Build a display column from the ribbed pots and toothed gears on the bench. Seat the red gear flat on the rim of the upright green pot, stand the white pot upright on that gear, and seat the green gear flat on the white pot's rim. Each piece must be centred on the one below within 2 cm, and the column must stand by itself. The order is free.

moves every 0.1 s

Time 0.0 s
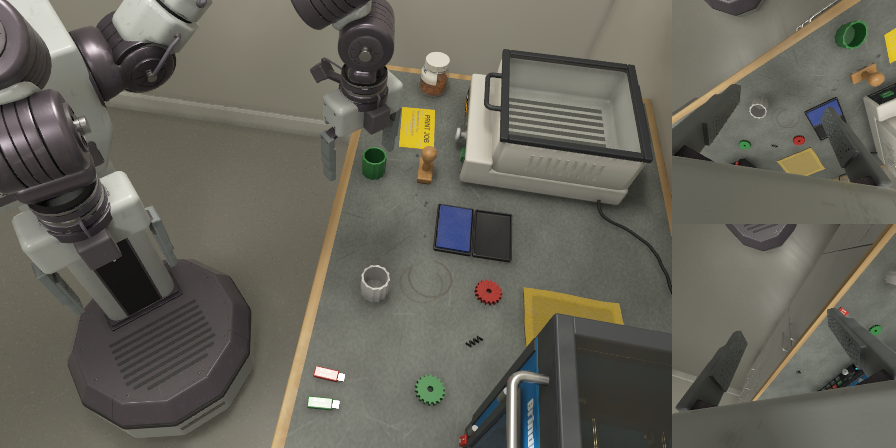C556 R438639324500600500583500555104e376568322 L510661392500600500583500555104e484574447

R498499500 L498499500500500500463
L505502496499500499500
L516506490498500499500
L530512483497500498500
L541517476496500497500
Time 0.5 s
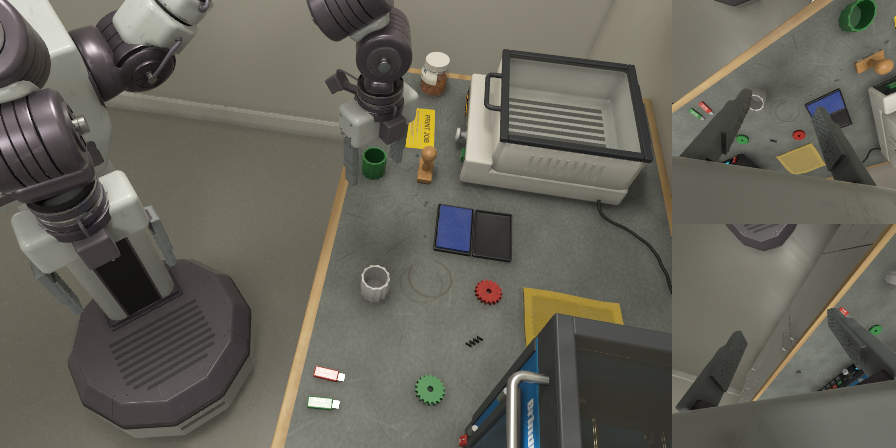C556 R437638324500600500583500555104e376568322 L516663389501600498584500555076e486575443

L548520471495500496500
R498500501 L550521470494500496500
L551521470494500495500
L550520470494500495500
L551519470493500495500
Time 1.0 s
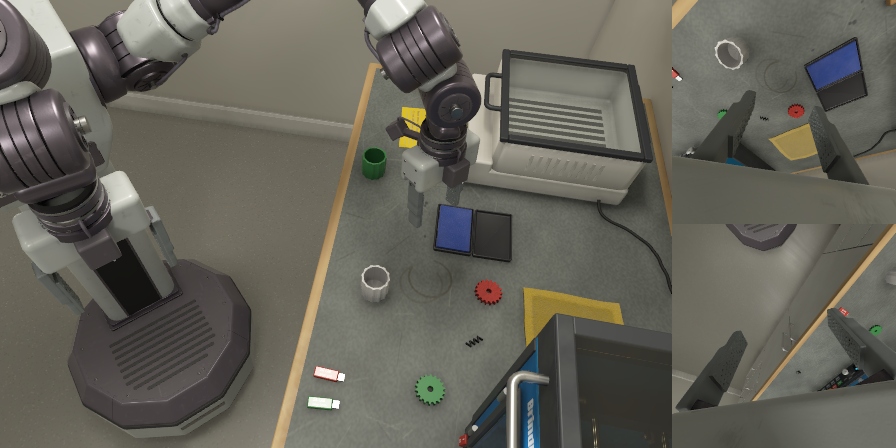C556 R438638324500600500583500555104e376568322 L543675373507599489583500555067e495583428

L551520470493500495500
L550520470494500495500
L548519471494500495500
L541515475495500496500
L531511481496500497500
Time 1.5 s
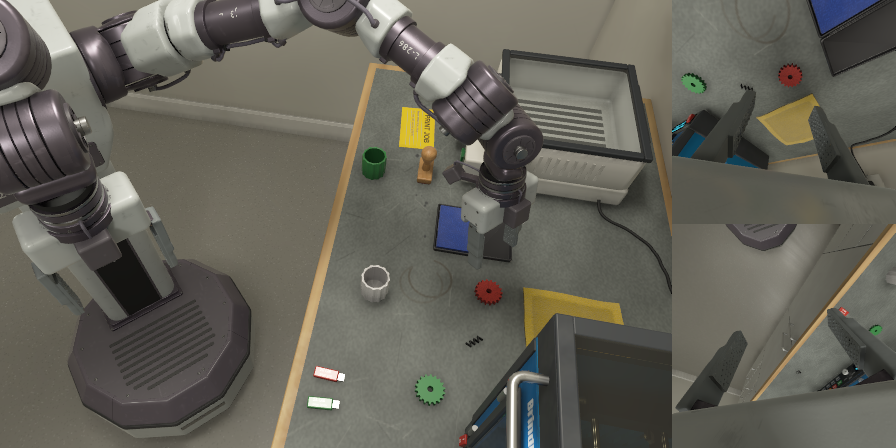C556 R438639324500600500583500555104e376568322 L566684360513597480584500555067e501597410

L517506488497500497500
L506501495498500498500
hold
hold
hold
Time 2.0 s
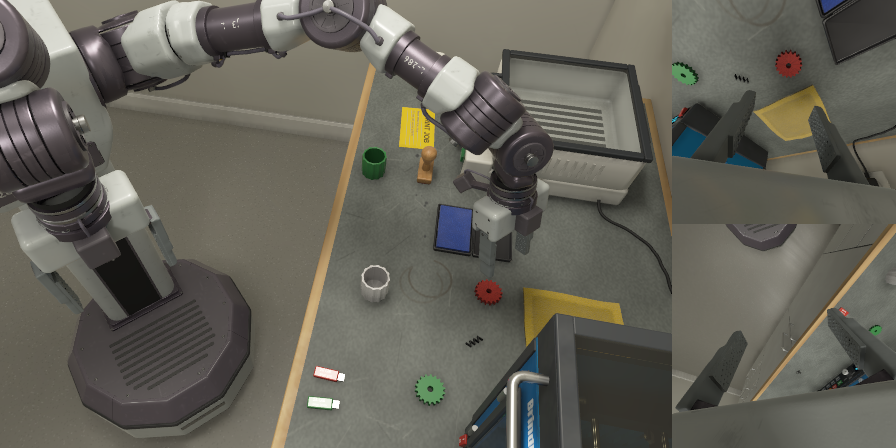C556 R437638325500600500583500555104e376568322 L569685358514597478584500555067e502602406

hold
hold
hold
L497498501
hold
hold
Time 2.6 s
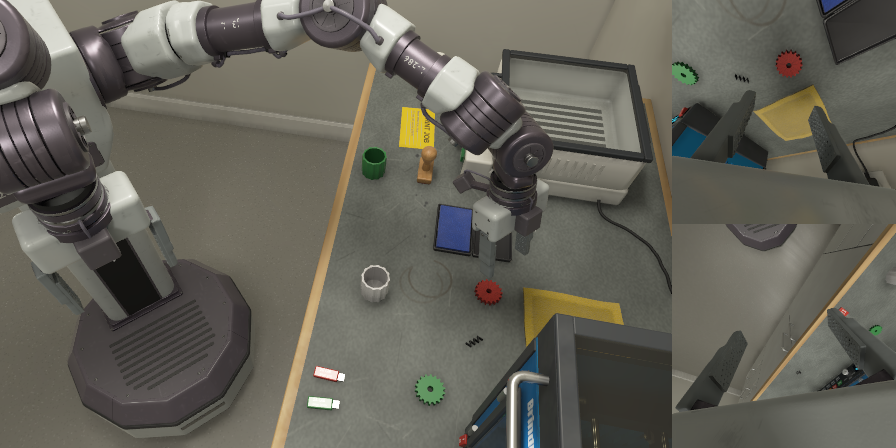C556 R438638324500600500583500555104e376568322 L569685358514597478584500555067e502601406

hold
R498501500
R498505500e503507501 L498504500e500508496
R498513501e503515501 L498512501e500516496
R498521501e503523501 L498521501e500525496
R499527500e503527499 L498526500e501530496
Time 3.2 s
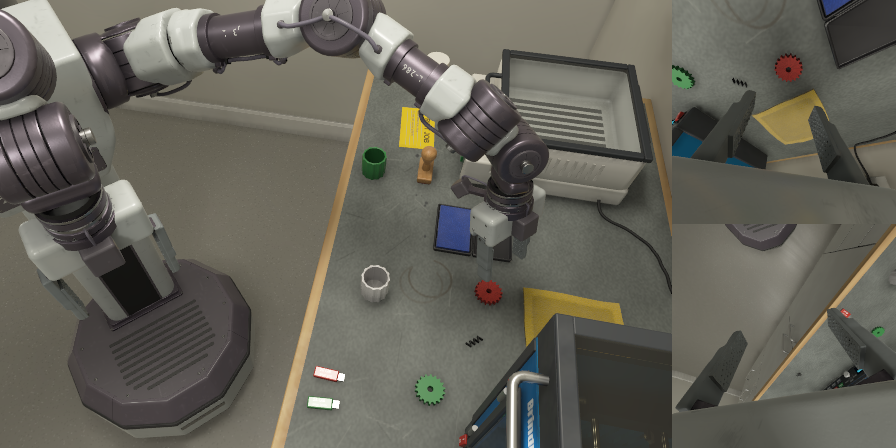C556 R437643324500600500583500555104e376572322 L569690358514597478584500555067e502606406

R499528500e503527498 L498527500e501530496
R498525500e503525499 L498524500e501527497
R498522501e503524500 L498521501e500526497
R498521501e503523501 L498519501e500525496
R498517501e503521504 L498516501e499523496
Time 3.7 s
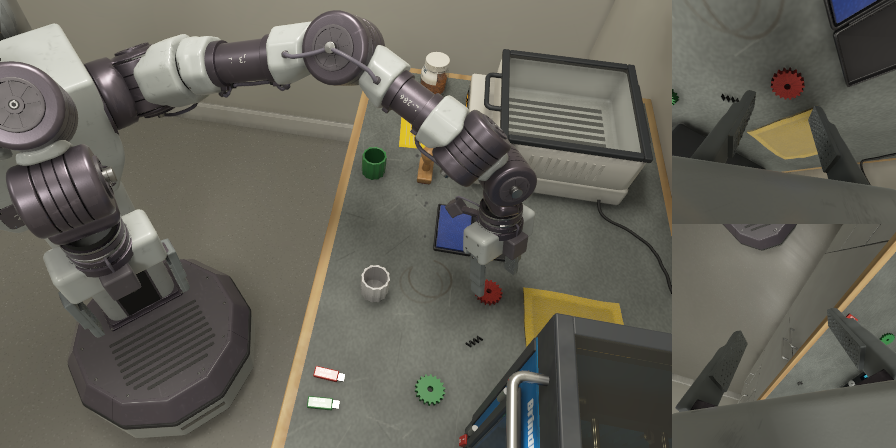C556 R438656324500600500583500555104e376584321 L569702358514597478584500555067e502618406

R498510500e502515506 L498509501e499517496
L498502500
hold
hold
hold
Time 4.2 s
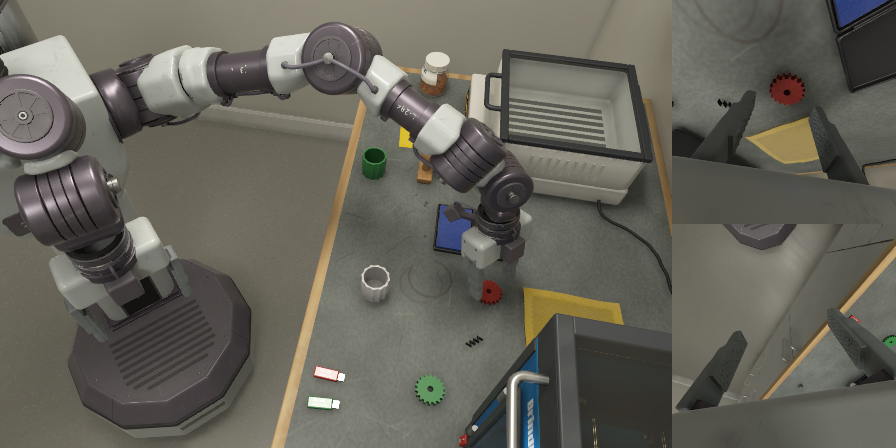C556 R438658324500600500583500555104e376587322 L569705358514597478584500555067e502621406

hold
L498500501
L498502501
L498504501
L498505501
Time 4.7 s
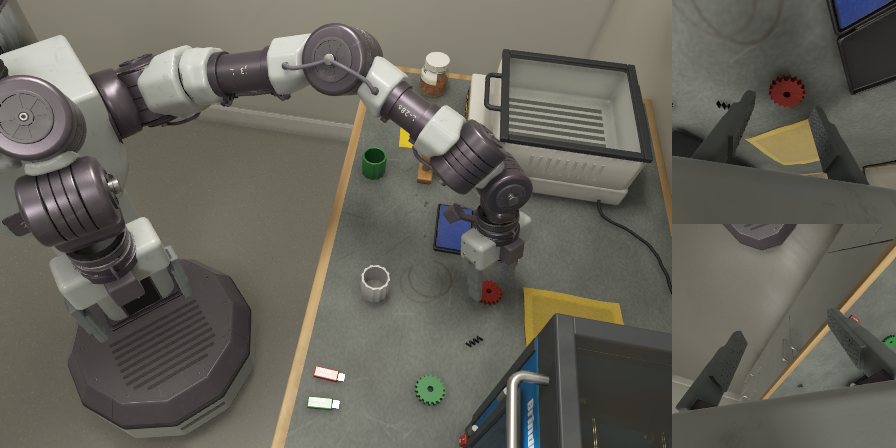C556 R438658324500600500583500555104e376587322 L569706358514597478584500555067e502621406

L498505500
L498505500
L498505501
L498505501
L497506501
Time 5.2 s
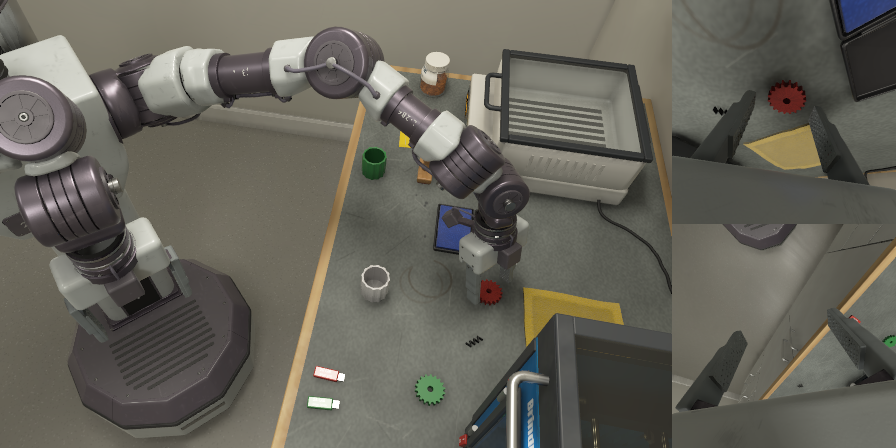C556 R438658324500600500583500555104e376587322 L569709358514597478584500555067e502623406

L498506501
L498505501
L498505500
L497505500
L497505500
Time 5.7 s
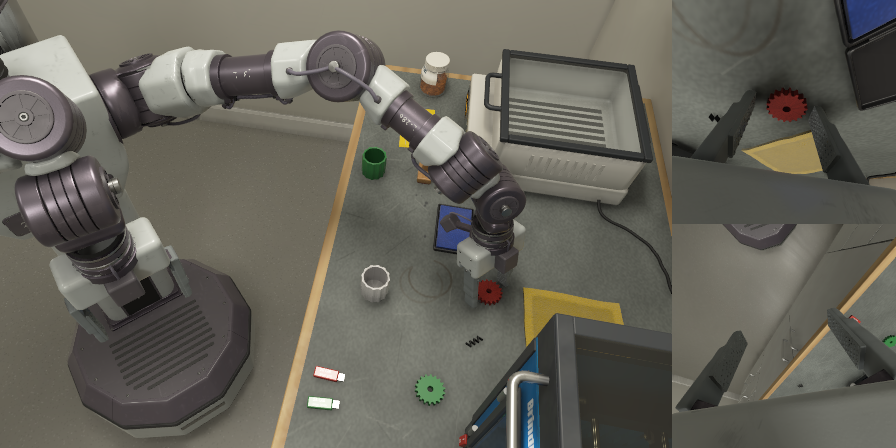C556 R438658324500600500583500555104e376587322 L568712358514597478584500555067e503625407

L498505501
L498505501
L498499501
hold
hold
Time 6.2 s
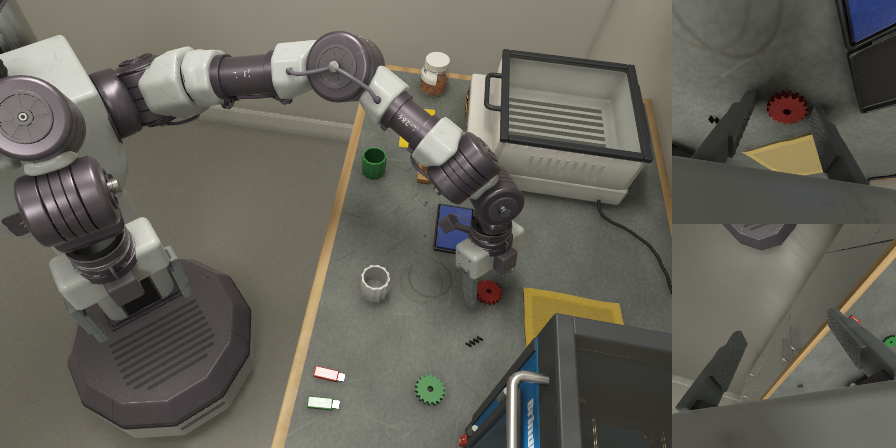C556 R438658324500600500583500555104e376587322 L568713358514597478584500555067e503625407

hold
hold
hold
L499499500500500500476
hold
hold
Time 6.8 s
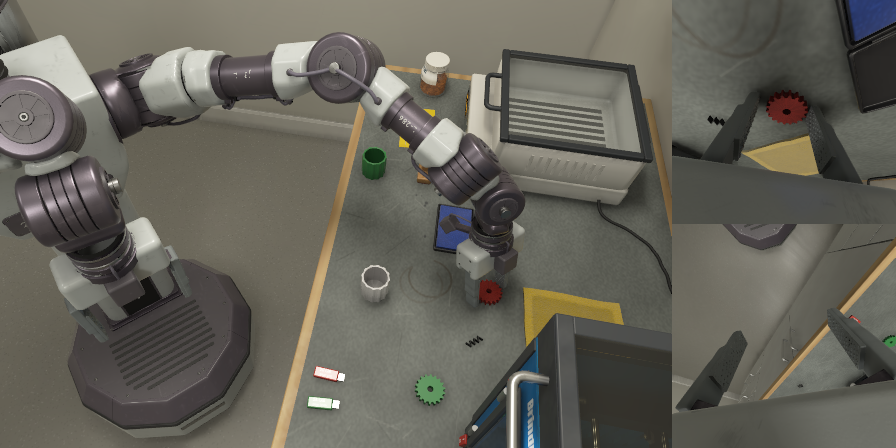C556 R438658324500600500583500555104e376587322 L568713358514597478584500555054e503625406

L498498501
hold
hold
hold
L498499500500500500494
hold
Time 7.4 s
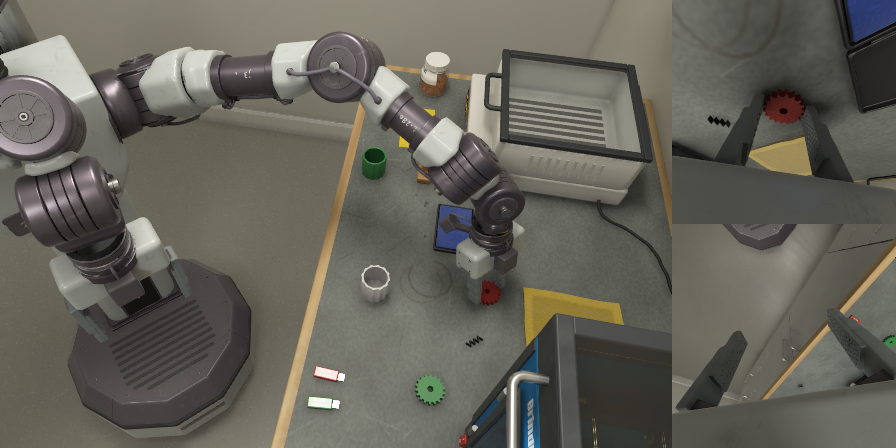C556 R438658324500600500583500555104e376587322 L568713358514597478584500555047e503625407

hold
hold
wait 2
L498486501
L497473503
L490463514
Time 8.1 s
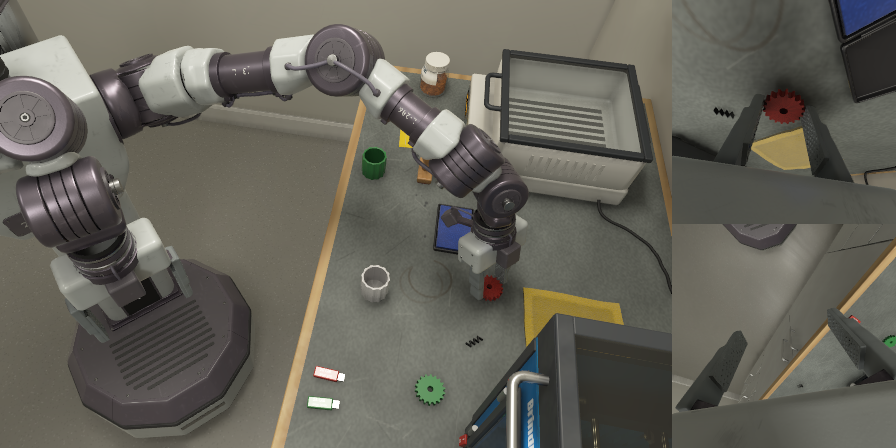C556 R438658324500600500583500555104e376587322 L568709358514597478584500555047e502622407

L481464527
L474473541
L469484547
L467491550
L466493550
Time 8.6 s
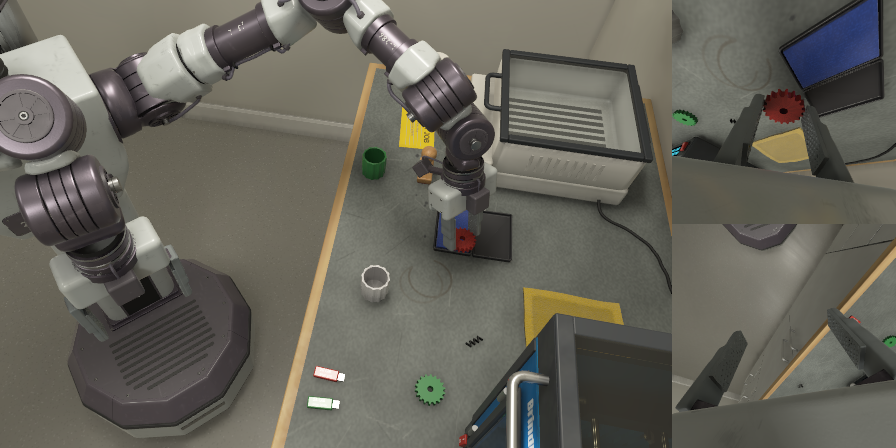C556 R438658325500600500583500555104e376587322 L555697378515596478584500555047e499611432

L466492550
L465492551
L466492551e484507556
L466493551e481510554
L466492551e478510551
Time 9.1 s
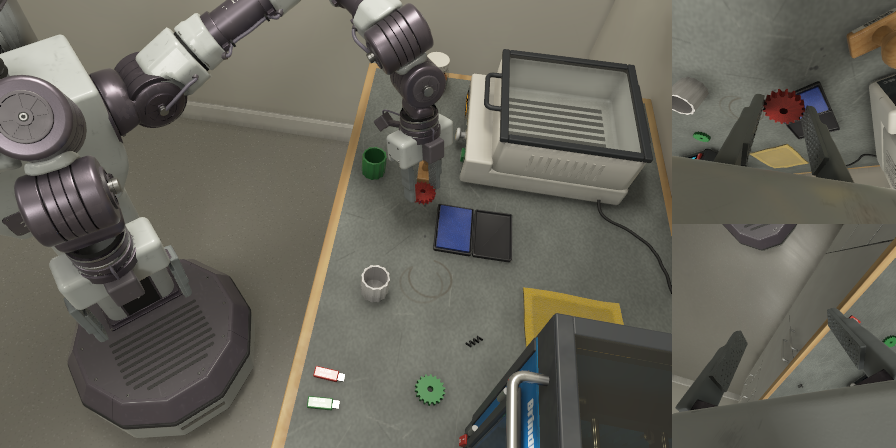C556 R438658324500600500583500555104e376587322 L539693402515596478584500555047e491613462

L466492551e473508549
L466492550e468501544
L466494550e463496540
L467499548
L470505544
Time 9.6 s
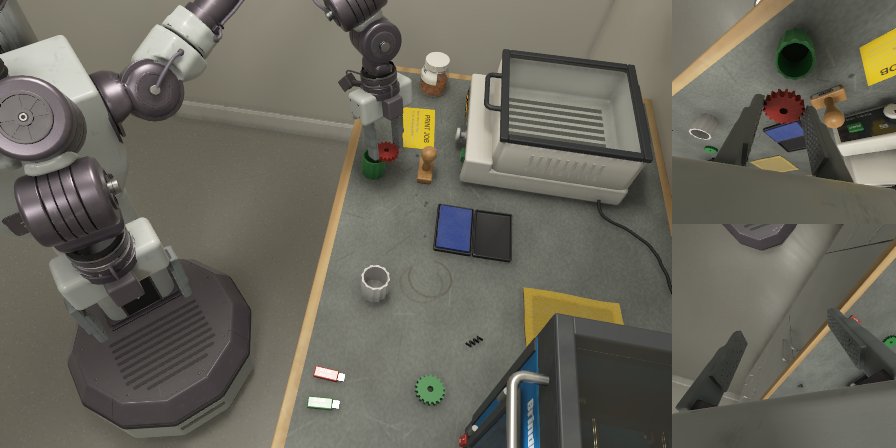C556 R437658324500600500583500555104e376588322 L524691425515596478584500555047e474614484

L480513530
L490517514
L497513504
L499506500
hold
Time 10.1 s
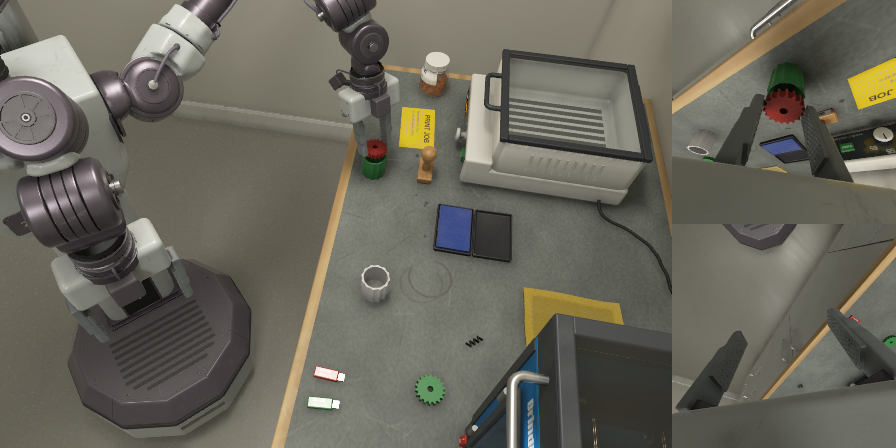C556 R438658324500600500583500555104e376588322 L521697431514597478584500555047e469616490

hold
hold
hold
L500504501
L500508501
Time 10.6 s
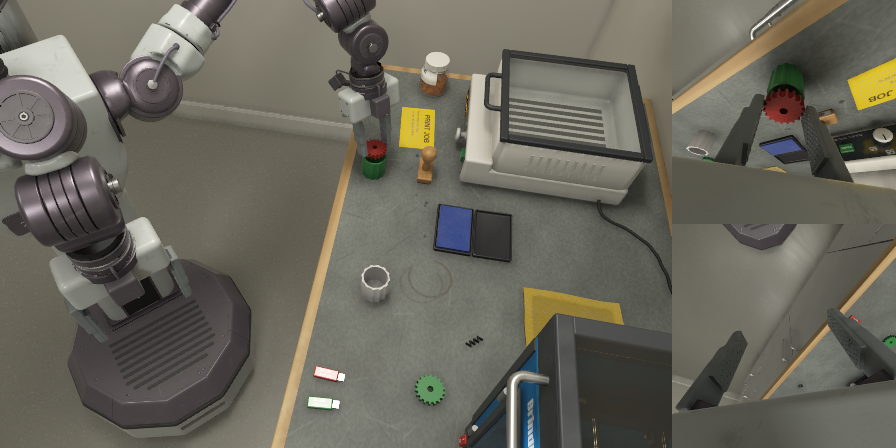C556 R438658324500600500583500555104e376588322 L520698431514597478584500555047e469616490

L499509501
L499507501
L499504500
L499502500500500499515
hold
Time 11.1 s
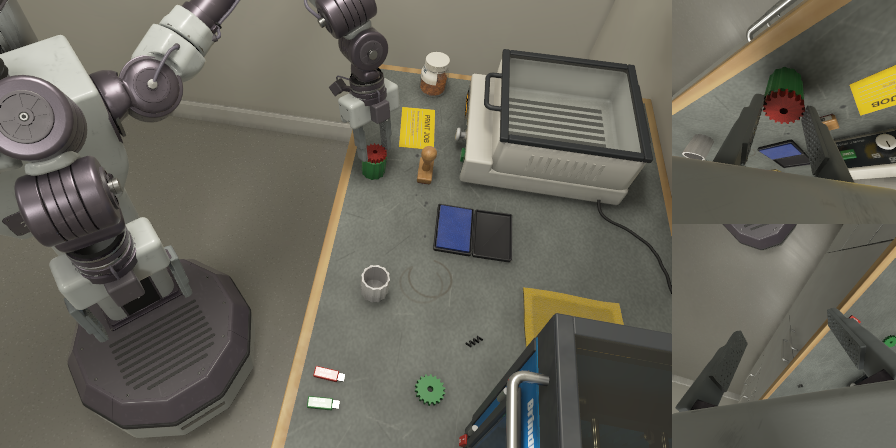C556 R438658324500600500583500555104e376588322 L521701431515597478584500555050e470617490

hold
hold
hold
hold
L498486498
L498475493
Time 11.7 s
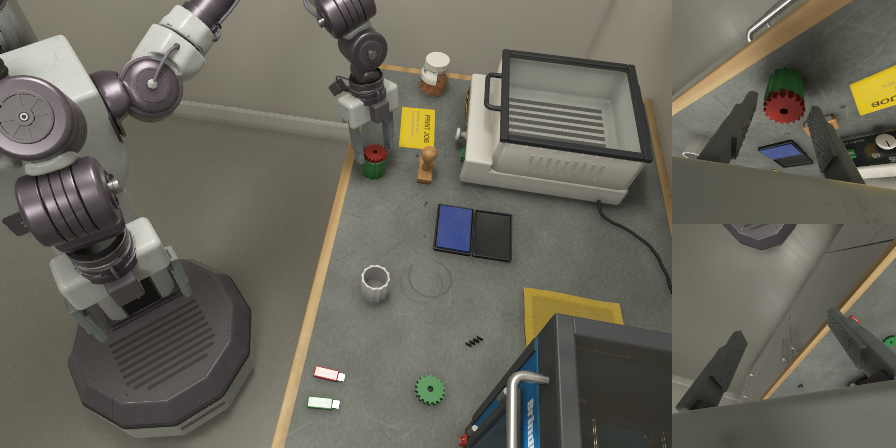C556 R438658324500600500583500555104e376588322 L521700431515597478584500555062e469617490

L498474477502501501500
L496483459504503503500
L496493447505504503500
L496499445505504503500
L496501447505504503500e534490449
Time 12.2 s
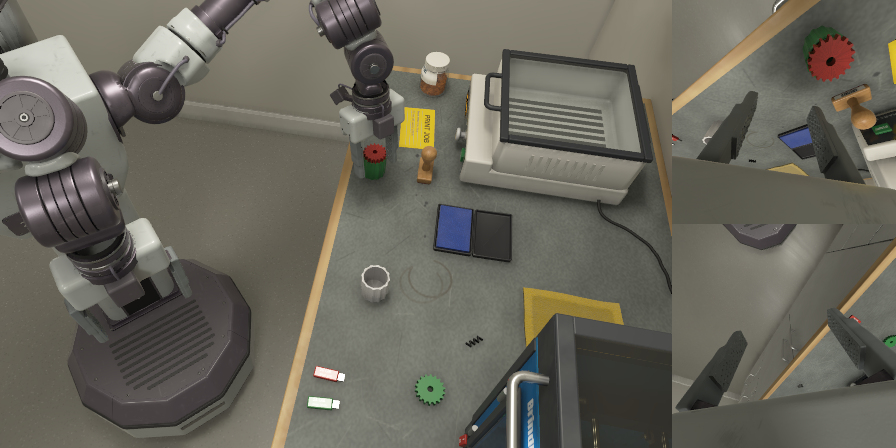C556 R438658324500600500583500555104e376588322 L520693412510598484586499551062e483614476

L495500448505504503500e526480443
L495499446505504502500e519473437
L495499443504504502500e514473432
L496500440504504503500
L496500440504505503500
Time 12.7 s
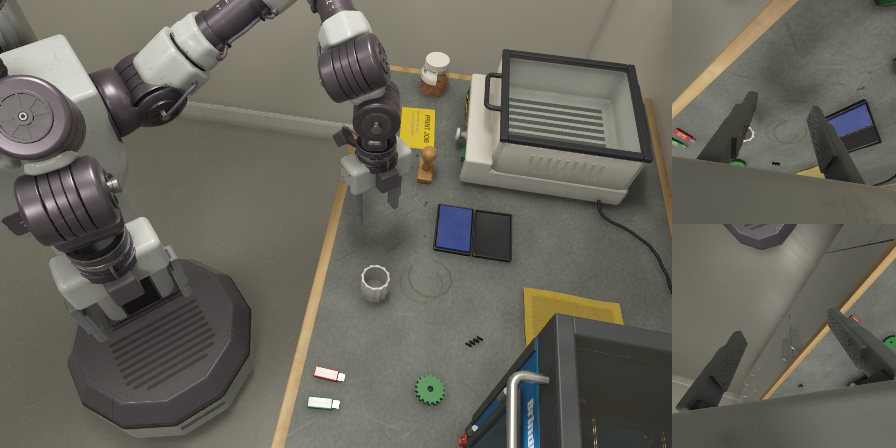C556 R437658324500600500583500555104e376587322 L518693389505600492588499547062e492602445

L496500441505505503500
L496500443505505503500
L495504454503504502500e502506444
L496511471501502501500e506514466
L498511488500501500500e507513485
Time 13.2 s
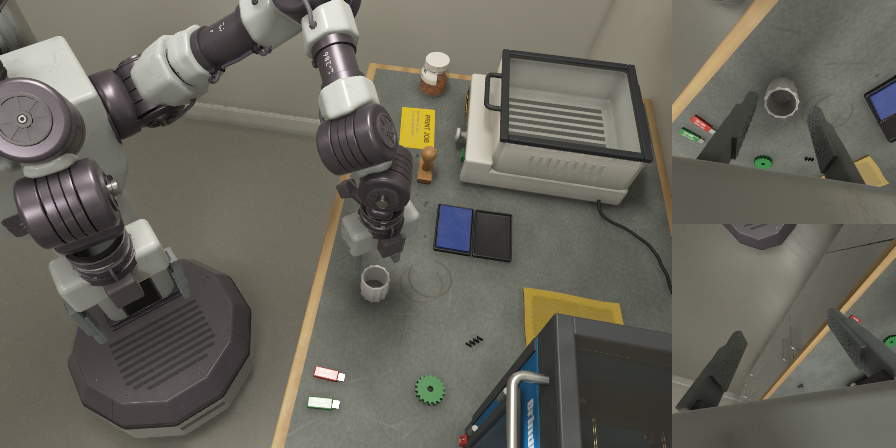C556 R437658324500600500583500555104e376588323 L517696362499600500592500540062e493601416

hold
L499500500
hold
hold
L499506499
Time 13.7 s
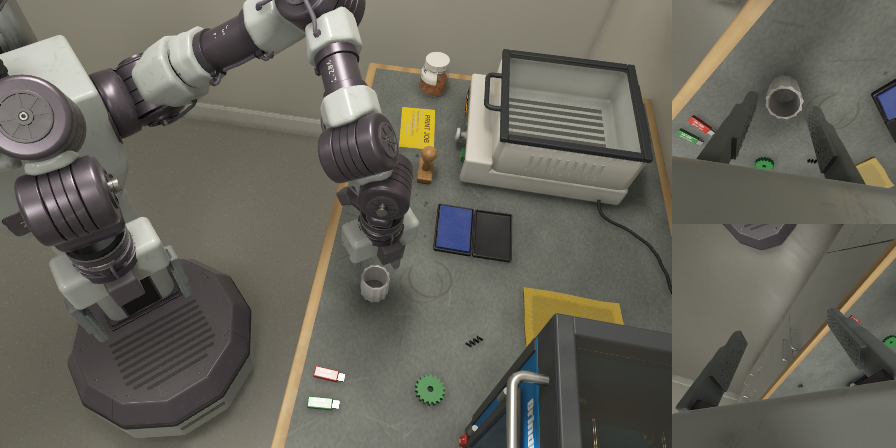C556 R438658324500600500583500555104e376587322 L517698361500600500592500540062e494602415

L500514499
L500519499
L499519499
L498516500
L498512501
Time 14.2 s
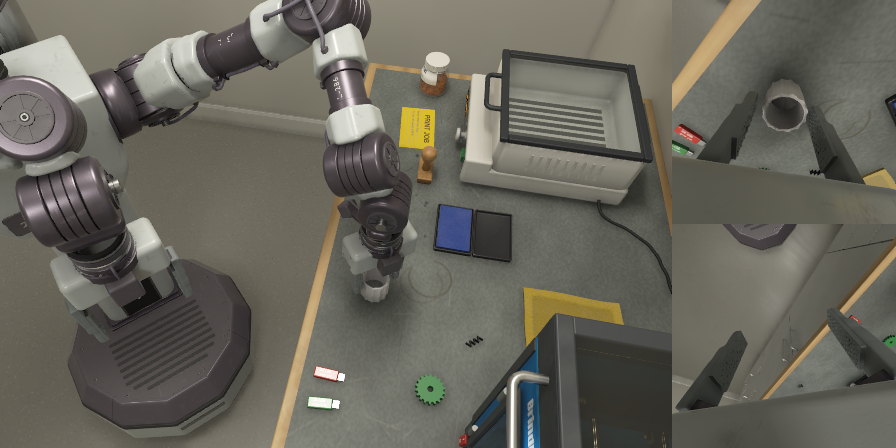C556 R438658324500600500583500555104e376587322 L517706360500600500592500540062e496607413

L499506501
L499503500
hold
hold
hold
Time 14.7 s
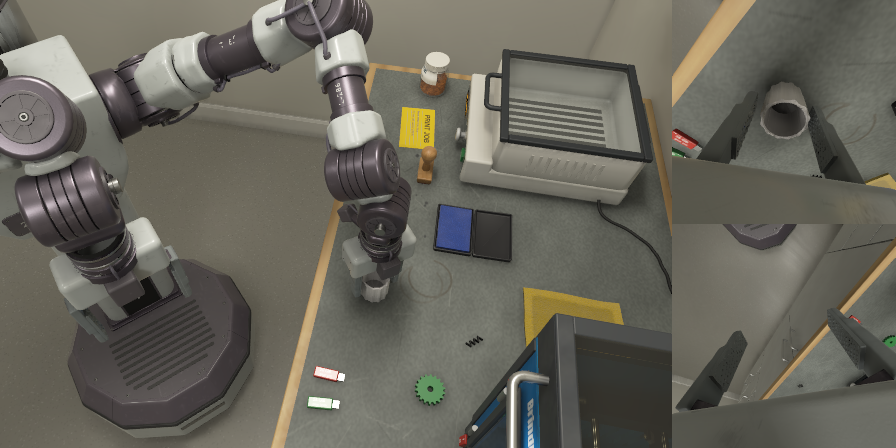C556 R438658324500600500583500555104e376587322 L517709360500600500592500540062e497608413

L499499501500500499480
hold
L498499501500500500500
hold
hold
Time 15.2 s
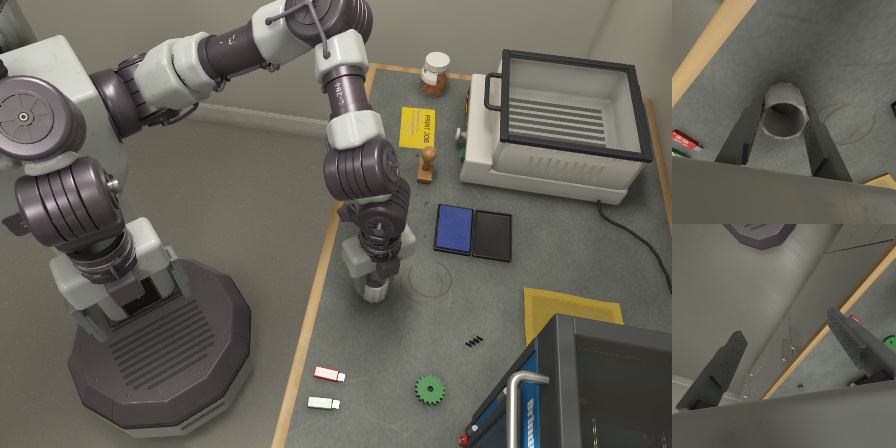C556 R438658324500600500583500555104e376587322 L517709361500600500592500540046e497608413

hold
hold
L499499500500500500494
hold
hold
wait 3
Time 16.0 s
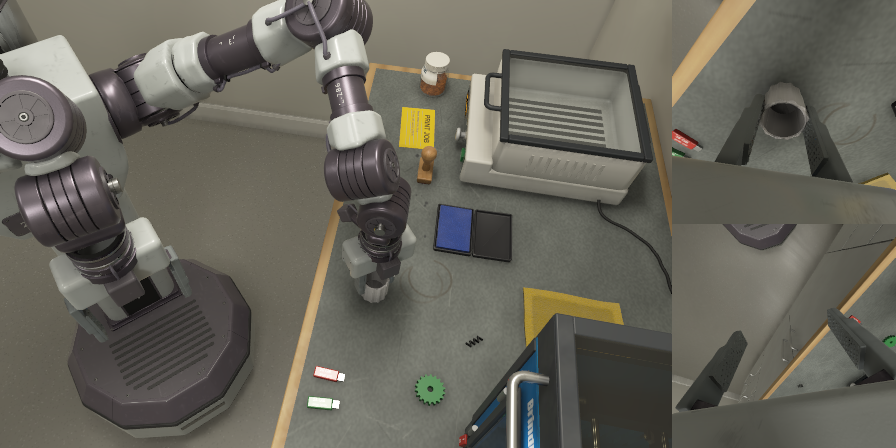C556 R438658324500600500583500555104e376587322 L517709360500600500592500540046e497608413

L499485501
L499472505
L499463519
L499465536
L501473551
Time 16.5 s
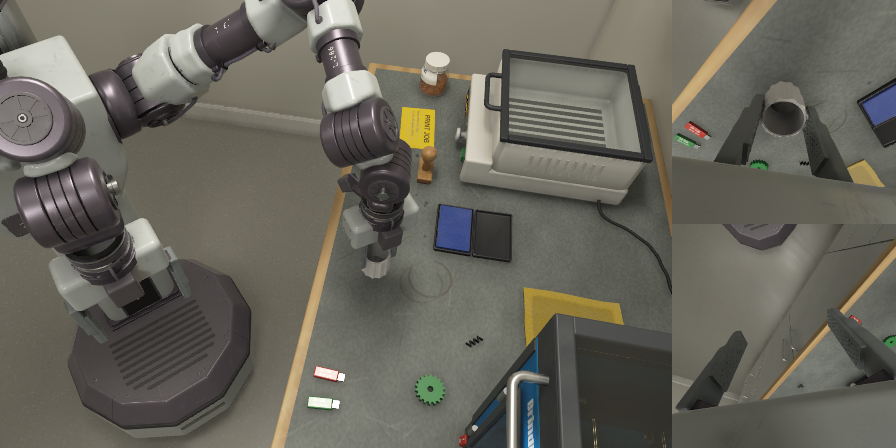C556 R437658324500600500583500555104e376587322 L518696369500600499592500540047e494602421

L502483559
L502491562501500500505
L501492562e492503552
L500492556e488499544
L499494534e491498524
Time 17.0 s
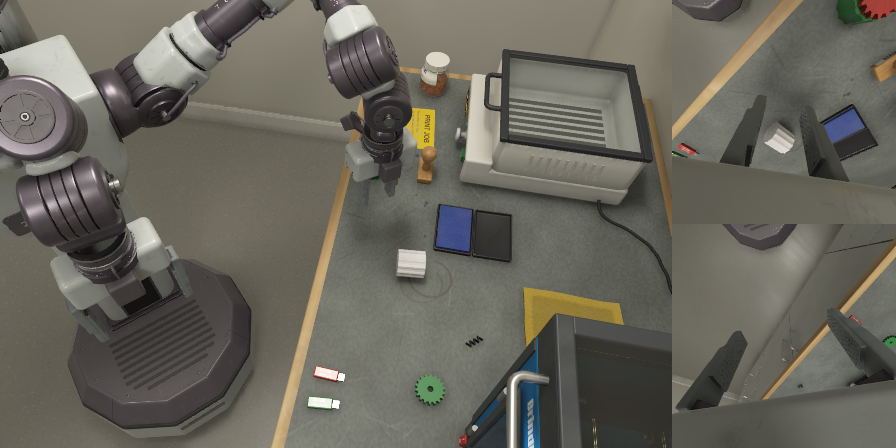C556 R438658324500600500583500555104e376588322 L519691397500600499592500540042e491602448

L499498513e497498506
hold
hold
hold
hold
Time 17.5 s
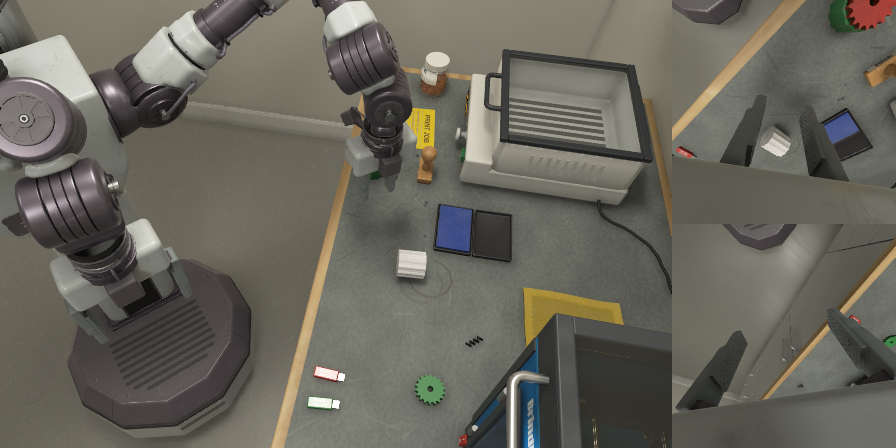C556 R438658324500600500583500555104e376588322 L519691398500600500592500540042e490602450

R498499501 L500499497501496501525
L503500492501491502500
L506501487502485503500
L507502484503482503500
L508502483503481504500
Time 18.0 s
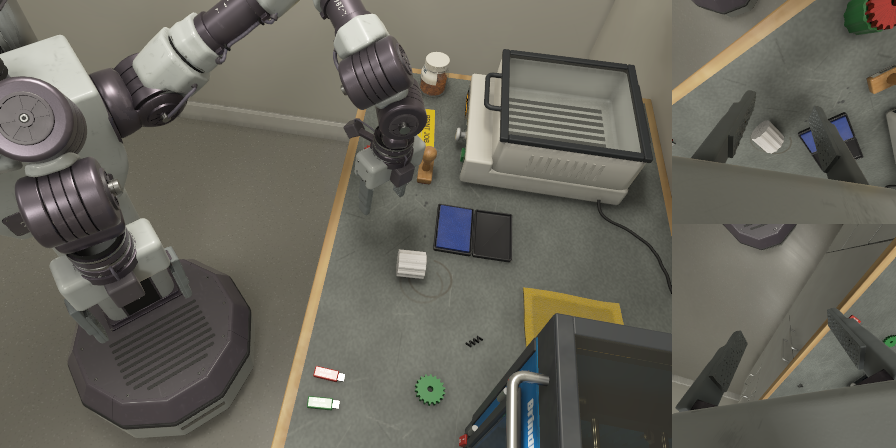C556 R438658324500600500583500555104e376588322 L522692393496600503582502558067e491601442

L508502483503480504500
L508502483503480504500
L508502483503480504500
L508501482503480504500
L508501482503479504500
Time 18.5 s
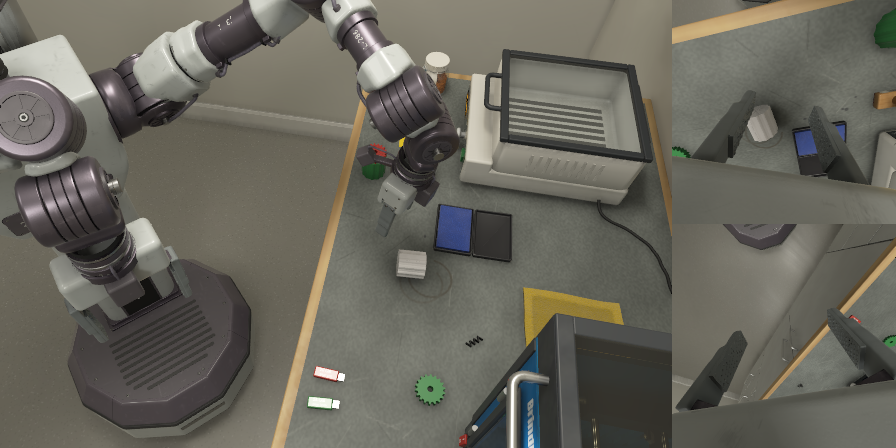C556 R438658324500600500583500555104e376587322 L526693385486599506557503582067e495603427

L508501482503480503500
L508502482503480503500
L508502482502480504500
L508502482502480504500
L507502483503481504500
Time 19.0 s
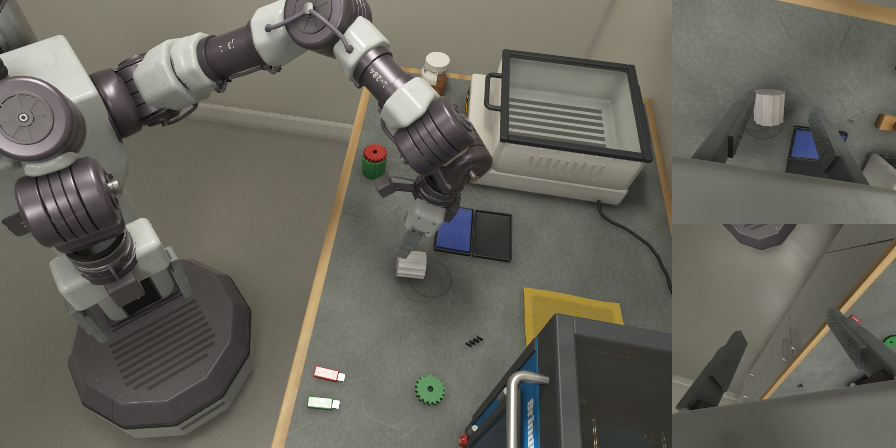C556 R438658324500600500583500555104e376587322 L531694376479598504529502596067e497608411

L506504484503482503500
L504508488502487502500
L502512493501493501500
L500509498
hold
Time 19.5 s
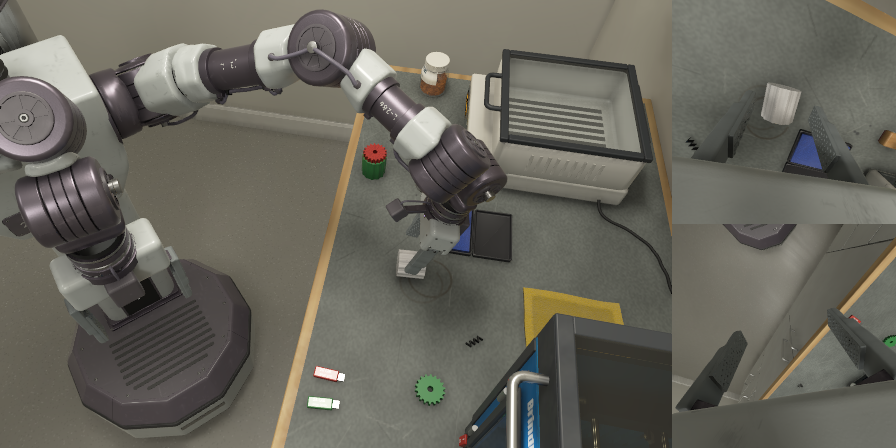C556 R438658324500600500583500555104e376587322 L533699371474597503511500599067e498614402

hold
hold
hold
hold
L497508500499499500500
L496517499
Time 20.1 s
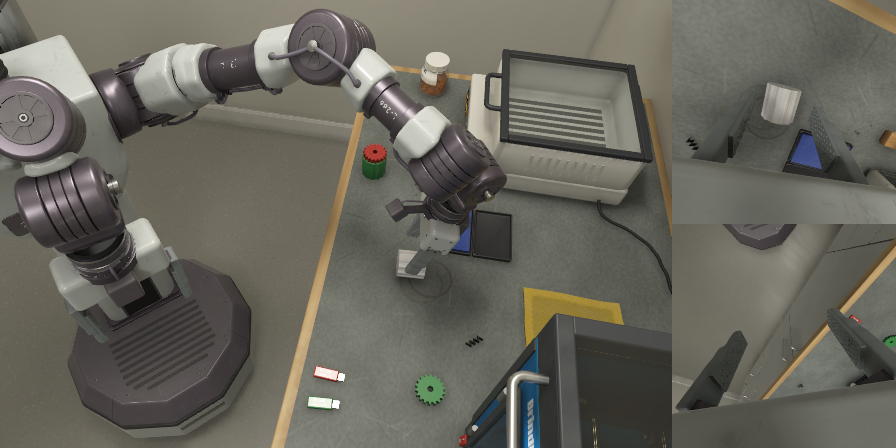C556 R438658324500600500583500555104e376587322 L533700371474597503511500599067e498614403

L495524499
L497523500
L497519500
L498514500
L498508500
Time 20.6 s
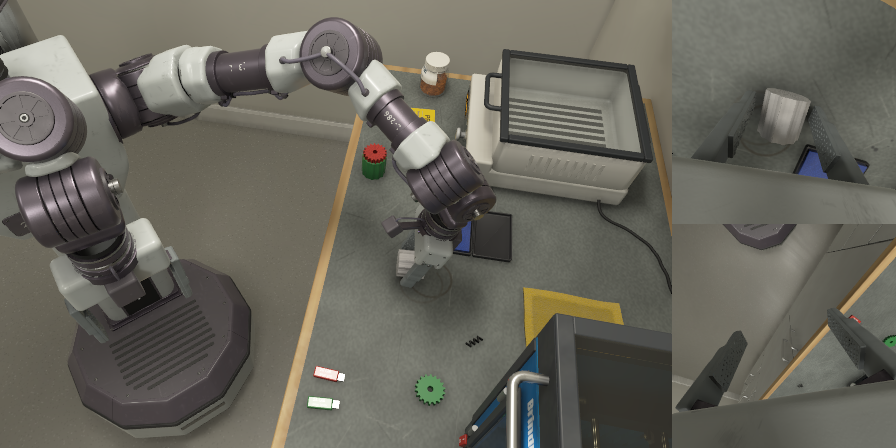C556 R438658324500600500583500555104e376587322 L532710371474597502510500599067e501620406

L498504500
hold
hold
L499499501
L499499501500500500475
hold
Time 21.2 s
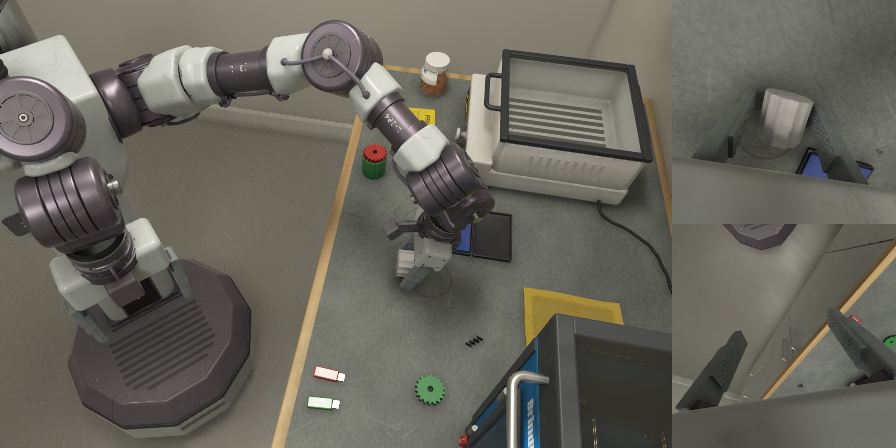C556 R438658324500600500583500555104e376587322 L532711371474597502510500599067e502621406

hold
hold
hold
hold
hold
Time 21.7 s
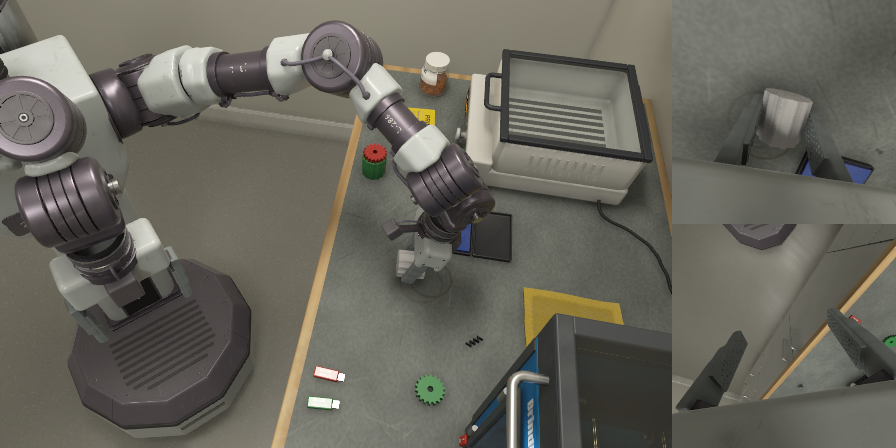C556 R438658324500600500583500555104e376587322 L532712371474597502510500599046e502621406

L498499500500500500494
hold
hold
hold
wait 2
L498485501
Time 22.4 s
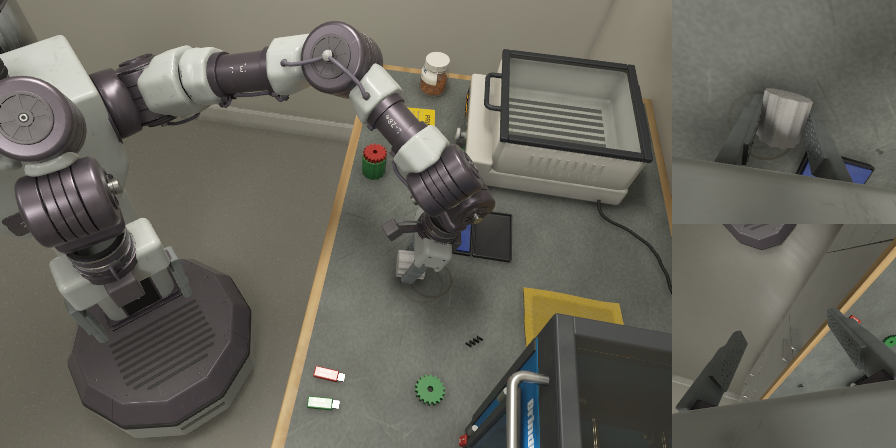C556 R438658324500600500583500555104e376587322 L532711371474596502510500599046e502621405

L498471502500500499500
L497460507499501497500
L495460515498502496500
L496469519494505492500
L497482519491507488500
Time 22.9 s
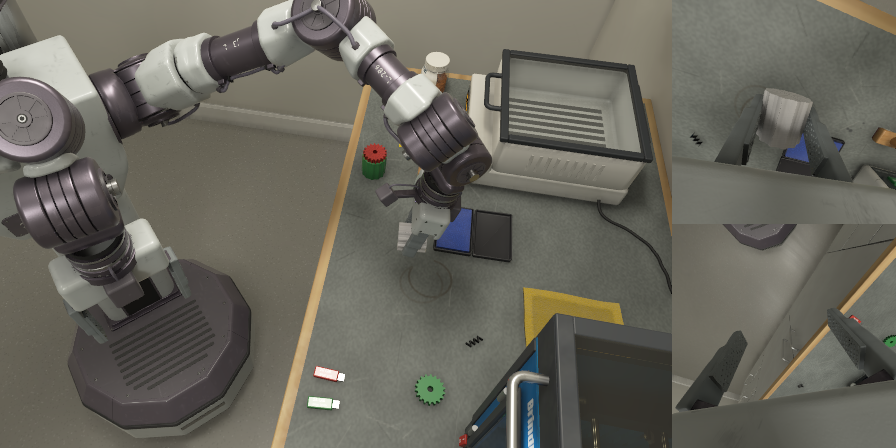C556 R437658324500600500583500555104e376587322 L532696375480598499514503599046e499610415

L498491519490508485500
L498494520489509484500
L497496521489509483500
L497497522489509484500e494520564
L497497522490508485500e491521558
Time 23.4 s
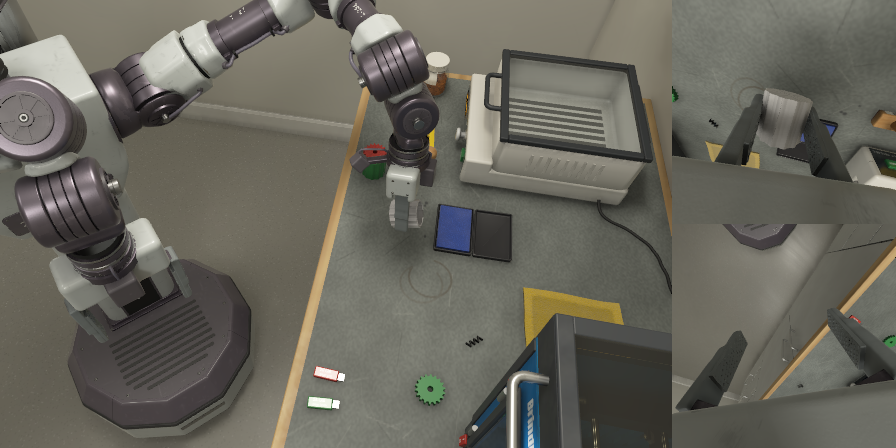C556 R438658324500600500583500555104e376588322 L531693386507598480532516593046e497615450

L496497521491508486500e489524552
L496497518492507487500e491530544
L497497515494506490500e493532535
L497496512495505491500e493528528
L497497511495504491500e489518526
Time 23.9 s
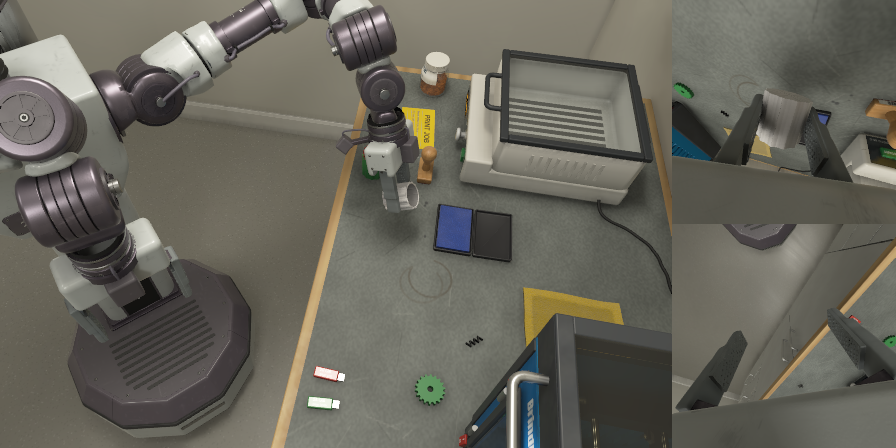C556 R438658324500600500583500555104e376588322 L530693394523592467545520587046e493629471

L497496512494505490500e479500531
L496495516493506489500e468485535
L495496520492507488500e460483539
L495496522490508487500
L495495523489508485500
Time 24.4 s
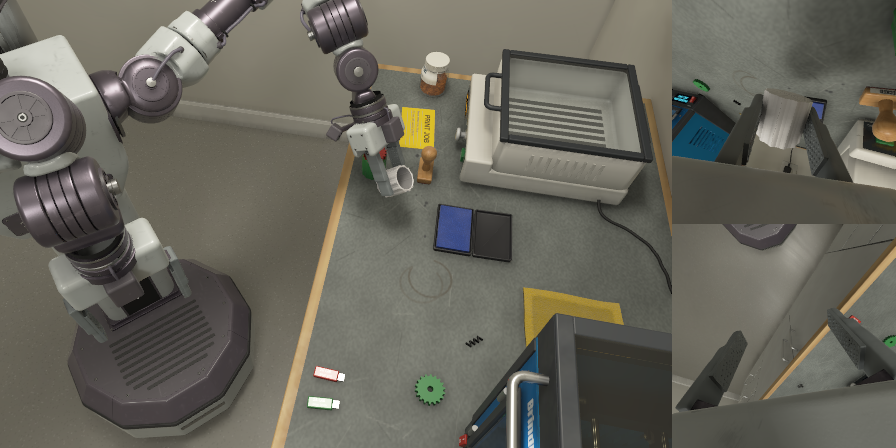C556 R437658324500600500583500555104e376588322 L529691402536580452559520578046e477625488

L494495524489509484500
L493495524489509484500
L493494524489509484500
L493494524489509484500
L493494524489509484500
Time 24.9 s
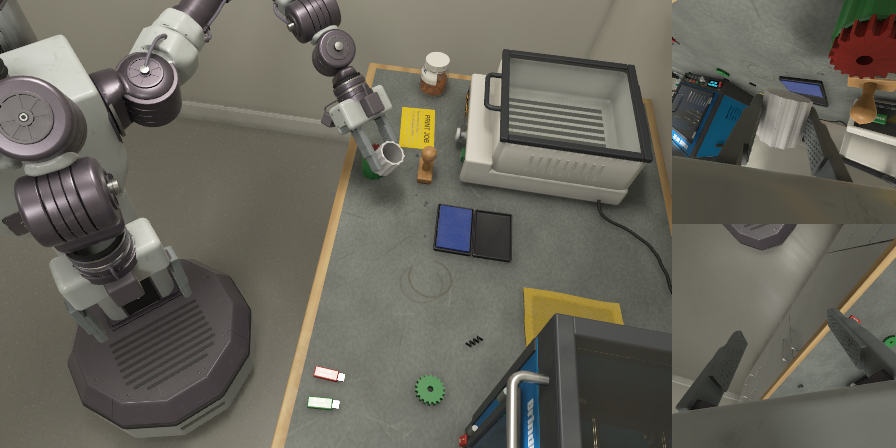C556 R438658324500600500583500555104e376588322 L526689413546558433575515565046e453631505

L493494524489509484500
L493493525489509484500
L492493524489509484500
L492494523490509485500
L493498520491508486500
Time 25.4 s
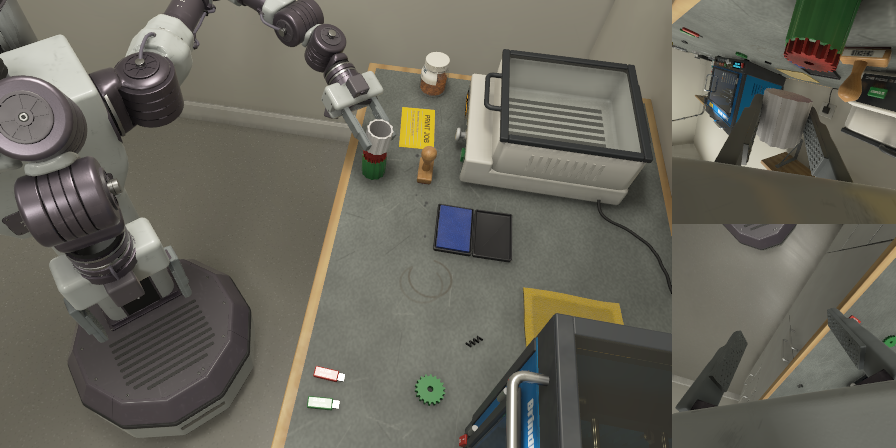C556 R438658324500600500583500555104e376588322 L523686424548535419585505552046e434646512

L495505514494505491500
L496509508497503495500
L497507503
hold
hold
hold
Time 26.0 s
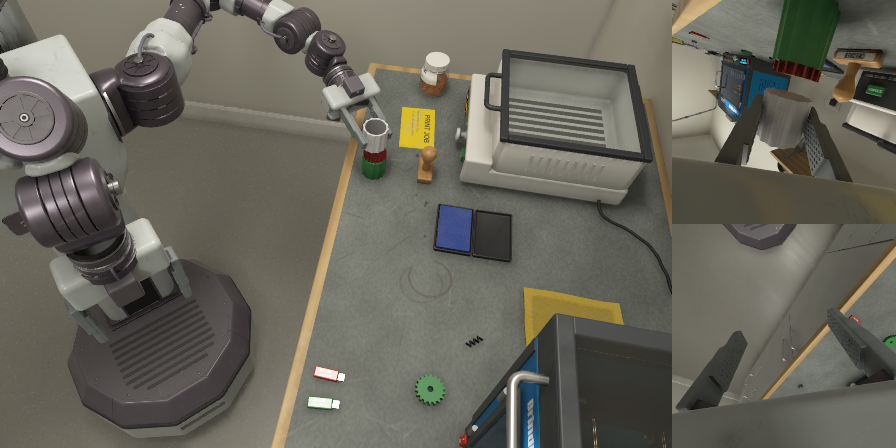C556 R438658324500600500583500555104e376588322 L522689428546526415588500548046e431653513

L499500500
L499502500
L500504500
L500504500
L499505500
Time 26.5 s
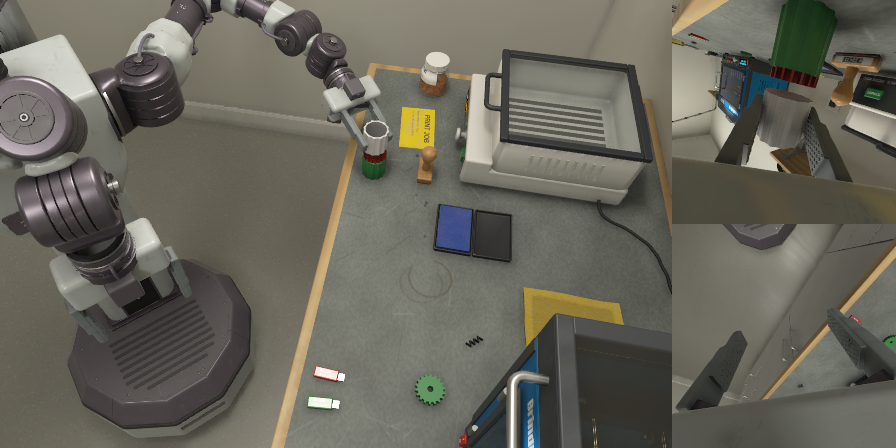C556 R438658324500600500583500555104e376588322 L522691428546526415588500547046e431654513

L499505500
L499505500
L500505500
L500505500
L499505500
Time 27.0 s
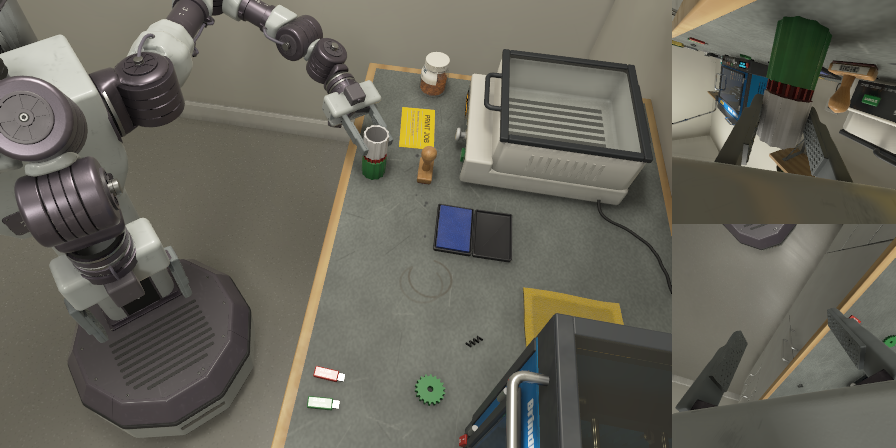C556 R438658324500600500583500555104e376588322 L523694427546526415588500547046e432655513

L499505500500500499516
L499499501500500500500
L499498500
hold
hold
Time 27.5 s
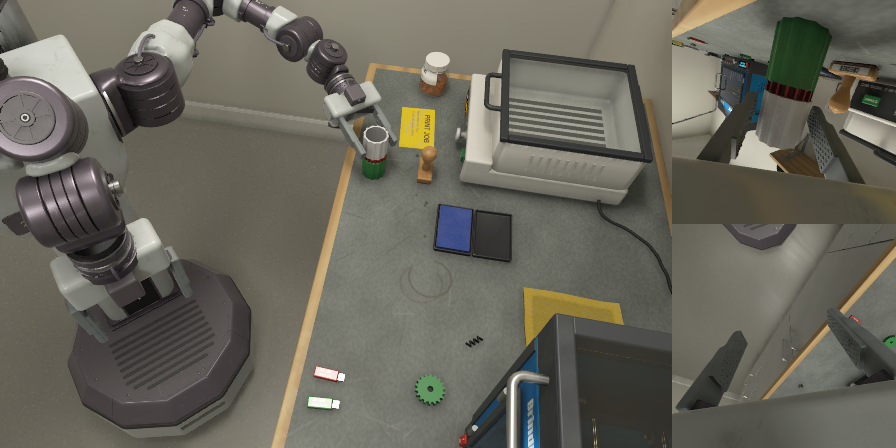C556 R438658324500600500583500555104e376588322 L523694427546525415588500547062e432656513

hold
hold
L499486501
L499472501501500500500
L498460500505501502500
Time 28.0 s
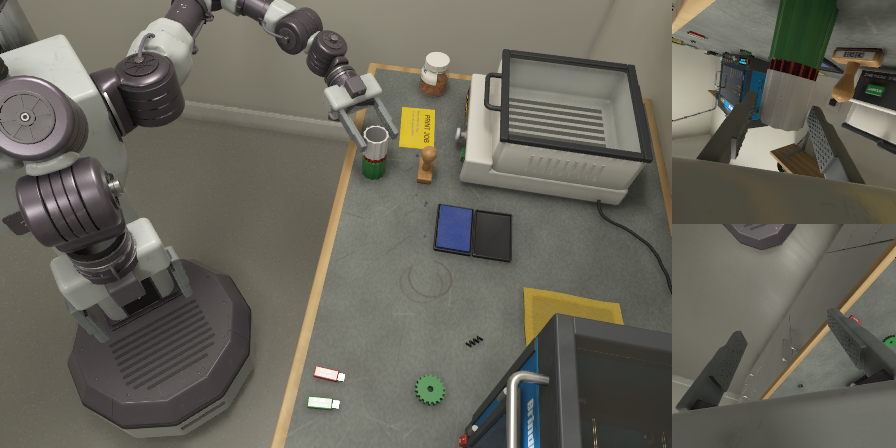C556 R438658324500600500583500555104e376588322 L523687428546527415588500548062e432653513

L497456500509503504500
L497458500514505505500
L497463498517506506500
L498470489519506507500
L500478477518506507500
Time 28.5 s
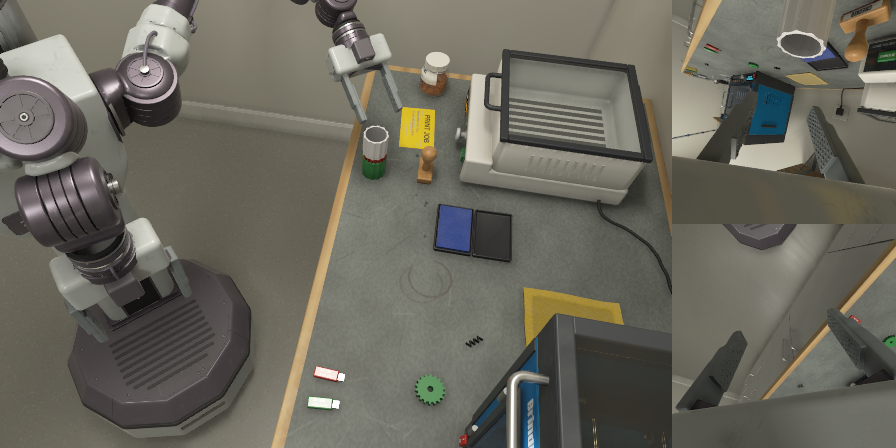C556 R438658324500600500583500555104e376588322 L522670425535552422592498540062e436626509

L502491461518506506500
L504502450516506506500
L505508443516505506500
L506509443515505505500
L506509443515505505500
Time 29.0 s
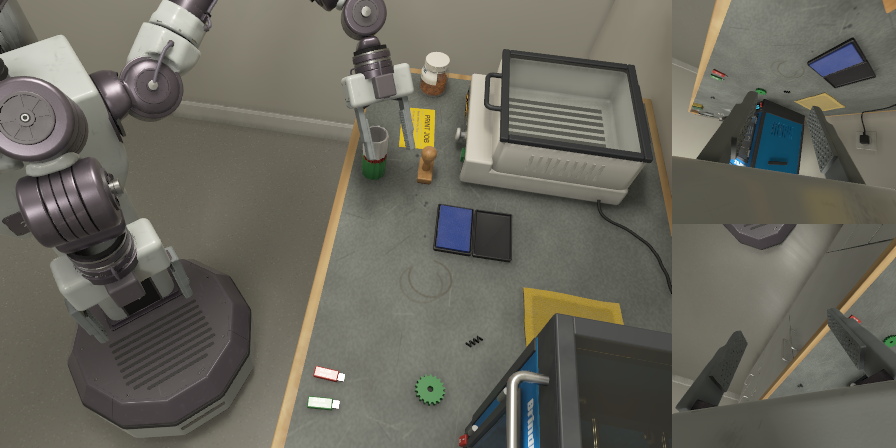C556 R438658324500600500583500555104e376588322 L525672400521575437595498530062e460608491

L505509444515505505500
L505509445515505505500e552485436
L504510447514505505500e547492434
L505511447511503504500e539494433
L505512445508502503500
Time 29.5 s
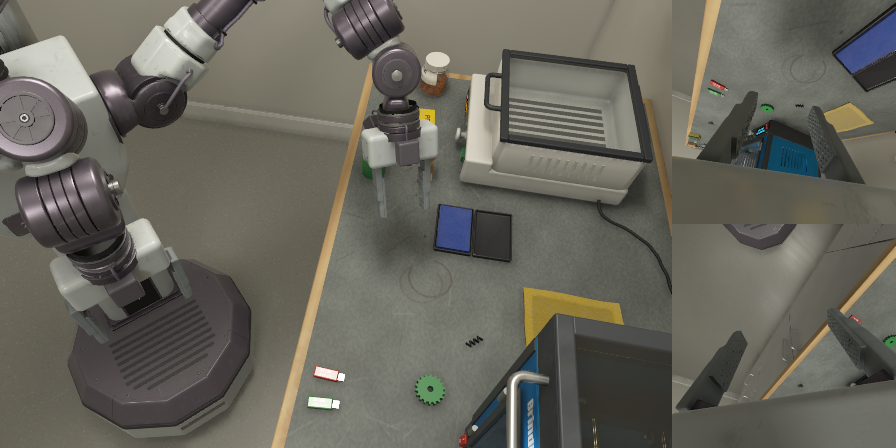C556 R438658324500600500583500555104e376588322 L529677374510589456597501524062e484601461

L506513442504502501500
L506514440
L507515440498500499500
L508516441
L508517441
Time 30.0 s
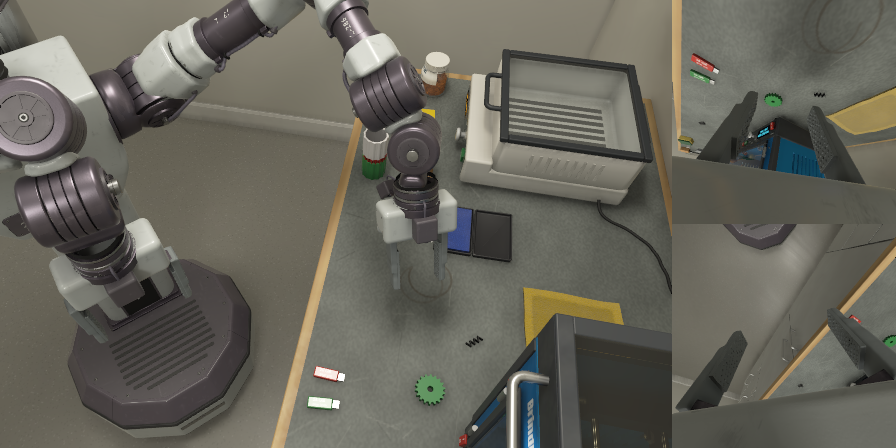C556 R438658324500600500583500555104e376588322 L533686345509590457597501523062e493601431

L508517441498500498500
L507517440
L507517441498500498500
L506523448498500499500
L505530457
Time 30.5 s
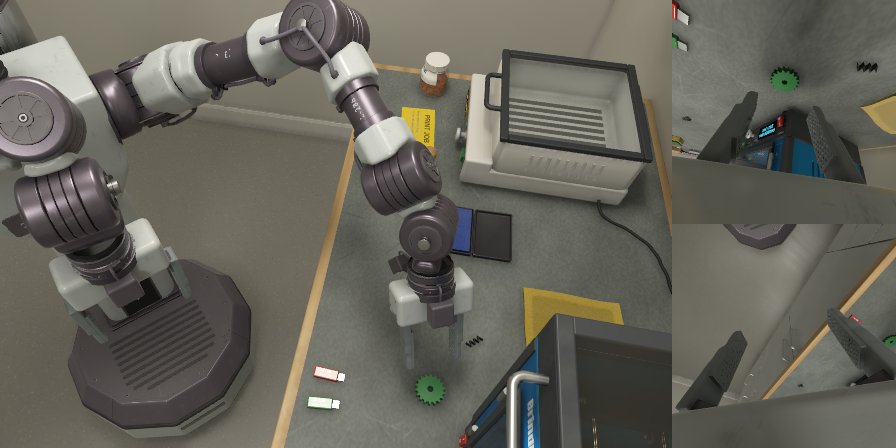C556 R438658324500600500583500555104e376588323 L537695320510589456597501523062e495609404

L503531473498500499500
L501526486
L500515496
hold
hold
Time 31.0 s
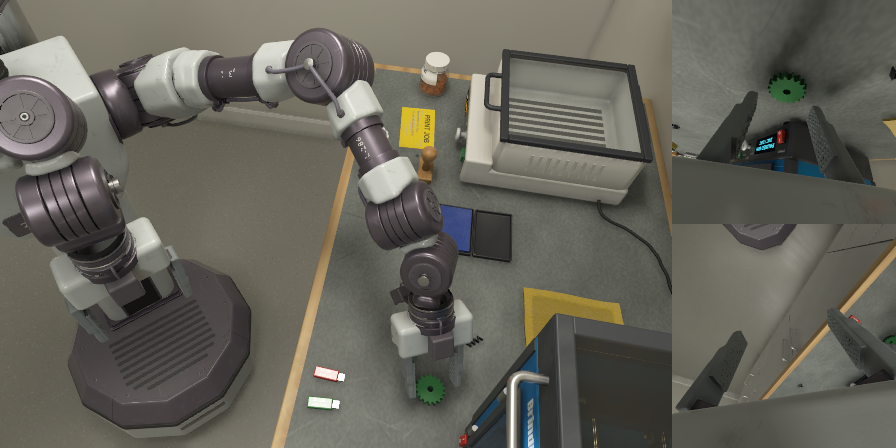C556 R438658324500600500583500555104e376588323 L538706313511589455597500524062e497617396

hold
hold
L499505500
L499511500500501499500
L499514500
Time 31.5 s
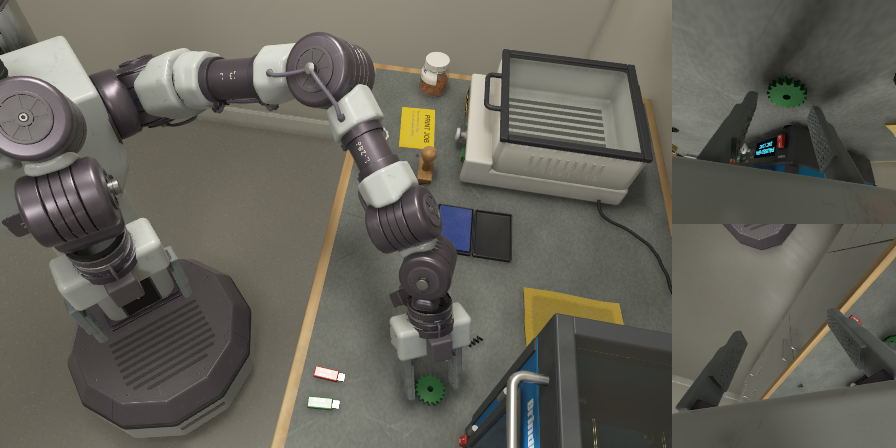C556 R438658324500600500583500555104e376588323 L538709313511588455597500523062e497618396

L499511500
L499508501
L498504501
hold
hold
hold
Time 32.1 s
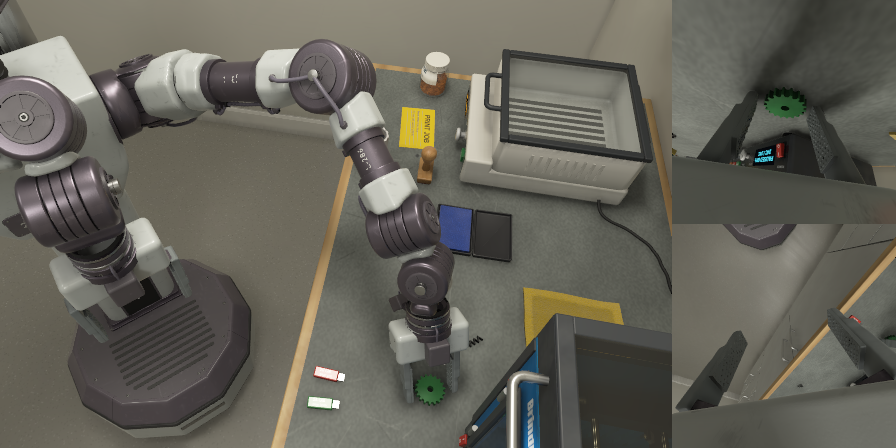C556 R438658324500600500583500555104e376588323 L538712313511588455597500523062e498621395

L499499500500500500481
hold
hold
hold
hold
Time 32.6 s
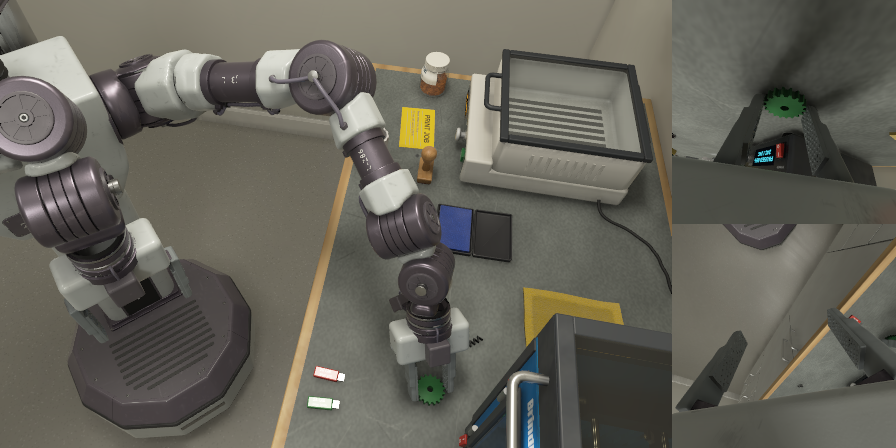C556 R438658324500600500583500555104e376588323 L538712313511588455597500523047e498621395

hold
L498498501500500500494
hold
hold
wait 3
L499487500
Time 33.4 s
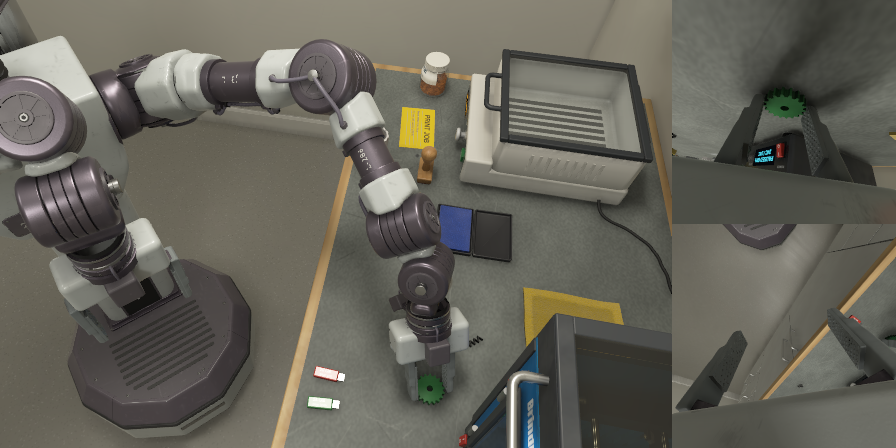C556 R438658324500600500583500555104e376588323 L538712313511588455597500523047e498621395

L499473502
L497459509
L495454519
L493461534e496472533
L492473547e498476543
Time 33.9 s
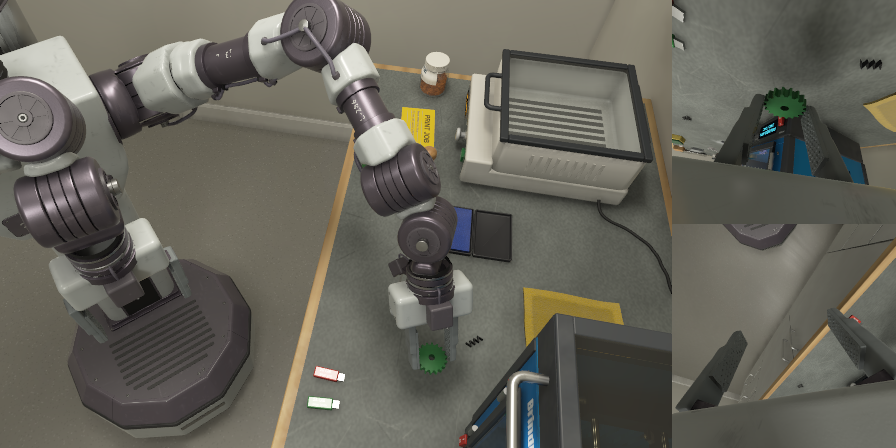C556 R437658324500600500583500555104e376588322 L537694322511588454597499523047e496609404

L491485555e500483551
L491489558e500489554
L491491558500500500500e498494555
L490491558
L490492558
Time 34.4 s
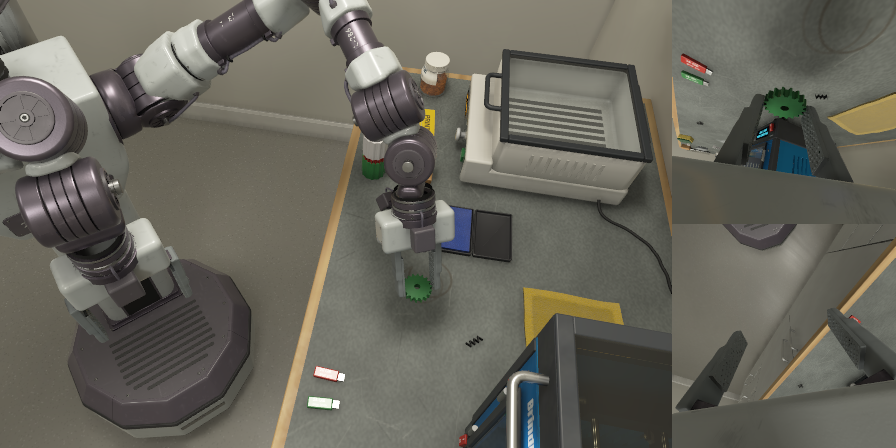C556 R438658324500600500583500555104e376588322 L533689349511588454597500523047e495604432

L490491558
L490492558
L490492558
L490492558e483508551
L490492558e479506548
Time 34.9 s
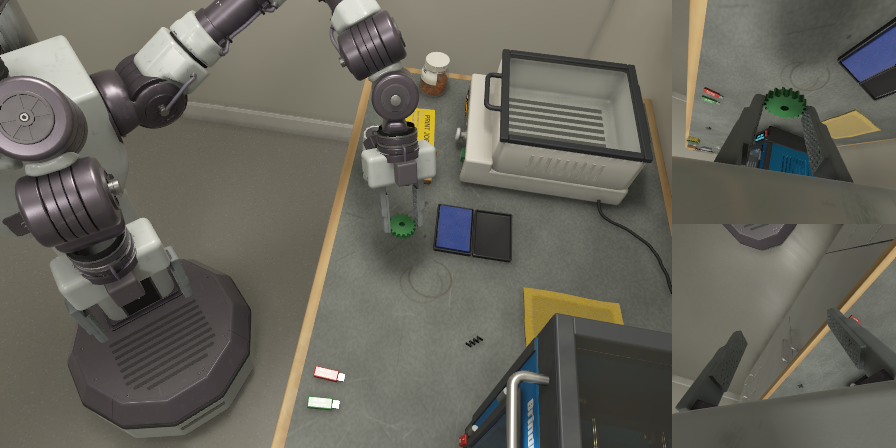C556 R438658324500600500583500555104e376588322 L529685377511588453597500523047e488607460

L490492559e475504545
L491491559e471502542
L491491559e468498537
L491491559e465496533
L491491559e463494529
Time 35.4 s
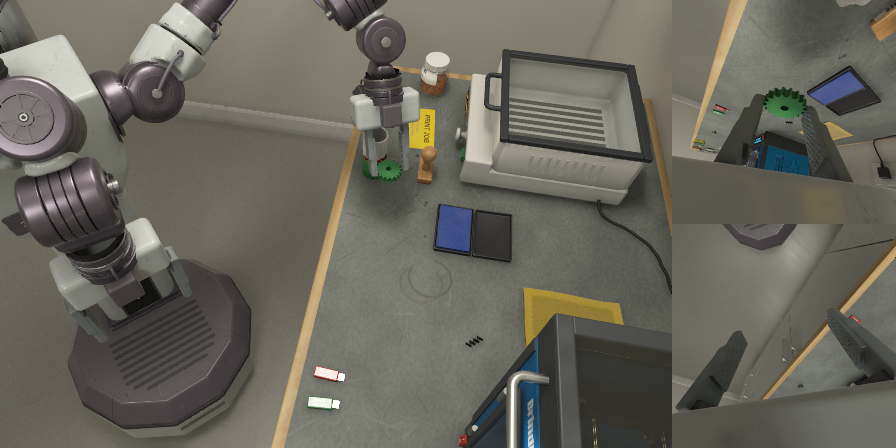C556 R438658324500600500583500555104e376588322 L524682405511588454597500523047e473608481

L491491559
L491491557
L492494553
L494501539
L496509523
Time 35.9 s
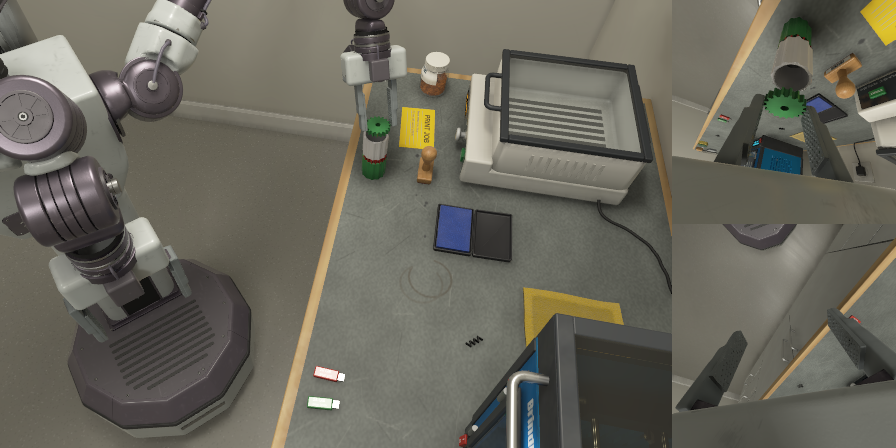C556 R437658324500600500583500555104e376588322 L521680428511588454597500523047e457606492

L498509509
L499504503500499500500
hold
hold
hold
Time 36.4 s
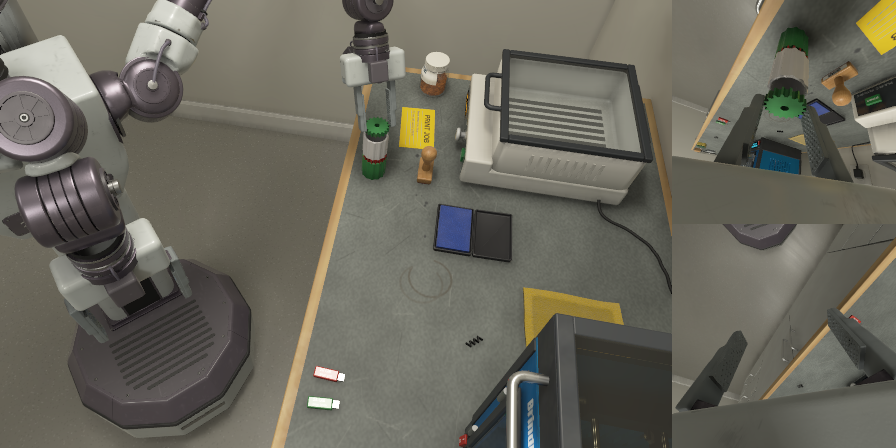C556 R438658324500600500583500555104e376588322 L521682430511588454597500524047e456607493

hold
L499504499
L499508499501501500500
L498510500
L498507500
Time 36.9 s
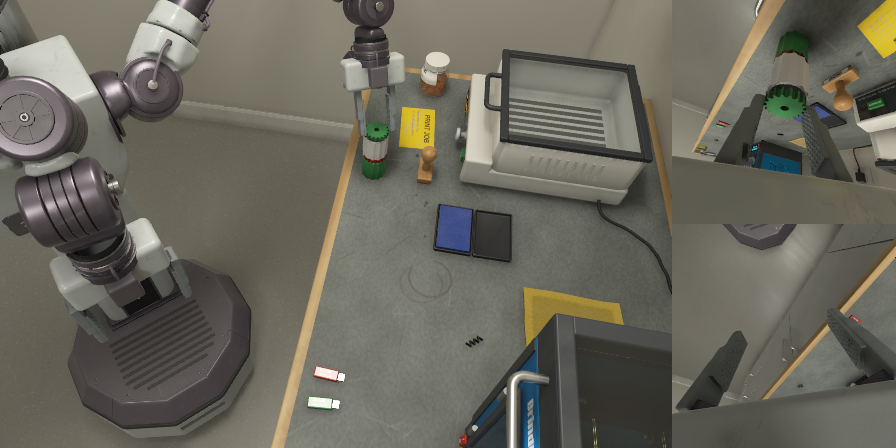C556 R438658324500600500583500555104e376588322 L521685429511588455597500523047e457608493

L498504500
L499501500500500500515
hold
hold
hold
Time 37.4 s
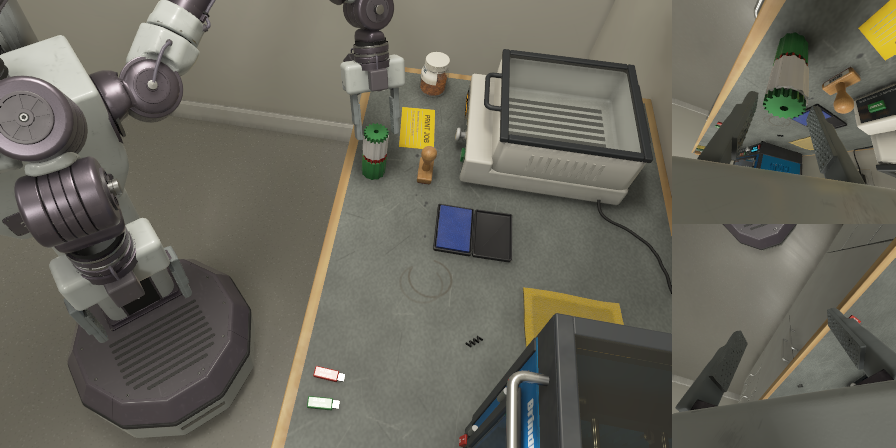C556 R438658324500600500583500555104e376588322 L521686429511588455597500523062e458609493

hold
hold
L495489500
L491478500
L479469499
L467466498e476496510
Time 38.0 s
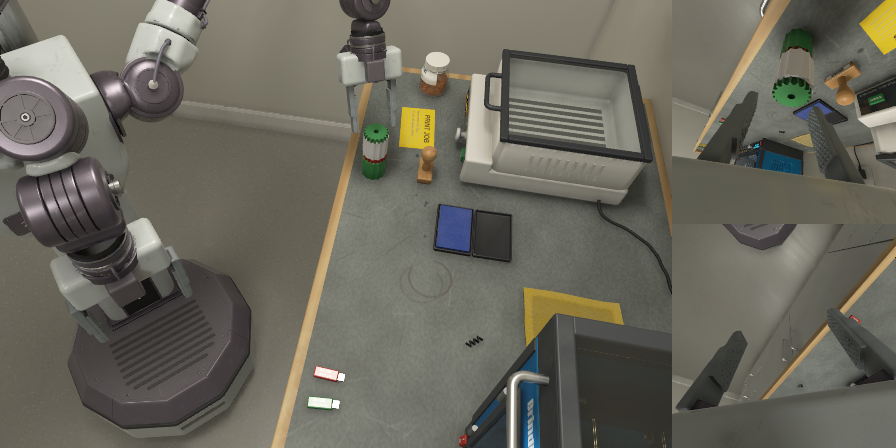C556 R438658324500600500583500555104e376588322 L518680429511588455597500523062e454606493

L459467497e477510517
L460469497e484519518
L469477498e493520514
L478484498e499516509
L488492499e502509504
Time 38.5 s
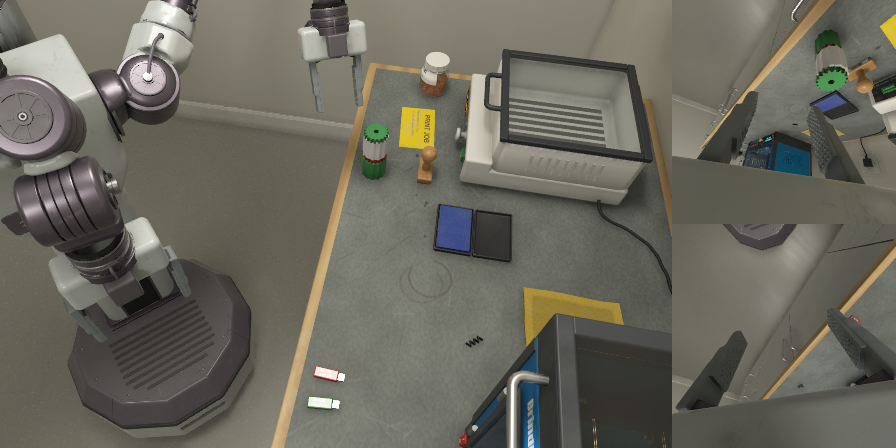C556 R437658324500600500583500555104e376588322 L502667428511588455597499523062e445612500

hold
hold
hold
hold
hold
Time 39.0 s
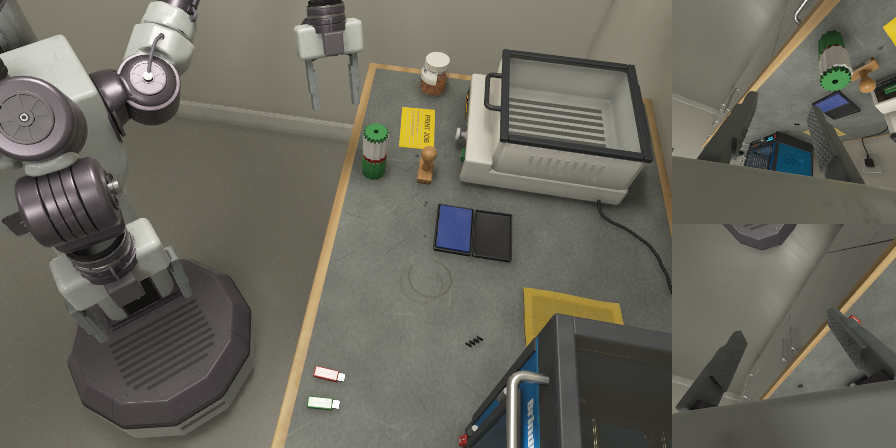C556 R438658324500600500583500555104e376588322 L501666428511588455597500523062e446613501

hold
hold
hold
hold
hold
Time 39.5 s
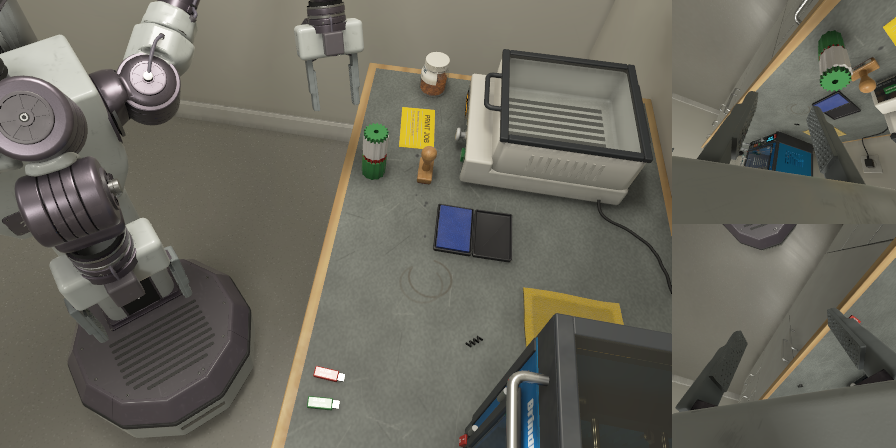C556 R438658324500600500583500555104e376588322 L501666428511588455597500523062e446613501

done
